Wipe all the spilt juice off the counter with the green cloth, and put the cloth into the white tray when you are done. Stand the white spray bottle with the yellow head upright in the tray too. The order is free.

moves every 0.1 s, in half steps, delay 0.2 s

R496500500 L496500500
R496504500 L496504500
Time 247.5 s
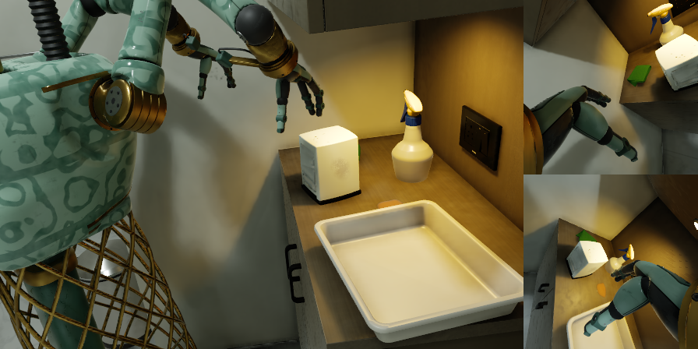C525 R510562435500600500567500574081t513490603i518589604m503590605e459495446 L468560499500600500433500426081t513510603i518411604m503411605e405505511

R496514500e504518502 L496516500e504518500
R498528500e502534502 L496530500e502534500
R498542500e504544500 L496542500e504544500
R496552500e508544501 L498550500e506548503
R496550500e508544501 L498550500e506546503
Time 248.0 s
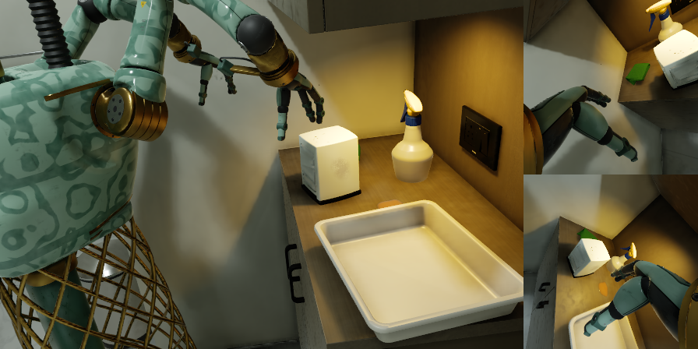C525 R510566435500600500567500574081t513490603i518589604m503590605e459498446 L468565499500600500433500426081t513510603i518411604m503411605e405508511

R498542500e504542500 L496544500e504544500
R496538500e502542502 L496538500e502542500
R496536500e502542502 L496536500e502542500
R496538500e504544502 L496540500e502542500
R496540500e504544502 L496540500e502544500
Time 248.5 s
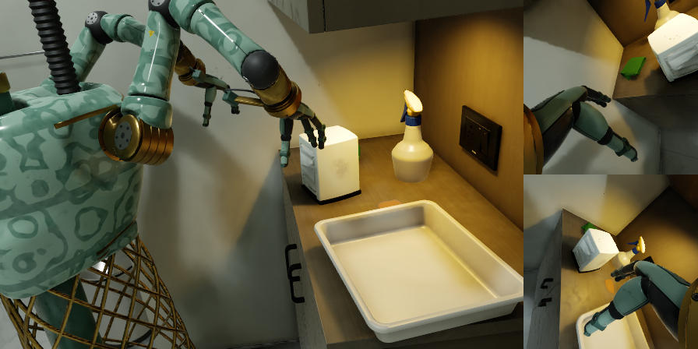C525 R510579435500600500567500574081t513490603i518589604m503590605e460509445 L468577499500600500433500426081t513510603i518411604m503411605e405520511

R498540500e504544502 L498540500e504544500
R498538500e504542500 L498540500e504544500
R496532500e500540502 L496534500e502542500
R496520500e496534502 L496520500e498534500
hold
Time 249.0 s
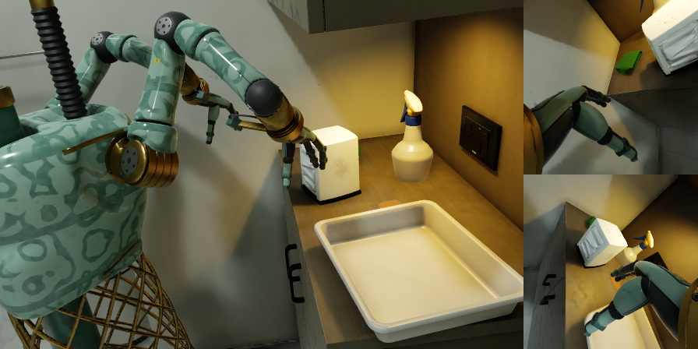C525 R510590435500600500567500574081t513490603i518589604m503590605e460521446 L468588499500600500433500426081t513510603i518411604m503411605e405531511

hold
hold
hold
hold
R509496509499494494500t500506501i500494501m500493500 L487492509498500498500
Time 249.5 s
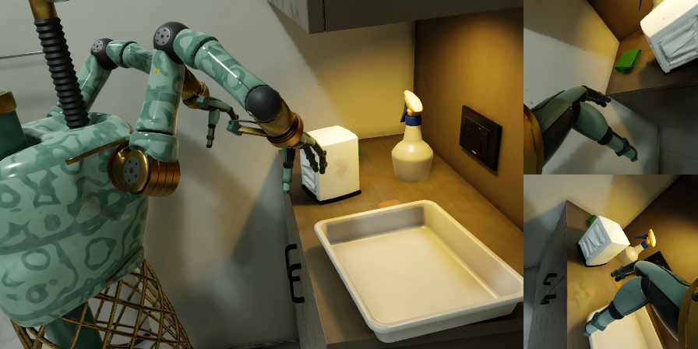C525 R510591435500600500567500574081t513490603i518589604m503590605e459525446 L468590499500600500433500426081t513510603i518411604m503411605e405535511

R520490518497490488500t500512501i500488501m500488500 L476482518498502496500
R531484529498484484500t500508501i500488501m500488500 L474478520498502496500
R541482538496478480500t500505500i500496500m500495500 L476480516498502498500
R546480543494476475500t500502500 L485490509
R546480545494476473500t500510501i500495500m500498500
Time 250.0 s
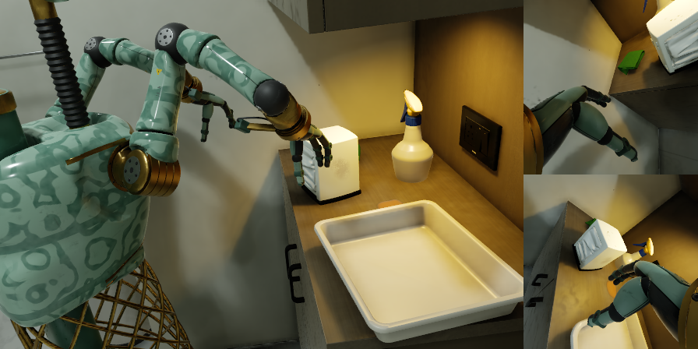C525 R516589440509600498559496581066t513499605i518577606m503578605e459525446 L464586503502600499432501426081t513510603i518411604m503411605e400533514

R546480547494476473500t500503500i500498500 L498500498500500500500
R544480546494476473500t500510500i500494500m500496500
R542480548494478473500t500498499i500501500m500499500
R541482550495478471500
R539486552493478471500
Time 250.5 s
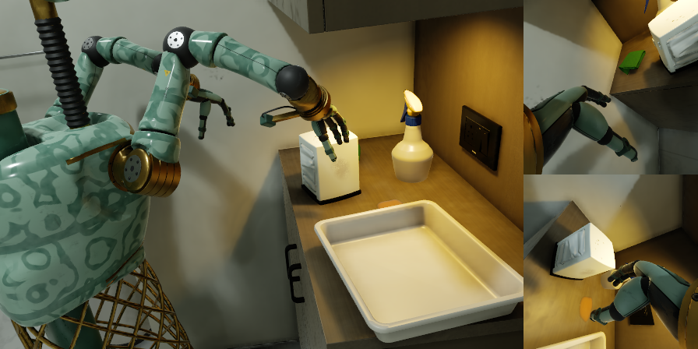C525 R530584453533594497538490592055t513507605i518574606m503575605e461527449 L463585503502600498432500427081t513510603i518411604m503411605e398533515

R539490552492478473500
R541492554492478473500
R541496554493478471500
R539500552493478471500
R541504550493478471500
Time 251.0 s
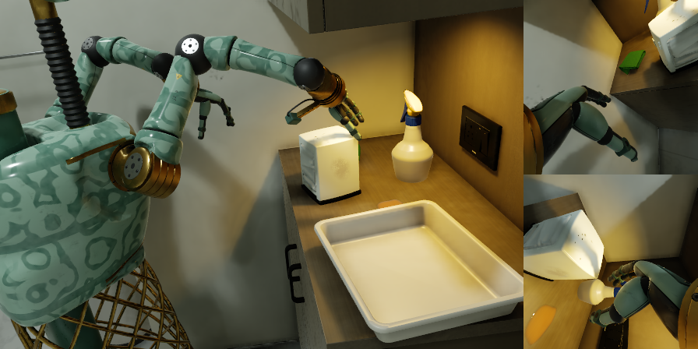C525 R543580467556583500515490598060t513503604i518575606m503576605e465532452 L463585503502600498432500427081t513510603i518411604m503411605e398533515

R543508550495478471500
R546512548495480471500
R550520545495482471500
R551524537494482473500
R540522526498486480500
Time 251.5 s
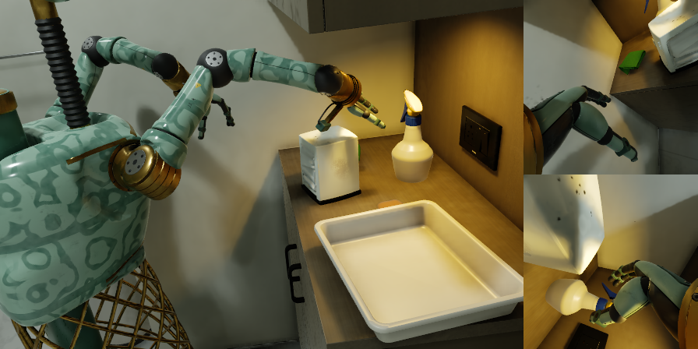C525 R557582481574566508493496600060t513503604i518575606m503576605e474539455 L463585503502600498432500427081t513510603i518411604m503411605e398533515

R529518515500492484500
R513508507 L496500500
hold
hold
R494500497
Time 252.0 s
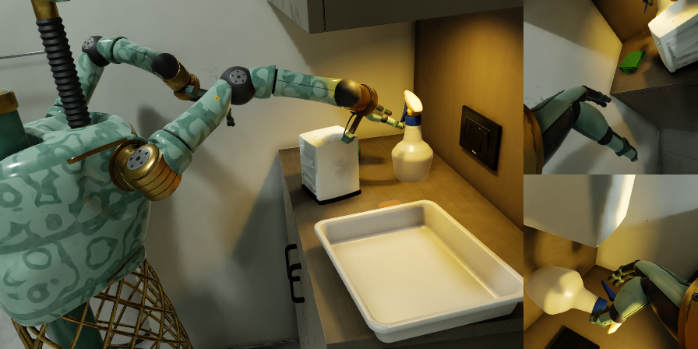C525 R566587487582556513484499599060t513503604i518575606m503576605e482548454 L463585503502600498432500427081t513510603i518411604m503411605e397533515

hold
hold
hold
R492498499 L496500500
L494500499
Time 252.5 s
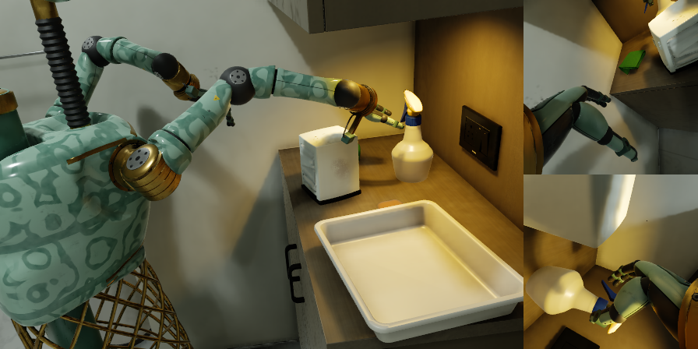C525 R566587487582556513484499599060t513503604i518575606m503576605e482548454 L463585503502600498432500427081t513510603i518411604m503411605e398533515

hold
hold
hold
R510512501501496494500
R524524502499494488500
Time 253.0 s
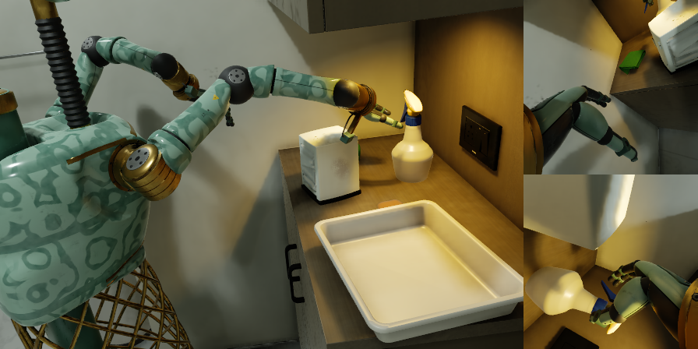C525 R566586487582555513484499599060t513503604i518575606m503576605e482548454 L463585503502600498432500427081t513510603i518411604m503411605e397533515

R536530503501494486500
R540532506503494484500
R534528505503494486500
R526520502501496488500
R510510501
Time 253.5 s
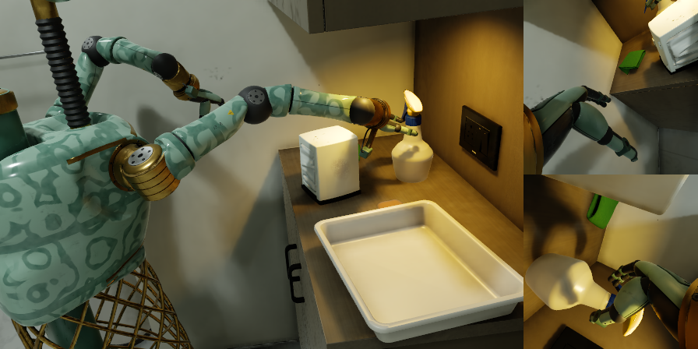C525 R575593489587546518479500598060t513503604i518575606m503576605e489558451 L463585503502600498432500427081t513510603i518411604m503411605e397533515

hold
R492498499
Rt500506500i500497500m500496500
Rm500495500
Rt500506500i500496500m500495500
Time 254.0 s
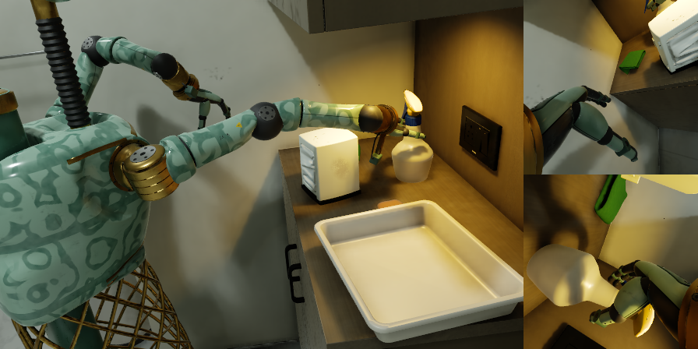C525 R578595489588543520478501598060t513503604i518575606m503576605e493565447 L463585503502600498432500427081t513510603i518411604m503411605e397533515

Rt500505500i500496500m500495500
Rt500505500m500495500
Rt500505500i500496500m500495500
Rt500504500i500496500m500495500
Rt500504500i500496500m500495500
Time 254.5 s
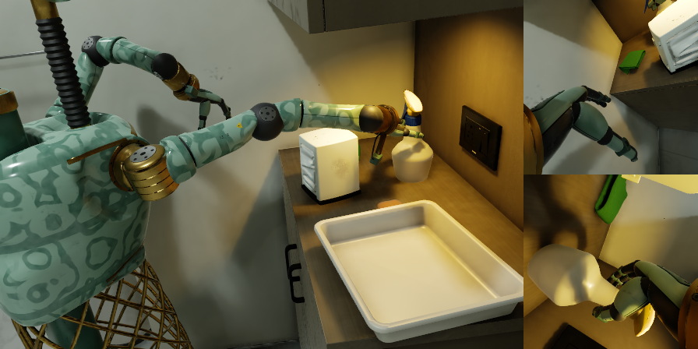C525 R579595489588543520478501598045t513512604i518570606m504568605e493565447 L463585503502600498432500427081t513510603i518411604m503411605e397533515

Rt500503500i500495500m500495500
Rt500504500i500495500m500495500
Ri500494500m500495500
Rt500503500i500494500m500495500
Rt500499500i500499500m500495500
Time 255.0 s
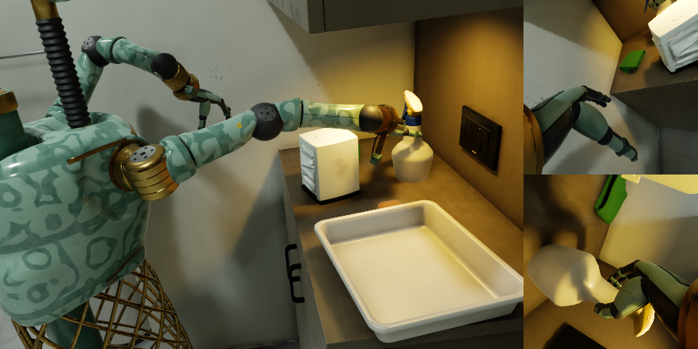C525 R579595489588543520478501598032t513517604i518563606m504560605e493565447 L463585503502600498432500427081t513510603i518411604m503411605e397533515

Rt500504499i500496499m500499499
Rt501513497i500491497m500497498
Rt502522494i500486496m500495497
Rt502523494i499485496m500493498
Rt502523494
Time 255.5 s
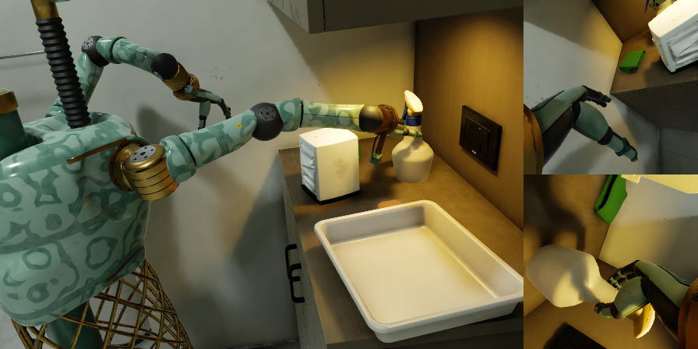C525 R579595489588543520478501598029t513517604i518560605m504557605e493565447 L463585503502600498432500427081t513510603i518411604m503411605e397533515

hold
Ri500485496
hold
hold
hold
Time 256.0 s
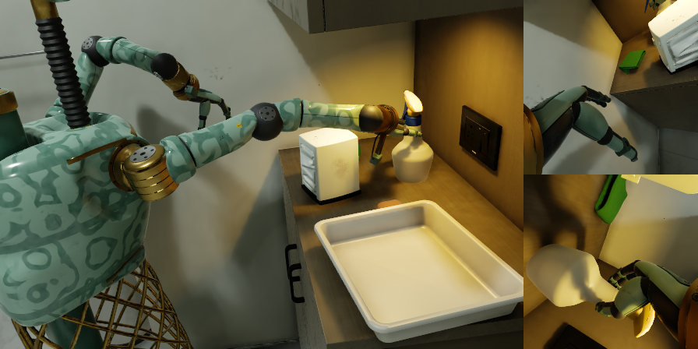C525 R579595489588543520478501598027t512519604i517560605m503557605e493565447 L463585503502600498432500427081t513510603i518411604m503411605e397533515

R490498497
R488498497
hold
hold
hold
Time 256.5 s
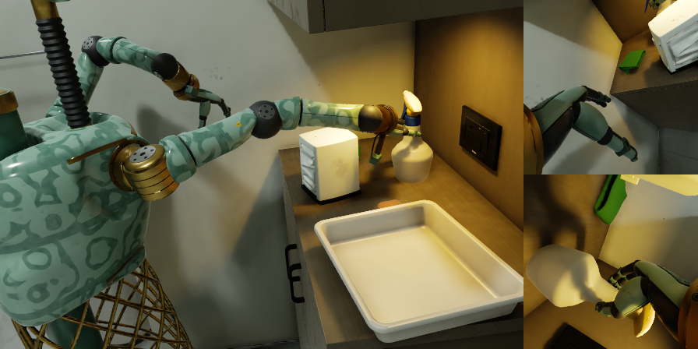C525 R578595489588543520478501598027t512519604i518560605m503557605e493564447 L463585503502600498432500427081t513510603i518411604m503411605e397533515

R488476501500502502500
R484452498499504506500
R486432479499504508500
R487426451499504510500t502522493i499483496m500492498
R489434425499504508500
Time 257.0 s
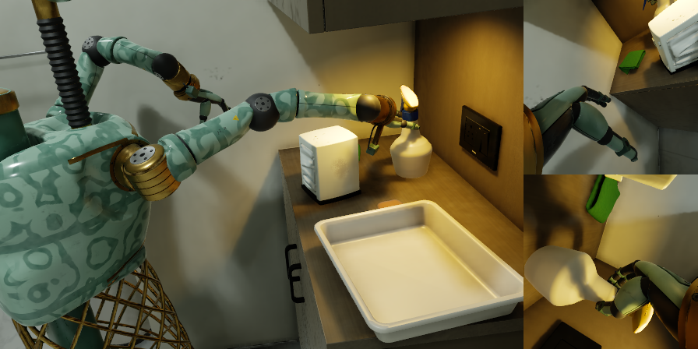C525 R577589489587546518480500598025t513520604i518560605m503556605e492561448 L463585503502600498432500427081t513510603i518411604m503411605e397533515

R493450409
R491466403498502500500
R489474403
R485480400
R483484400500502498500
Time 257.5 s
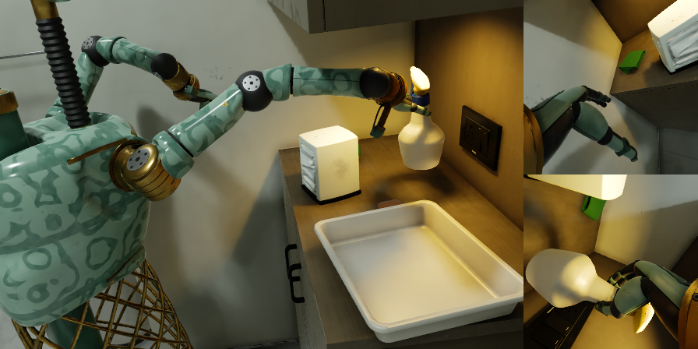C525 R576575467585550515482500598025t513520604i518560606m503555605e490548441 L463585503502600498432500427081t513510603i518411604m503411605e397533515

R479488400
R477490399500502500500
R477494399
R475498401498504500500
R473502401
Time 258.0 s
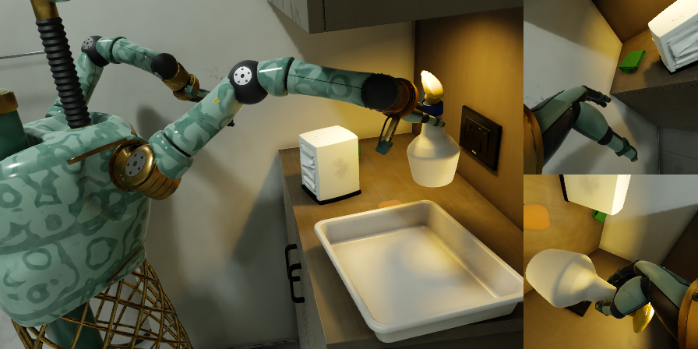C525 R572572439586550515483500599025t513520604i518560606m503555605e489541429 L463585503502600498432500427081t513510603i518411604m503411605e397533516

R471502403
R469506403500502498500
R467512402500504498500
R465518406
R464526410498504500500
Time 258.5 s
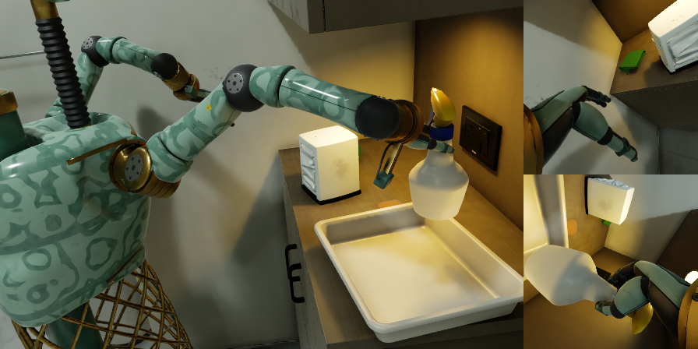C525 R565573412586549513485500599025t514520604i518560606m503555605e489540415 L463585503502600498432500427081t513510603i518411604m503411605e397533516

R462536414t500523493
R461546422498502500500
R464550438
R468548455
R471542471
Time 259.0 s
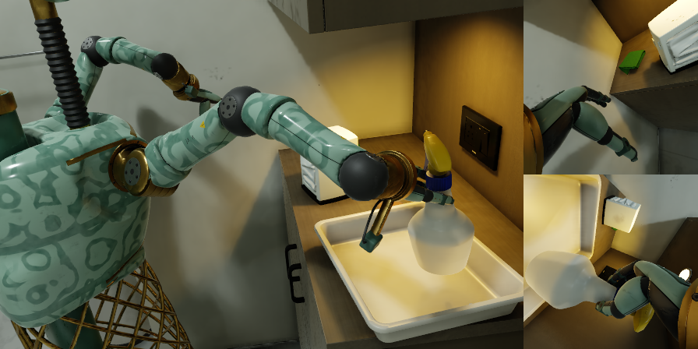C525 R556583389586549511487500599025t512520604i518559606m503555605e488545401 L463585503502600498432500427081t513510603i518411604m503411605e397533516

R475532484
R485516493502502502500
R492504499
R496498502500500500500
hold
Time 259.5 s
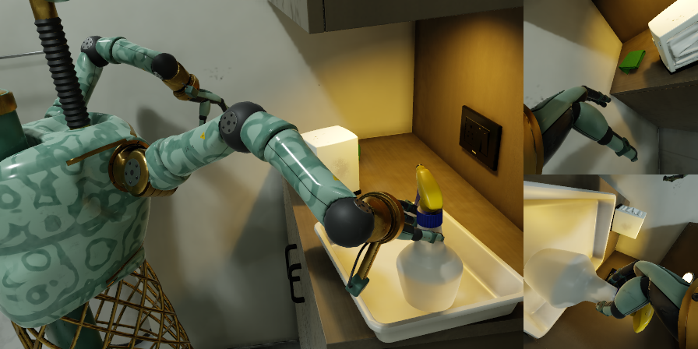C525 R551592383586550511488499599025t512520604i518559606m503555606e488549396 L463585503502600498432500427081t513510603i518411604m503411605e397533516

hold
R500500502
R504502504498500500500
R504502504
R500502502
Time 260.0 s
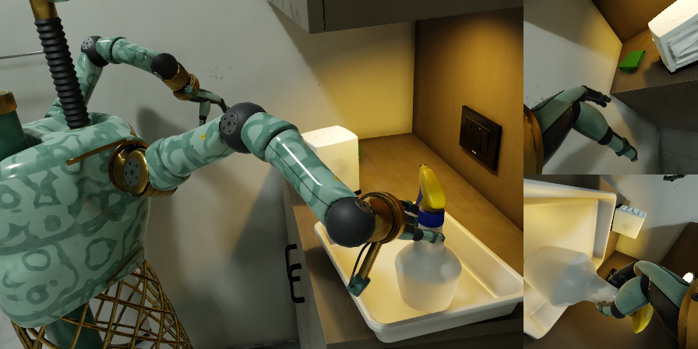C525 R552592383586550511488500599025t512520604i518559606m503555606e488550396 L463585503502600498432500427081t513510603i518411604m503411605e397533516

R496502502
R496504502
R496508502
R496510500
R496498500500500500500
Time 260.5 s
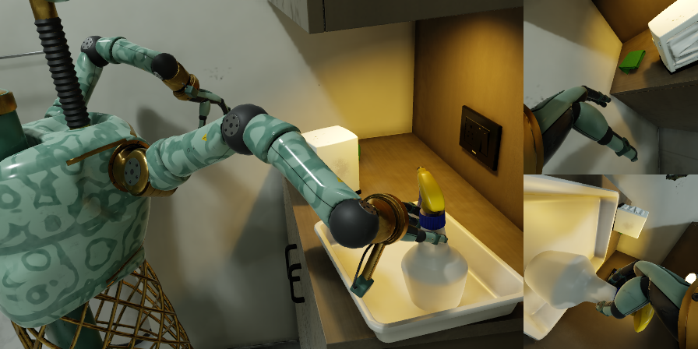C525 R553593384586550510488501599025t512520604i518559606m503555606e489550396 L463585503502600498432500427081t513510603i518411604m503411605e397533516

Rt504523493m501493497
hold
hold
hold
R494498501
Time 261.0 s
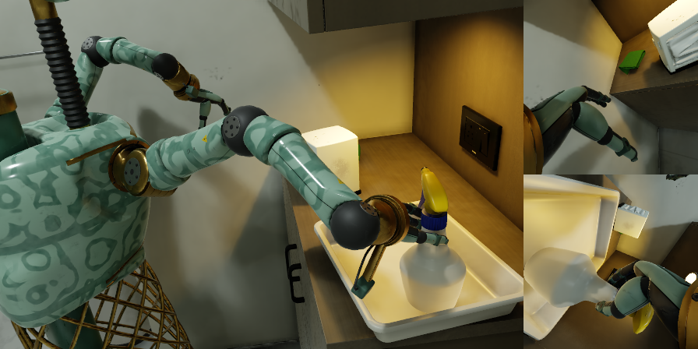C525 R553593383586550510488500599025t512519604i518559606m503555605e489551396 L463585503502600498432500427081t513510603i518411604m503411605e397533516

Rt502522493
R496500500t501511498i500492499m500497499
Rt500499500i500501500m500501500
Rt500498500i500502500m500502500
Rt500498500i500503500m500503500
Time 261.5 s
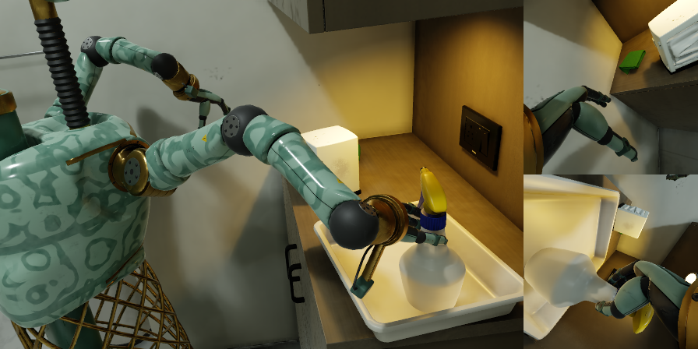C525 R553593383586549510488501599026t513519604i518560606m503556605e489551396 L463585503502600498432500427081t513510603i518411604m503411605e397533516

Rt500497500i500504500m500504500
Rt500493500i500508500m500510500
Rt500486500i500511500m500514500
Rt500490500i500508500
Rt500495500
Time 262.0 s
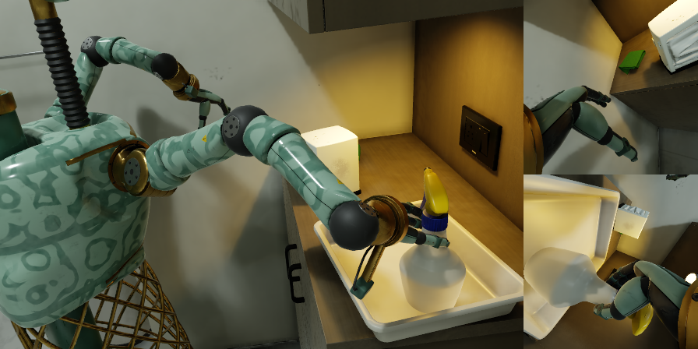C525 R553593383586550510488500599040t512513605i518567606m503563606e489551396 L463585503502600498432500427081t513510603i518411604m503411605e397533516

hold
hold
hold
hold
hold
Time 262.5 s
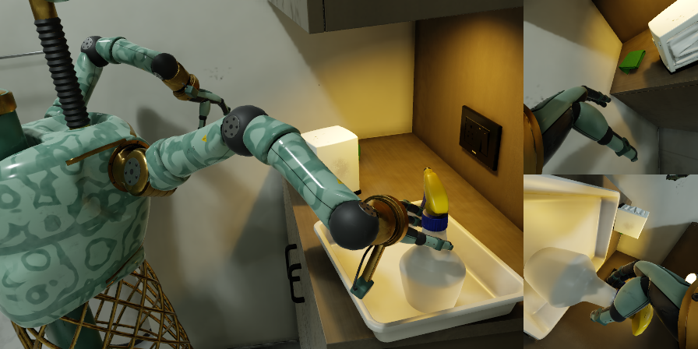C525 R553593383586550510488501599054t512505605i518573606m503572606e489551396 L463585503502600498432500427081t513510603i518411604m503411605e397533516

R500498502
R500498504
hold
hold
Rm501500500
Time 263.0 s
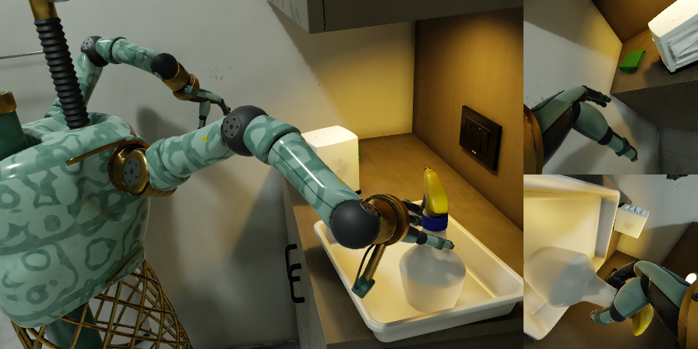C525 R553593384586550510488501599054t512505605i518573606m503572606e489551396 L463585503502600498432500427081t513510603i518411604m503411605e397533516

R494498501t500498500i500503500m501504500 L494500501
R478488502500500502500 L483496510498502498500
R458474502498502502500m500503500 L472494519496504498500
R436458500498506504500 L466494521496504498500
R421450503497510506500t500494500i500505500m500505500 L468496517496502496500
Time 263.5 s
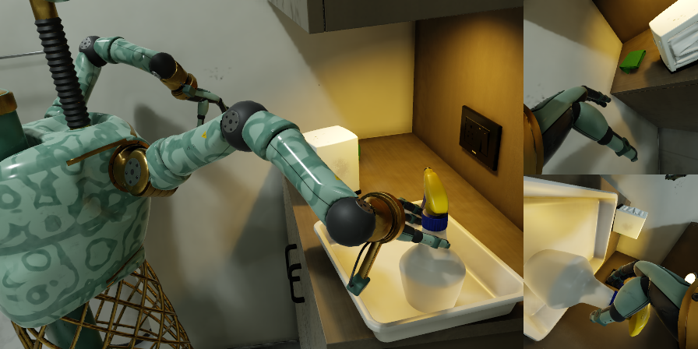C525 R550592384586550510488501599058t512504605i518575606m504575606e488549397 L461585505503600497431500427081t513510603i518411604m503411605e395533517

R431450528499512512500 L479498508498502498500
R450454560500514518500
R480464584502512520500 L500500500
R501474599504508520500
R512482604504506518500
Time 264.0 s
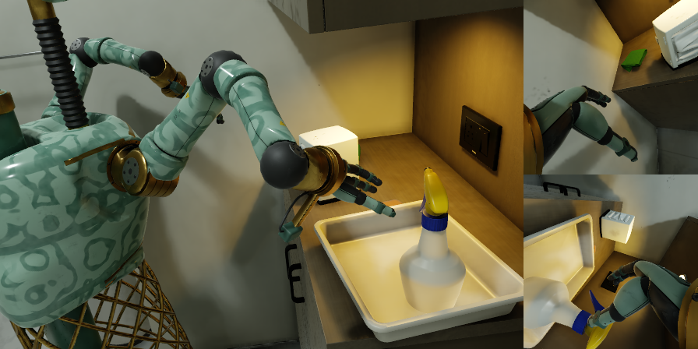C525 R534579392581559500499501600069t512498605i518580606m504580606e483534412 L456584507504600495430500429081t513510603i518411604m503411605e389534521

R516484604505504515500
R518486602507504515500
R518488602507504515500
R520490602507504513500
R522492603507504513500
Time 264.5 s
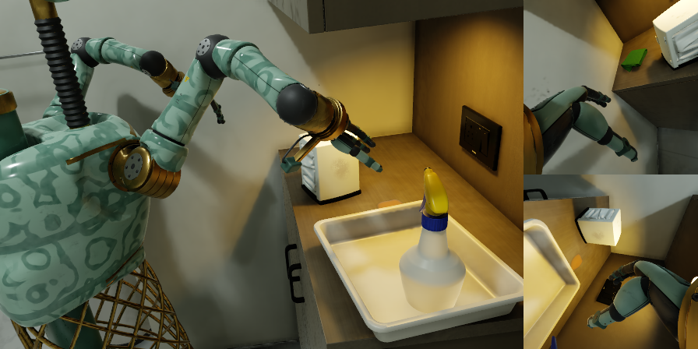C525 R539575420570571498505498600070t512498605i518580606m504581606e477531436 L457584508504600495430500429081t513510603i518411604m503411605e389534521

R522494605507504513500
R522494605507504511500
R520496604507504511500
R518496604507506511500
R516498604507506509500
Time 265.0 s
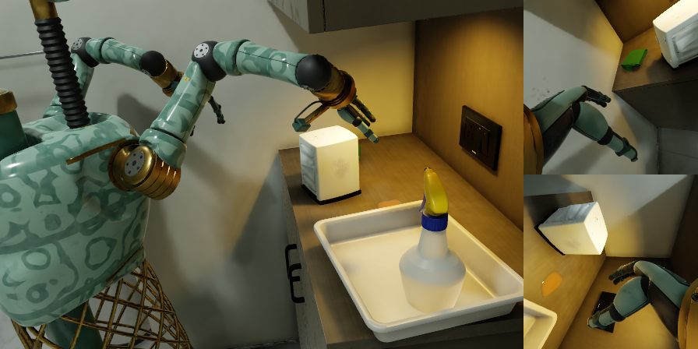C525 R545574448561579499510494599070t512498605i518580606m504581606e473535451 L457584508504600495430500429081t513510603i518411604m503411605e389533521

R516500604507506509500
R514502604507506509500
R510506605507506509500
R508510605507508509500
R504512605507508507500
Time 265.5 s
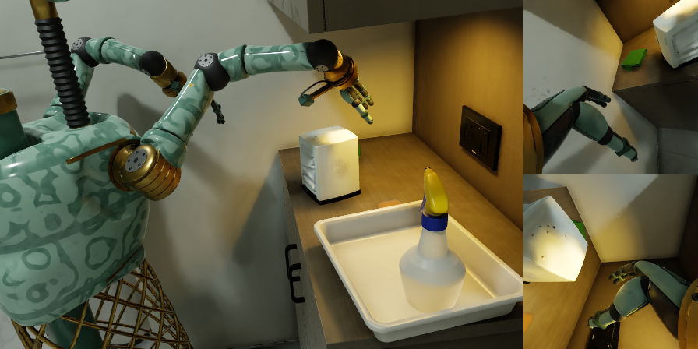C525 R549575476553585499517490598070t512498605i518580606m504581606e471542459 L457584508504600495430500429081t513510603i518411604m503411605e389533521

R498518602507508507500
R495524600508510505500
R489534597508512505500
R481544591508514505500
R473558578506516505500
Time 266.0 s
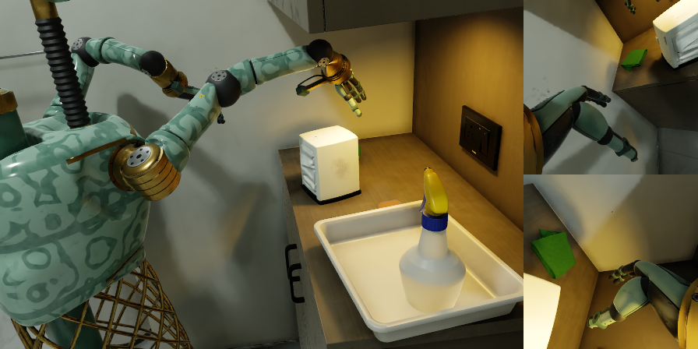C525 R550580504546589499527487595070t512498605i518580606m504581606e474551463 L457584508504600495430500429081t513510603i518411604m503411605e389533521

R466572563502518504500
R466582543498518504500
R470584523496518504500
R475570508496514502500
R482548500496510500500
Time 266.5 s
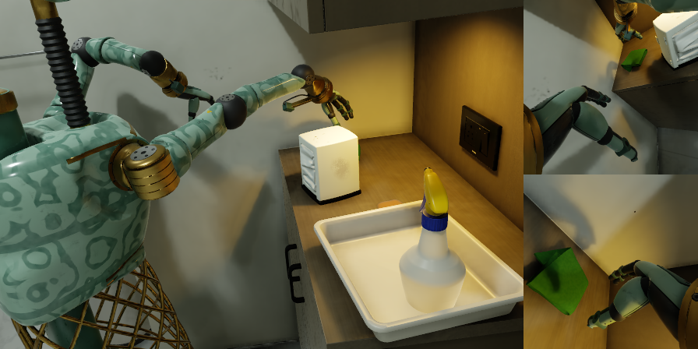C525 R544599522542591492543488590070t512498605i518580606m504581606e476565467 L456584508504600495430500429081t513510603i518411604m503411605e389533521

R488524495
hold
hold
hold
hold
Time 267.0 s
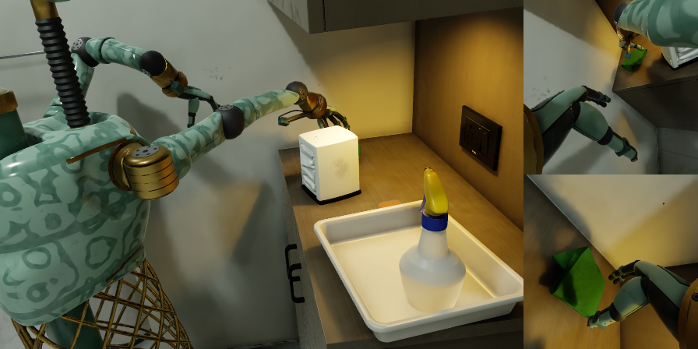C525 R541608523541590487548490587070t512498605i518580606m504581606e474571470 L456584508504600495430500429081t513510603i518411604m503411605e389533521

R493500491
R493510491500504500500
R491516489498508498500
R491518487496510496500
R491514489496508496500
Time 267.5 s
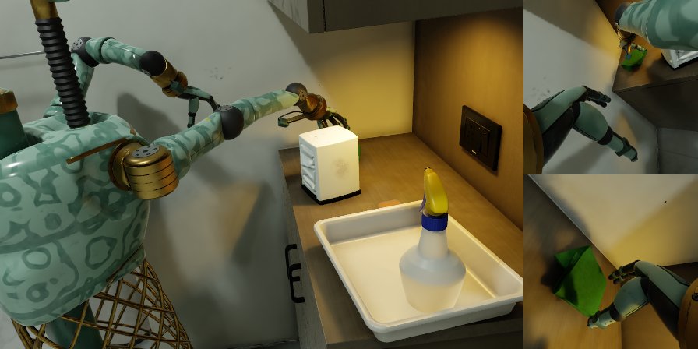C525 R541610523540590486550491586070t512498605i518580606m504581606e473571470 L456584508504600495430500429081t513510603i518411604m503411605e389533521

R493510489498506498500
R493508491500504498500
hold
R495502493
hold
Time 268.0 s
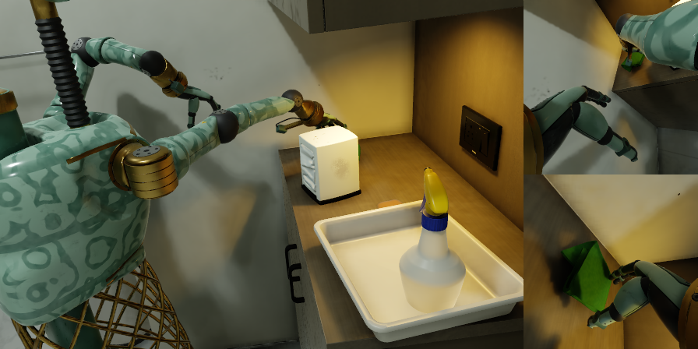C525 R540613522542589482555491583070t512498605i518580606m504581606e470574472 L456584508504600495430500429081t513510603i518411604m503411605e389533521

R495502493
hold
Rt501503500i500498500m500496500
Rt501504500
Rm500496500
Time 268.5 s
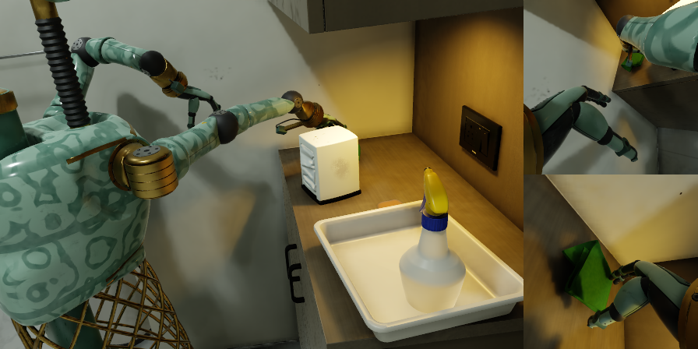C525 R540613522542589482555491583070t512498605i518580606m504580606e470574472 L456584508504600495430500429081t513510603i518411604m503411605e389533521

Rt500504500i500498500m500495500
Rt500504500m500495500
Rm500495500
Rt500504500i500498500m500495500
Rt500504500m500495500
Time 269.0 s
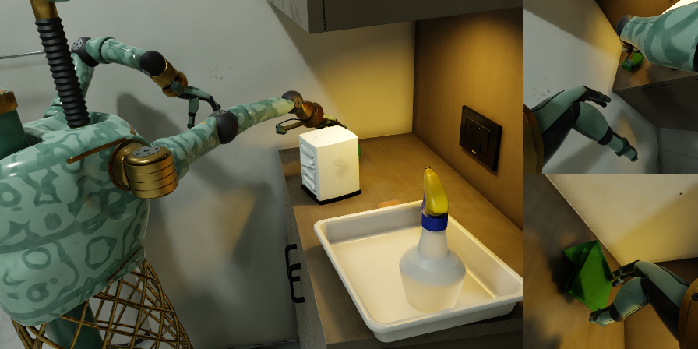C525 R540613522542589482555491583058t513504605i518577606m504573606e470574472 L456584508504600495430500429081t513510603i518411604m503411605e389533521

Rm500495500
Rt500503500i500498500m500495500
Rt500504500m500494500
Rm500494500
Rt500504500i500498500m500494500
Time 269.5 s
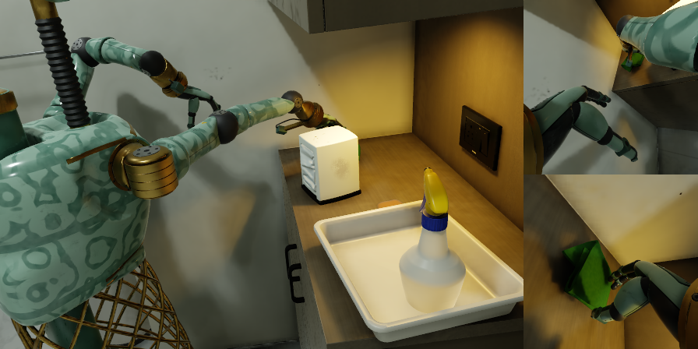C525 R540613522542589482555491583049t513509605i518575606m504566606e470574472 L456584508504600495430500429081t513510603i518411604m503411605e389533521

Rt500504500m499494500
Rt500504500m499494500
Rt500504500i500498500m500494500
Rt500504500m500494500
Rt500504500i500498500m500494500
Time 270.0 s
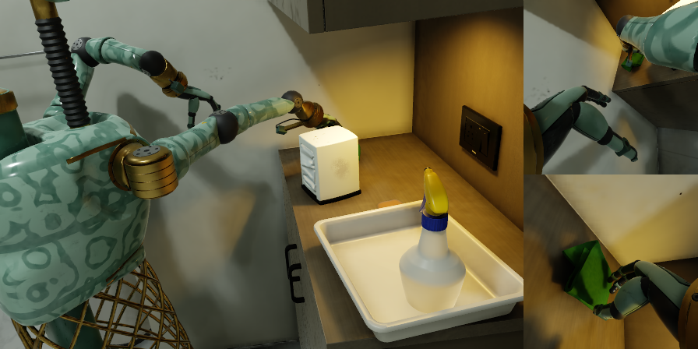C525 R540613522542589482555491583038t513514605i518572606m503557606e470574472 L456584508504600495430500429081t513510603i518411604m503411605e389533521

Rt500505500i500498500m500494500
Rt500505500m500494500
Rt500505500i500497500m500494500
Rt500505499i500497499m500494499
Rt500505499i500496499m500495499
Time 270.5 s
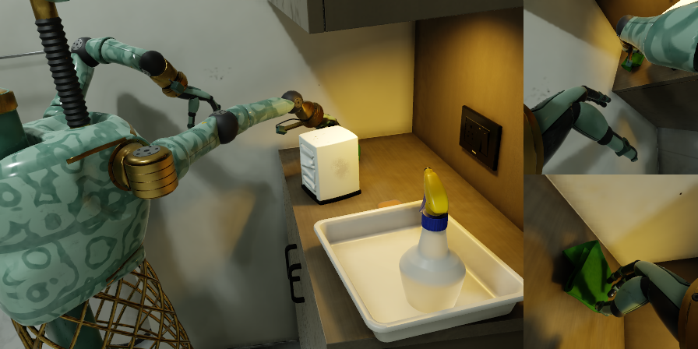C525 R540613522542589482555491583026t513520605i518570606m503548606e470574472 L456584508504600495430500429081t513510603i518411604m503411605e389533521

Rt500504500i500495500
Ri500495500m500498500
Rt500503500i500495500
Rt500504500i500495500
Rt499505500i500495500
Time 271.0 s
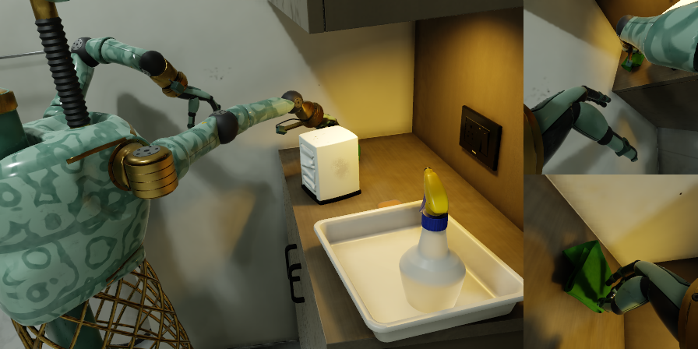C525 R540613522542589482555491583014t513526605i518563605m503542605e470574472 L456584508504600495430500429081t513510603i518411604m503411605e389533521

Ri500495500
Rt500504500i500495500
Rt500505500i500495500
Rt500505500i500495500
R495500493t500505500i500495500
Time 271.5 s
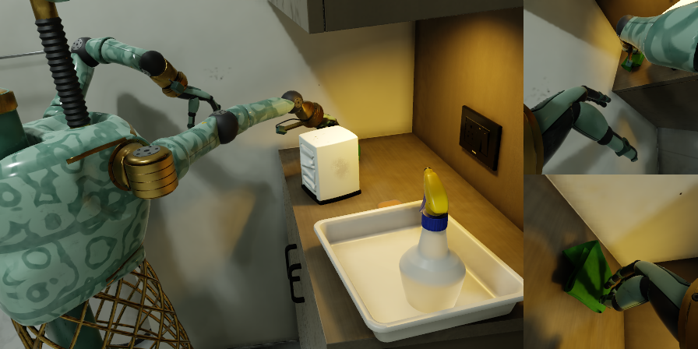C525 R540613522542589482555491583004t513531605i518556605m503542605e470574472 L456584508504600495430500429081t513510603i518411604m503411605e389533521

R495502493i500495500
Ri500495500
Ri500494500
R495502493i500494500
Ri500494500
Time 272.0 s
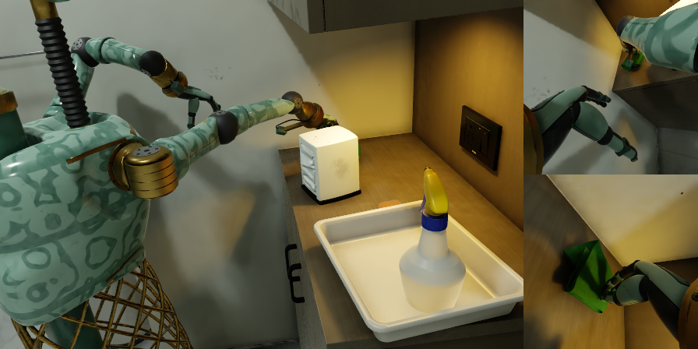C525 R540614522542589482555491583000t513536605i518548606m503542605e470574472 L456584508504600495430500429081t513510603i518411604m503411605e389533521

Rt501511496i500494497m500496498
Rt502524490i499486493m501491496
Rt505536480i498479487m501487493
Rt506536477i497478486m501488492
Ri496480488
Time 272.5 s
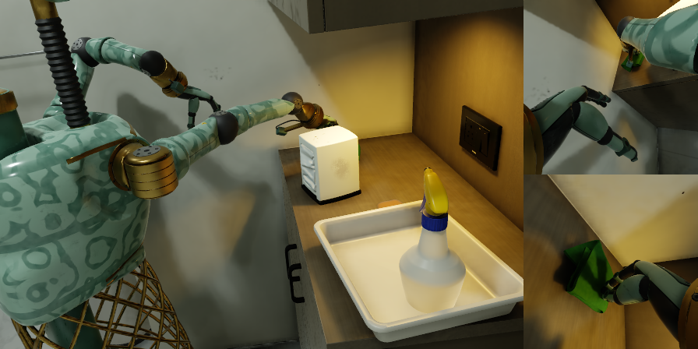C525 R540614522542589482555491583000t513540604i520543605m504540605e470575472 L456584508504600495430500429081t513510603i518411604m503411605e389533521

Rt505529480
Rm501489493
hold
hold
Ri498481488
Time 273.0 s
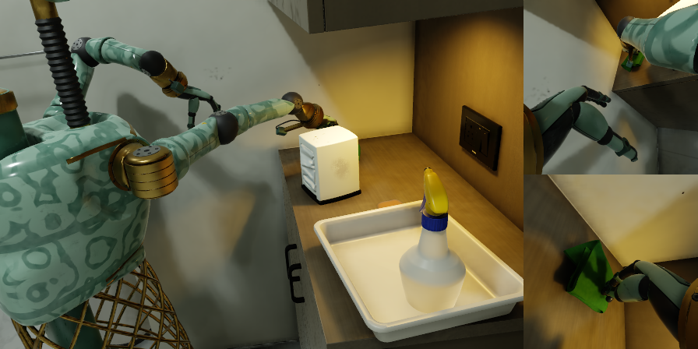C525 R540614522542589482555491583000t512547602i518541604m503539604e470574472 L456584508504600495430500429081t513510603i518411604m503411605e389533521

hold
hold
Ri498481489
hold
Rt506524483m501490494
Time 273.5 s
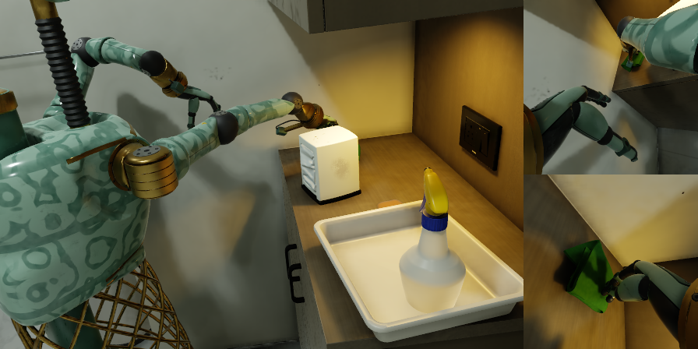C525 R540614522542589482555491583000t511549600i518540603m503538604e470574472 L456584508504600495430500429081t513510603i518411604m503411605e389533521

Rt504512492i499490495m500499500
Rt503505497i500494497m500502501
Rt502499501i501498498m499504502
Rt501494503i501502499m499506502
Rt499490504i500504500m499506502
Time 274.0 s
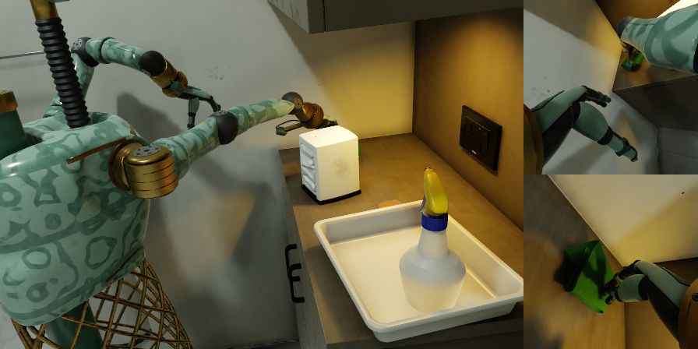C525 R540614522542589482555491583000t512550600i519540603m504534601e470574472 L456584508504600495430500429081t513510603i518411604m503411605e389533521

Rt499491504i500503501m498506502
Rt499485505i501507502m499511504
Rt498469507i502520504m498525506
Rt497457506i501533503m497539505
Rt498453503i500534501m499534503
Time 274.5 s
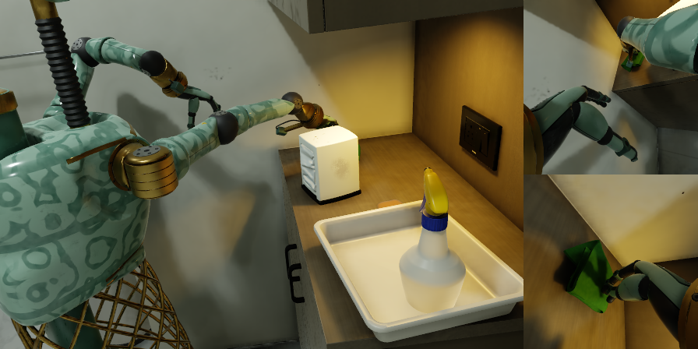C525 R540614522542589482555491583000t512548601i520545603m503538601e470574472 L456584508504600495430500429081t513510603i518411604m503411605e389533521

Rt501472498i498522498m502523498
Rt502484497i498510498m502512498
Rt502493498
Ri499501500
Ri499500501m501500501
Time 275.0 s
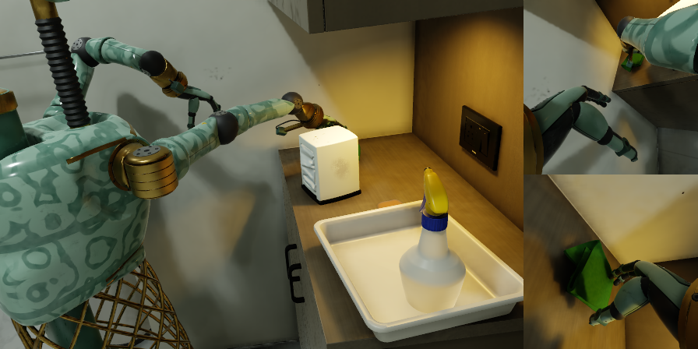C525 R540614522542589482555491583068t511500605i519581605m503580605e470574472 L456584508504600495430500429081t513510603i518411604m503411605e389533521

Rt501500500
R495506493m501499500
R495514493498500500500i499499500
R497518494
R497518492
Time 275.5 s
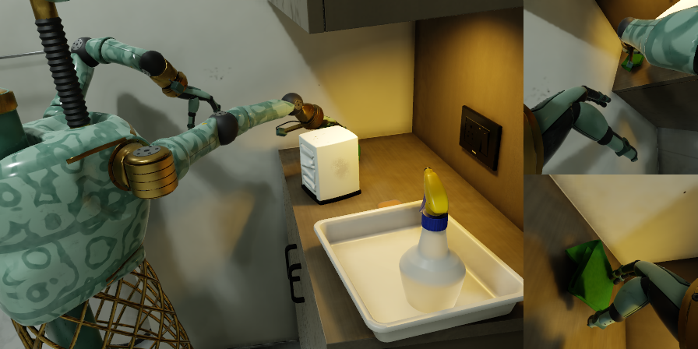C525 R540615522542589482555491583070t513498605i518581606m504580605e470575472 L456584508504600495430500429081t513510603i518411604m503411605e389533521

R497516492
R495514493
R495510493
Ri501499500m499501500
hold
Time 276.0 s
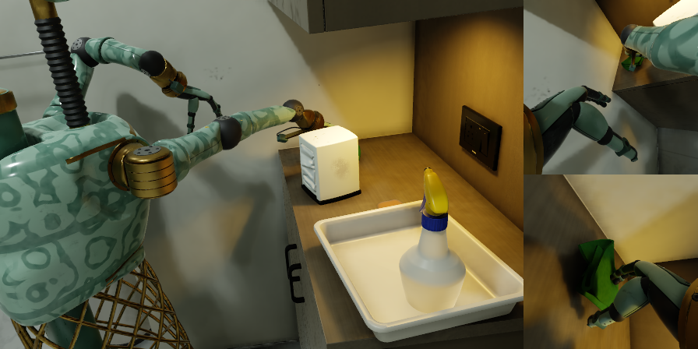C525 R541619522542589482555491583070t513498605i517581605m504580605e471577471 L456584508504600495430500429081t513510603i518411604m503411605e389533521

hold
hold
R497508492i502498501
R497510492
Rm500501501
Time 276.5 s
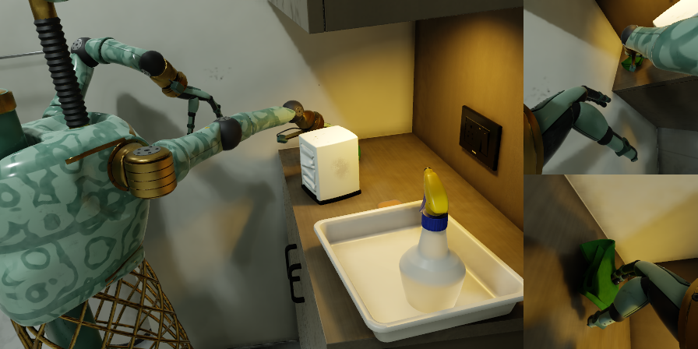C525 R541620522542589482555491583070t513498605i517581605m503580605e472578471 L456584508504600495430500429081t513510603i518411604m503411605e389533521

Rt500505500i501494501m500495501
R497508494i501495500m500495500
hold
Rt500504500i501495500m500496500
Rt500504500i501493501m501495500
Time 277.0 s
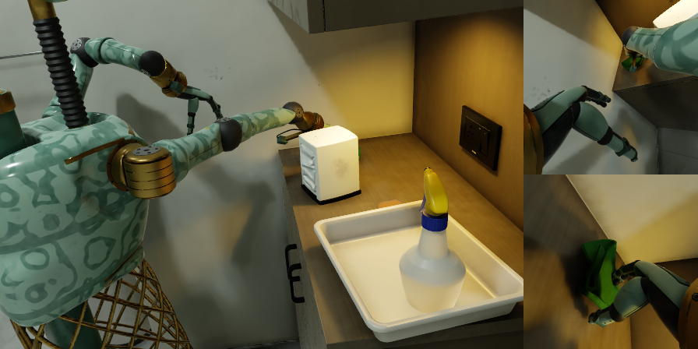C525 R541620522543589482555490583064t513502605i517581605m503578605e472578471 L456584508504600495430500429081t513510603i518411604m503411605e389534521

Rt500504500i501492501
Rt500504500m500495500
Rt500504500m500495500
Rt500504500m500495500
Rm500495500
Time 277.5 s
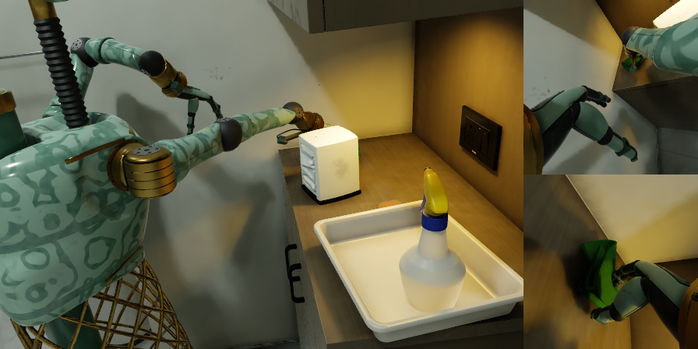C525 R541620522543589482555490583056t513507605i516579605m503574605e472578471 L456584508504600495430500429081t513510603i518411604m503411605e389533521

Rt500504500i502498501m500495500
Rm500495500
Rt500503500m500495500
Rt500503500i501500500m500495500
Rt500503500m500494500
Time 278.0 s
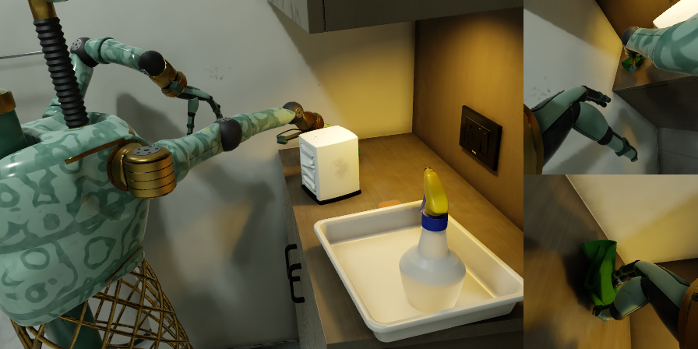C525 R541620522543589482555490583049t513512605i516578605m503570606e472578471 L456584508504600495430500429081t513510603i518411604m503411605e389533521

Rt500503500
Rt500503500i502500500m501494499
Rt500503500m501498499
Rt500503500
Rt499503500
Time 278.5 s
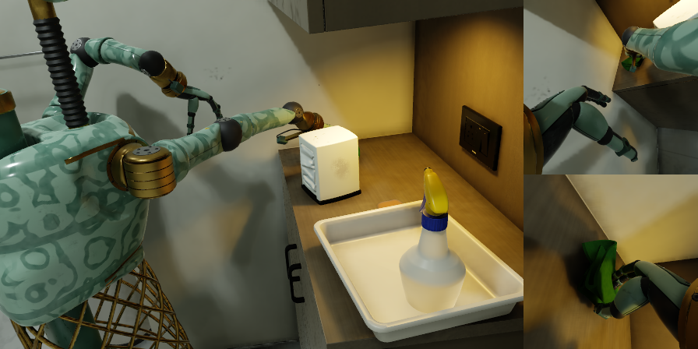C525 R541620522543589482555490583044t513516605i516579605m503568606e472578471 L456584508504600495430500429081t513510603i518411604m503411605e389533521

Rt499503500m500499500
Rt500503500
Rt500504500m500499500
hold
R497508492t500504500
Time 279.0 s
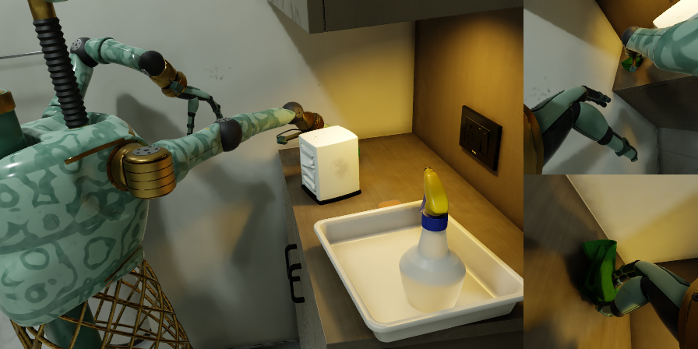C525 R541620522543589482555490583041t513520605i516579605m503569606e472578471 L456584508504600495430500429081t513510603i518411604m503411605e389533521

Rt500504500
hold
Rt500503500
Rt500504500
hold
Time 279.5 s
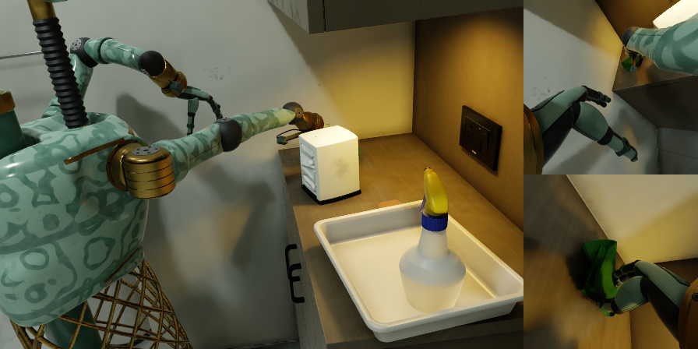C525 R540620522543589482555490583037t513525605i516579605m503569606e472578471 L456584508504600495430500429081t513510603i518411604m503411605e389534521

Rt500504500
Rt500504500
Rt500504500
Rt500504500
Rt500505500
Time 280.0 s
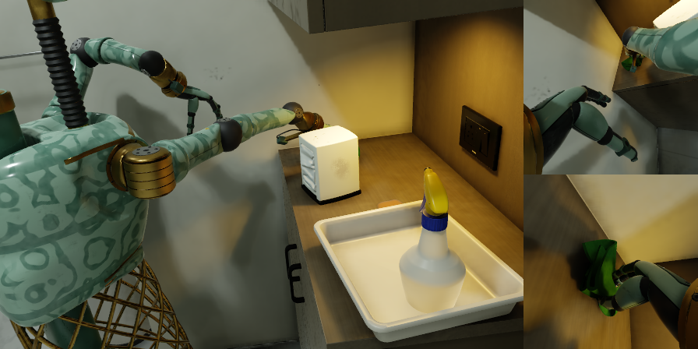C525 R540620522543589482555490583032t513530605i516579605m503569606e472578471 L456584508504600495430500429081t513510603i518411604m503411605e389534521

R497506492t500505500
Rt500506500
Rt500507499
Rt501512496i501491501m500496499
R497508492t503526488i501479500m500488498
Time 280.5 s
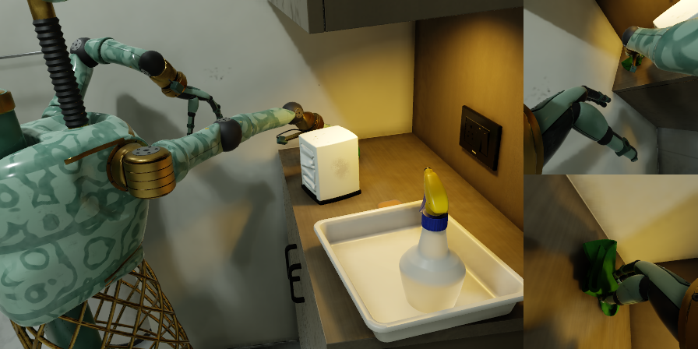C525 R540620522543589482555490583027t512535606i516580605m503570606e472578471 L456584508504600495430500429081t513510603i518411604m503411605e389534521

Rt505535479i501470497m500484496
Rt505531480i501470496m500484496
R495508489i501473495
R495508489m501484496
hold
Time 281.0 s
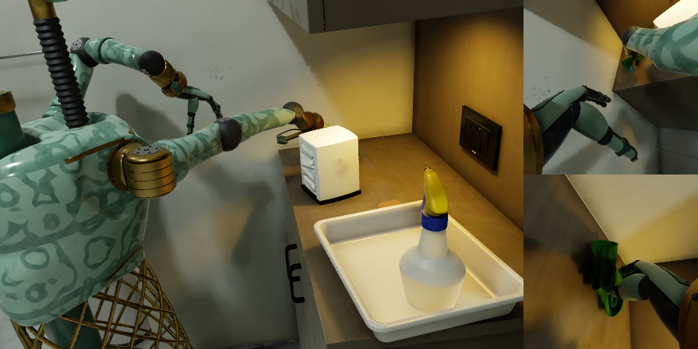C525 R541620522543589482555490583006t512550601i516571605m503566605e472578471 L456584508504600495430500429081t513510603i518411604m503411605e389533521

hold
hold
hold
R499482494500498504500
R501462492499496508500
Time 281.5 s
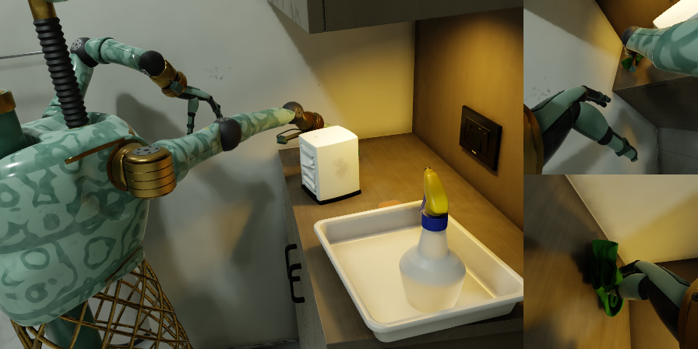C525 R541620522543589482555490583006t512550601i517571605m503567605e472578471 L456584508504600495430500429081t513510603i518411604m503411605e389533521

R505436486501494508500t506526481
R512414479505494509500
R521406466507492507500
R529412450508492503500
R536428435508494501500
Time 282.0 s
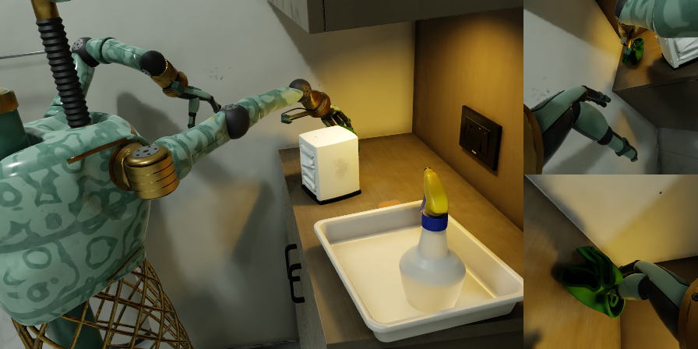C525 R544605520538592486552492585005t513550601i518569605m503566605e476570468 L457584508504600495430500429081t513510603i518411604m503411605e389533521

R541446424506494501500
R540464413504496500500
R537478405502498500500i499476495
R531490401500498500500
R526500398
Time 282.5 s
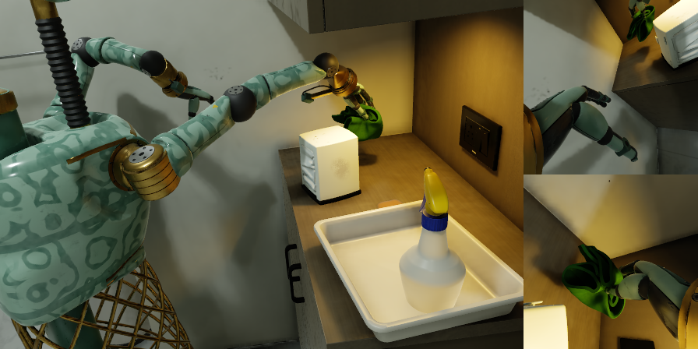C525 R556589502537593493547488587005t513550601i518569605m503566605e481559461 L457584508504600495430500429081t513510603i518411604m503411605e389533521

R518510399498500500500m500484495
R510516398
R499524400498498502500
R489532403
R482544410496500502500
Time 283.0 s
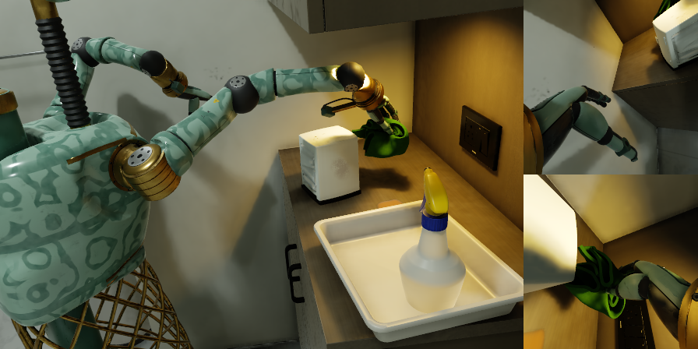C525 R562591475536593494546488588005t513550601i518569606m503566605e483553456 L457584508504600495430500429081t513510603i518411604m503411605e389533521

R477554420
R478560440496500500500
R480562458
R486554475
R491546489
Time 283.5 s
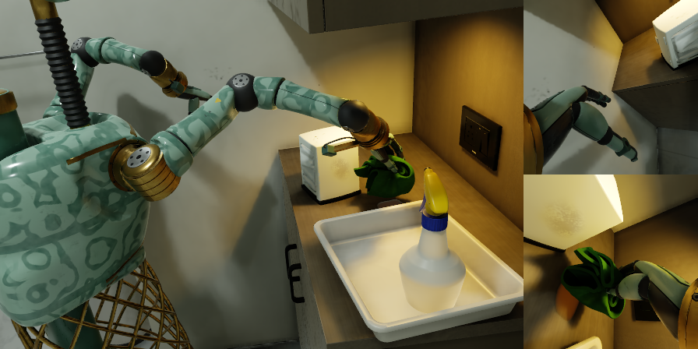C525 R558605454535593492546490588005t513550601i518569606m503566605e485552453 L457584508504600495430500429081t513510603i518411604m503411605e389533521

R494538495
R496532498
R496520500
hold
hold
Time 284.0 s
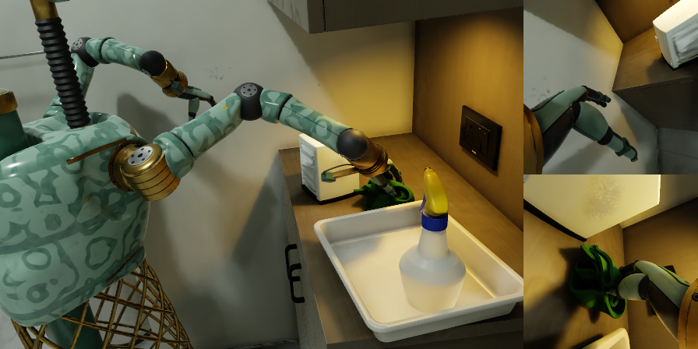C525 R557616451535593491546491588005t513550601i518569606m503566605e487556453 L457584508504600495430500429081t513510603i518411604m503411605e389533521

hold
R494502503500502500500
R485506509500510498500
R482506500500514498500
R486502481500514498500
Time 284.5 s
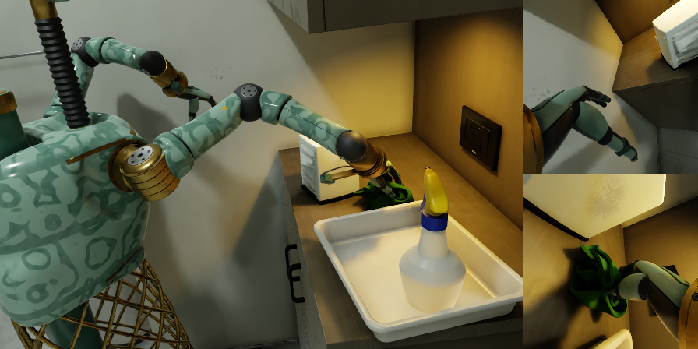C525 R557617452535593491547491588005t513550601i517569606m503566605e487557453 L457584508504600495430500429081t513510603i518411604m503411605e389533521

R499500470500512498500
R519502472500510500500
R531504487498506500500
R533502507
R524502526500502498500
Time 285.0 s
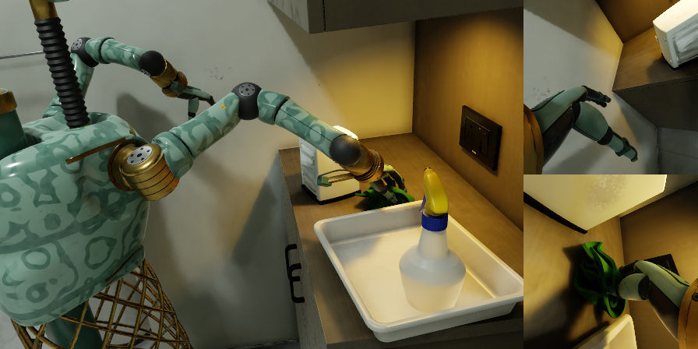C525 R558618447535593487556490582005t512550601i518568606m503566605e487557454 L456584508504600495430500429081t513510603i518411604m503411605e389533521

R510502539
R498502544
R488502545502498500500
R477502536
R464502523502498502500
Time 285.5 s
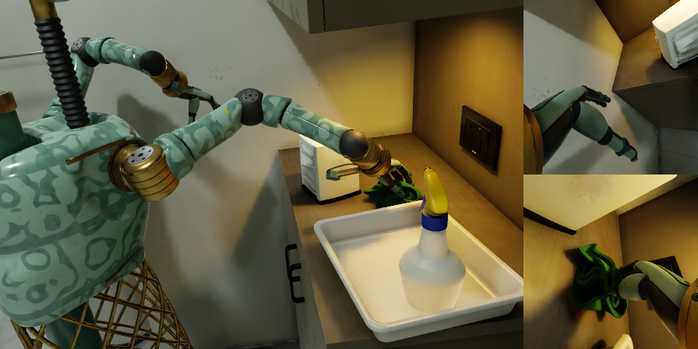C525 R562618455535593486557490581005t512550601i518568606m503566605e487560455 L457584508504600495430500429081t513510603i518411604m503411605e389533521

R455504506
R455502492
R458502478500502502500
R465504467500504502500
R478504458
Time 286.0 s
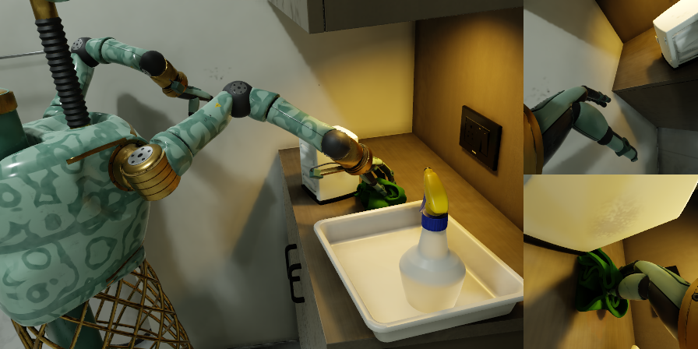C525 R553619458535593488556489582005t512550601i517568606m503566605e482557460 L457584508504600495430500429081t513510603i518411604m503411605e389533521

R492504453498504502500
R506504454498506500500
R520504460498506500500
R531506471498504500500
R540506486498504498500
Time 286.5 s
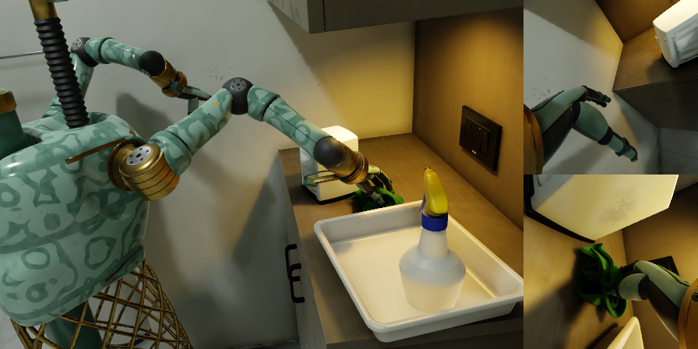C525 R551619449534593487559490580005t512550601i518568606m503566605e482555458 L456584508504600495430500429081t513510603i518411604m503411605e389533521

R544504498
R546504506
R539506516498500500500
R523504528498498498500
R509504537500496498500
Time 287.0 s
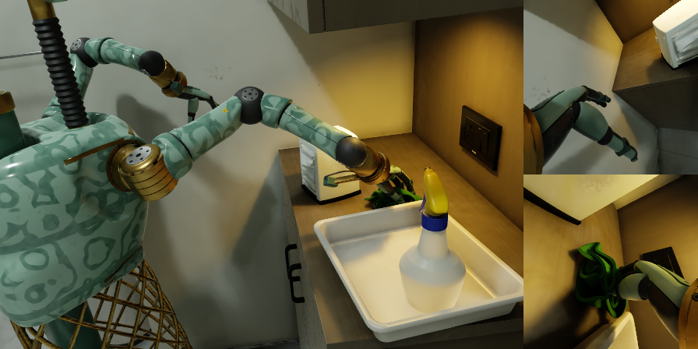C525 R561619447535593485561490579005t512549601i518568605m503566605e488558453 L456584508504600495430500429081t513510603i518411604m503411605e389534521

R496504544500496500500
R484504545502494502500
R474504542502494502500
R467504527502494504500
R461504510502492504500
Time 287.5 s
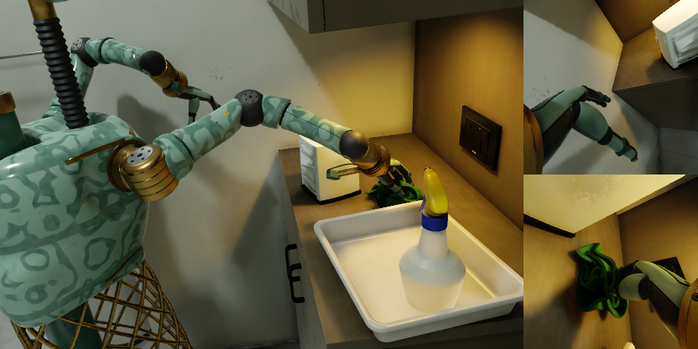C525 R562619457535593487558489581005t512550601i517568605m502566605e487560455 L457584508504600495430500429081t513510603i518411604m503411605e389534521

R466504499502494504500
hold
R490504497
hold
hold
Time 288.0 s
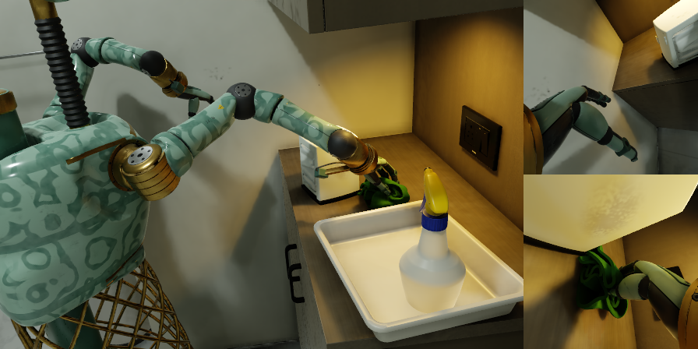C525 R556619460534593489555489583005t512550601i517568606m502566605e484557458 L456584508504600495430500429081t513510603i518411604m503411605e389533521

R496482498
R496460498500498500500
R495436491
R492416483500498498500
R487410469500496498500
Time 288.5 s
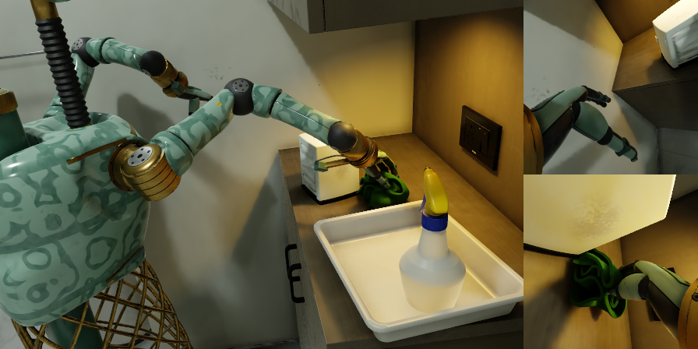C525 R556614460534594490555489583005t512550601i518568606m503566605e483555458 L457584508504600495430500429081t513510603i518411604m503411605e389533521

R482412454
R478424440500498500500
R474436431
R473452423500498500500
R475468423
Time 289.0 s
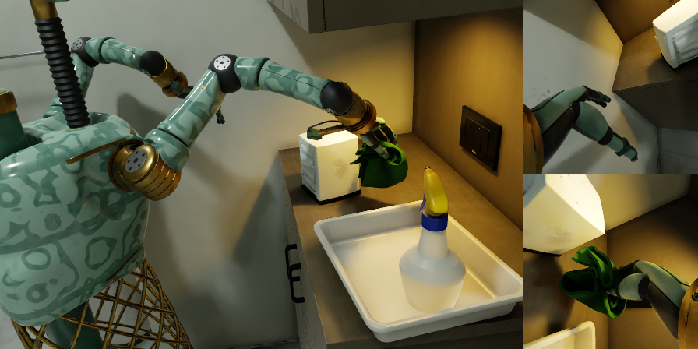C525 R552591448535593491553489584005t512550601i518568606m503566605e479542452 L457584508504600495430500429081t513510603i518411604m503411605e389533521

R480484438498498500500
R484492458
R490496479
hold
R498500500
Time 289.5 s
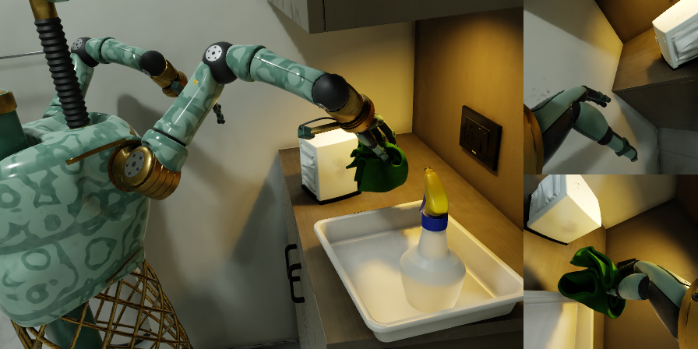C525 R548585432535593491551489585005t512550601i518568606m503566605e478535444 L457584507504600495430500429081t513510603i518411604m503411605e389533521

hold
hold
hold
hold
hold
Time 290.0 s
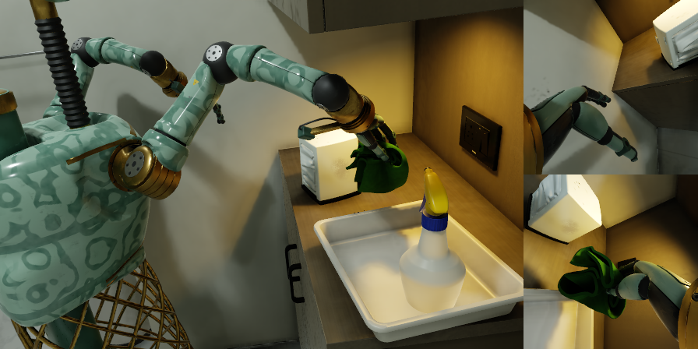C525 R548585432535593490551490585005t512550601i518568606m503566605e479535443 L457584508504600495430500429081t513510603i518411604m503411605e389533521

hold
hold
hold
hold
R496500498
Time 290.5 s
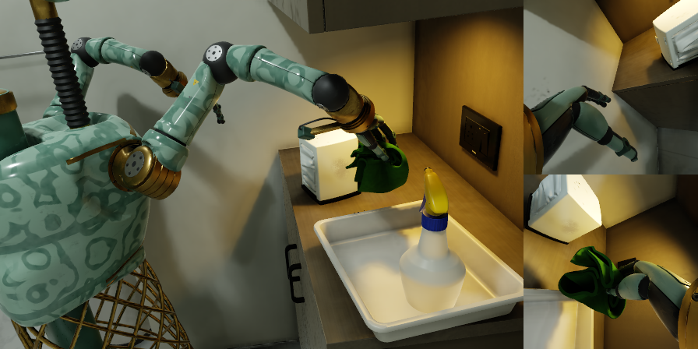C525 R548585432535593490551490585005t512550601i518568606m503566605e479535443 L457584508504600495430500429081t513510603i518411604m503411605e389533521

R492502481502500498500
R487508463
R485522444
R484540434
R488558435
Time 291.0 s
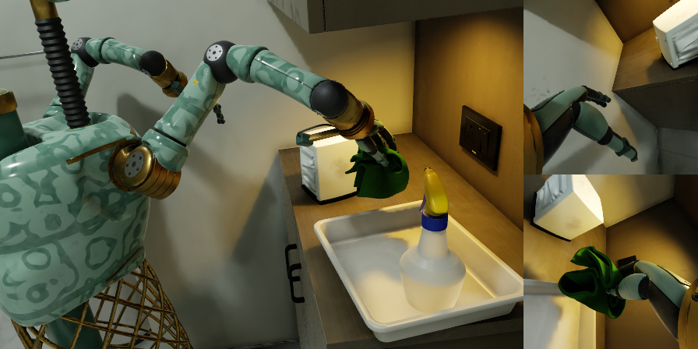C525 R546587427535593491551489585005t512550601i518568606m503566605e479534441 L457584508504600495430500429081t513510603i518411604m503411605e389533521

R495570441498500500500
R500574454
R503570466
R502560480
R499550492
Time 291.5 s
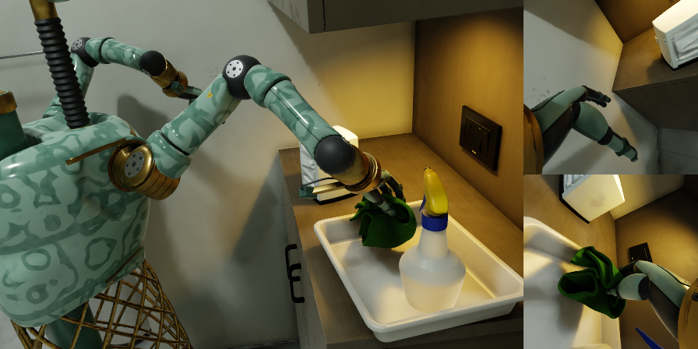C525 R546605411535593491551489585005t512550601i518568606m503566605e488539429 L457584507504600495430500429081t513510603i518411604m503411605e389534521

R498542498
R498532500
R496518502t504513491i500482496m501487497
Rt501489502i500491499m501494499
R498500500500498500500t500468504i500497500m501499500
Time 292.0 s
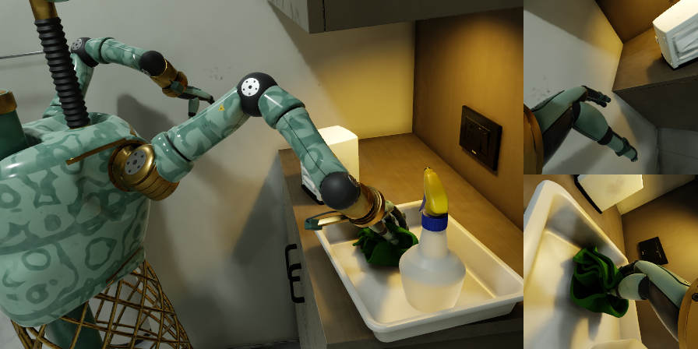C525 R546616409536593490551489585005t512550601i518568606m503566605e493546425 L457584508504600495430500429081t513510603i518411604m503411605e389534521

R498500500t501469503m500501500
Rt500467499m500503500
Rt500481499
Rt499493499m500502500
Ri500498500m501500500
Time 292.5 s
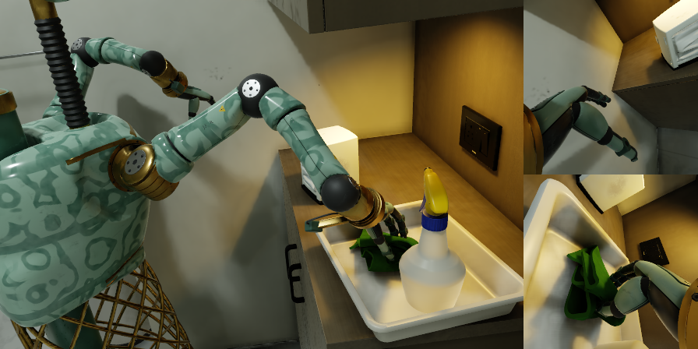C525 R546617409536593491550489586038t514514604i518565606m503565605e493547425 L457584508504600495430500429081t513510603i518411604m503411605e389534521

Rt500510500i500493499m500496500
Rt501518498i500487498m500493499
Rt501518497i500487497m500492498
Rt501510498i500491498m500494499
Rt500502500i500496500m500496500
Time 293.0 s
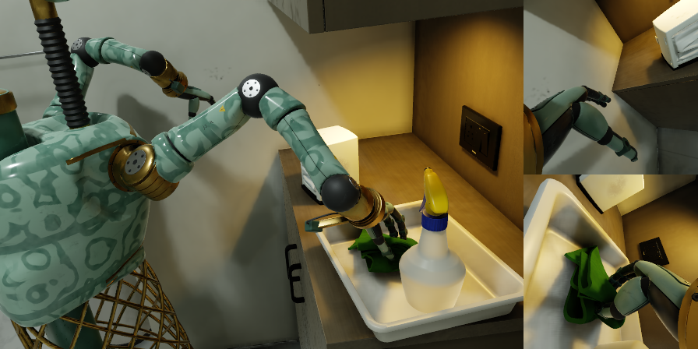C525 R546617409536593491550489586026t513521603i518558605m504561605e493547425 L457584508504600495430500429081t513510603i518411604m503411605e389534521

Rt500498501i500498501
Rt500497501
R498500498m500498501
Rt500499501i500499500
Rt499499501
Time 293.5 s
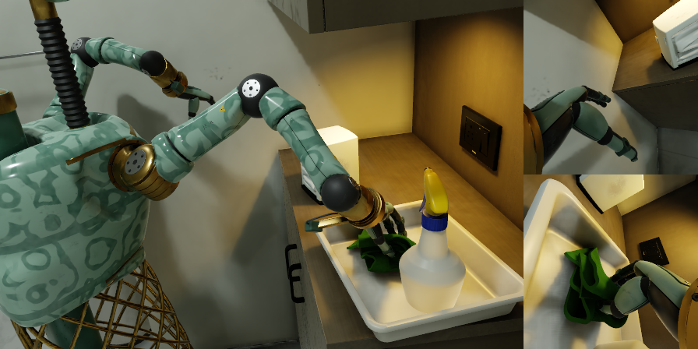C525 R546617409536593491550489586020t513523603i518554605m504556604e493547425 L457584508504600495430500429081t513510603i518411604m503411605e389534521

hold
Rm500498500
Rt500499500i500501500m499500500
Rt500494500i500508501m500507500
Rt500488500i500515500m500515500
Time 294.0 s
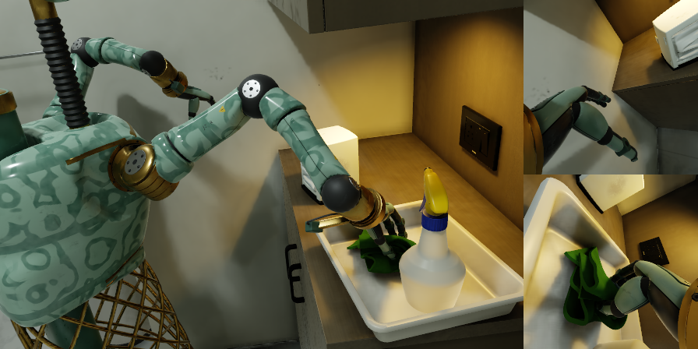C525 R546617409536593491550489586021t513521604i518554605m504555605e493547425 L457584508504600495430500429081t513510603i518411604m503411605e389534521

Rt500487500i500517500m500516500
Rt500490500i500515499m500512500
Ri500511499
Ri500506500
Ri500499500
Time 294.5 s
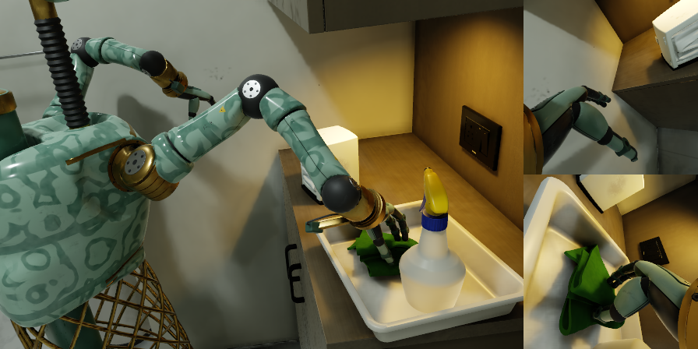C525 R546617409536593491550489586052t513508605i518573605m503571605e493547425 L457584508504600495430500429081t513510603i518411604m503411605e389534521

R496488500t500494500i500502501m500506500
R498468500i500502500
R497446506
R495430514500500498500
R492424521
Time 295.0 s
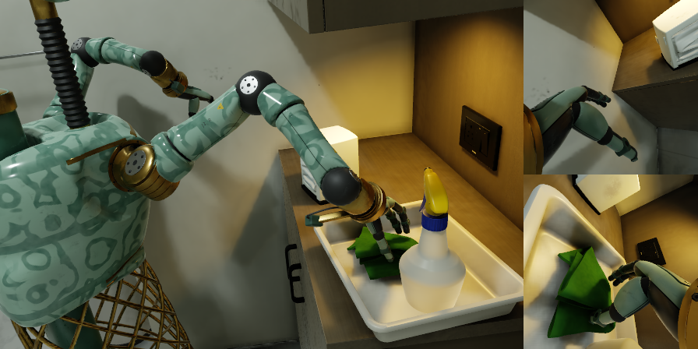C525 R547613409535593491550489586063t513502605i518578605m503577605e492545425 L457584508504600495430500429081t513510603i518411604m503411605e389534521

R489424531
R489436533
R491454527
R492472517
hold
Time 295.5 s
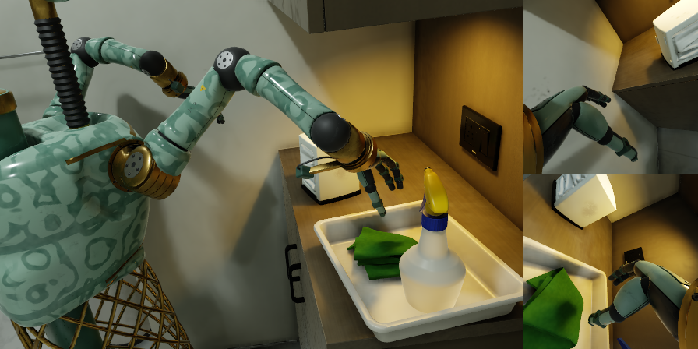C525 R545594416536593490550489586065t513501605i518578605m503578605e484536433 L456584508504600495430500429081t513510603i518411604m503411605e389534521

hold
R498500500
hold
hold
hold
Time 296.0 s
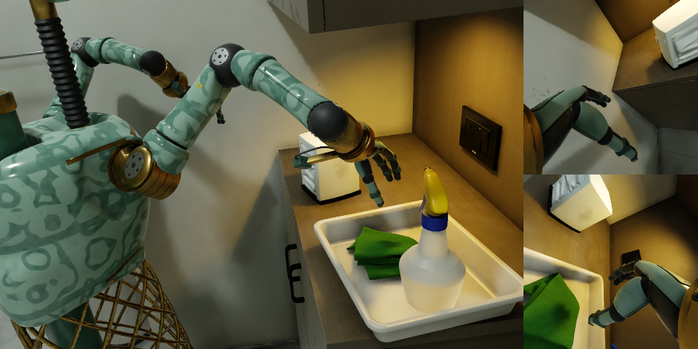C525 R545592418536593491550489586065t513501605i518578605m503578605e482535435 L457584507504600495430500429081t513510603i518411604m503411605e389533521

hold
hold
hold
hold
hold
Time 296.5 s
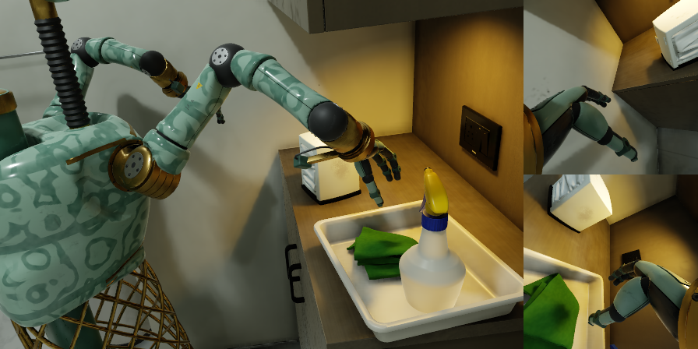C525 R545592418536593491550489586065t513501605i518578605m503578605e482535435 L457584508504600495430500429081t513510603i518411604m503411605e389534521

hold
hold
hold
hold
hold
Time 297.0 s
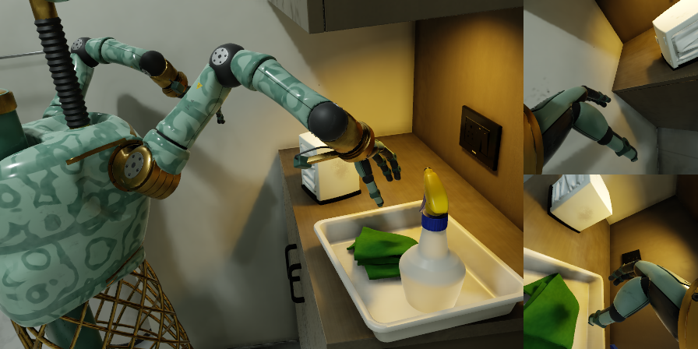C525 R545592418536593491550489586065t513501605i518578605m503578605e482535435 L457584508504600495430500429081t513510603i518411604m503411605e389534521

hold
hold
hold
hold
hold
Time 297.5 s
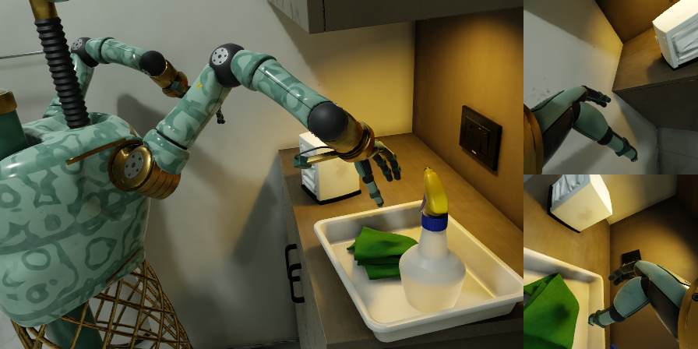C525 R545592418536593491550489586065t513501605i518578605m503578605e482535435 L457584508504600495430500429081t513510603i518411604m503411605e389534521

done
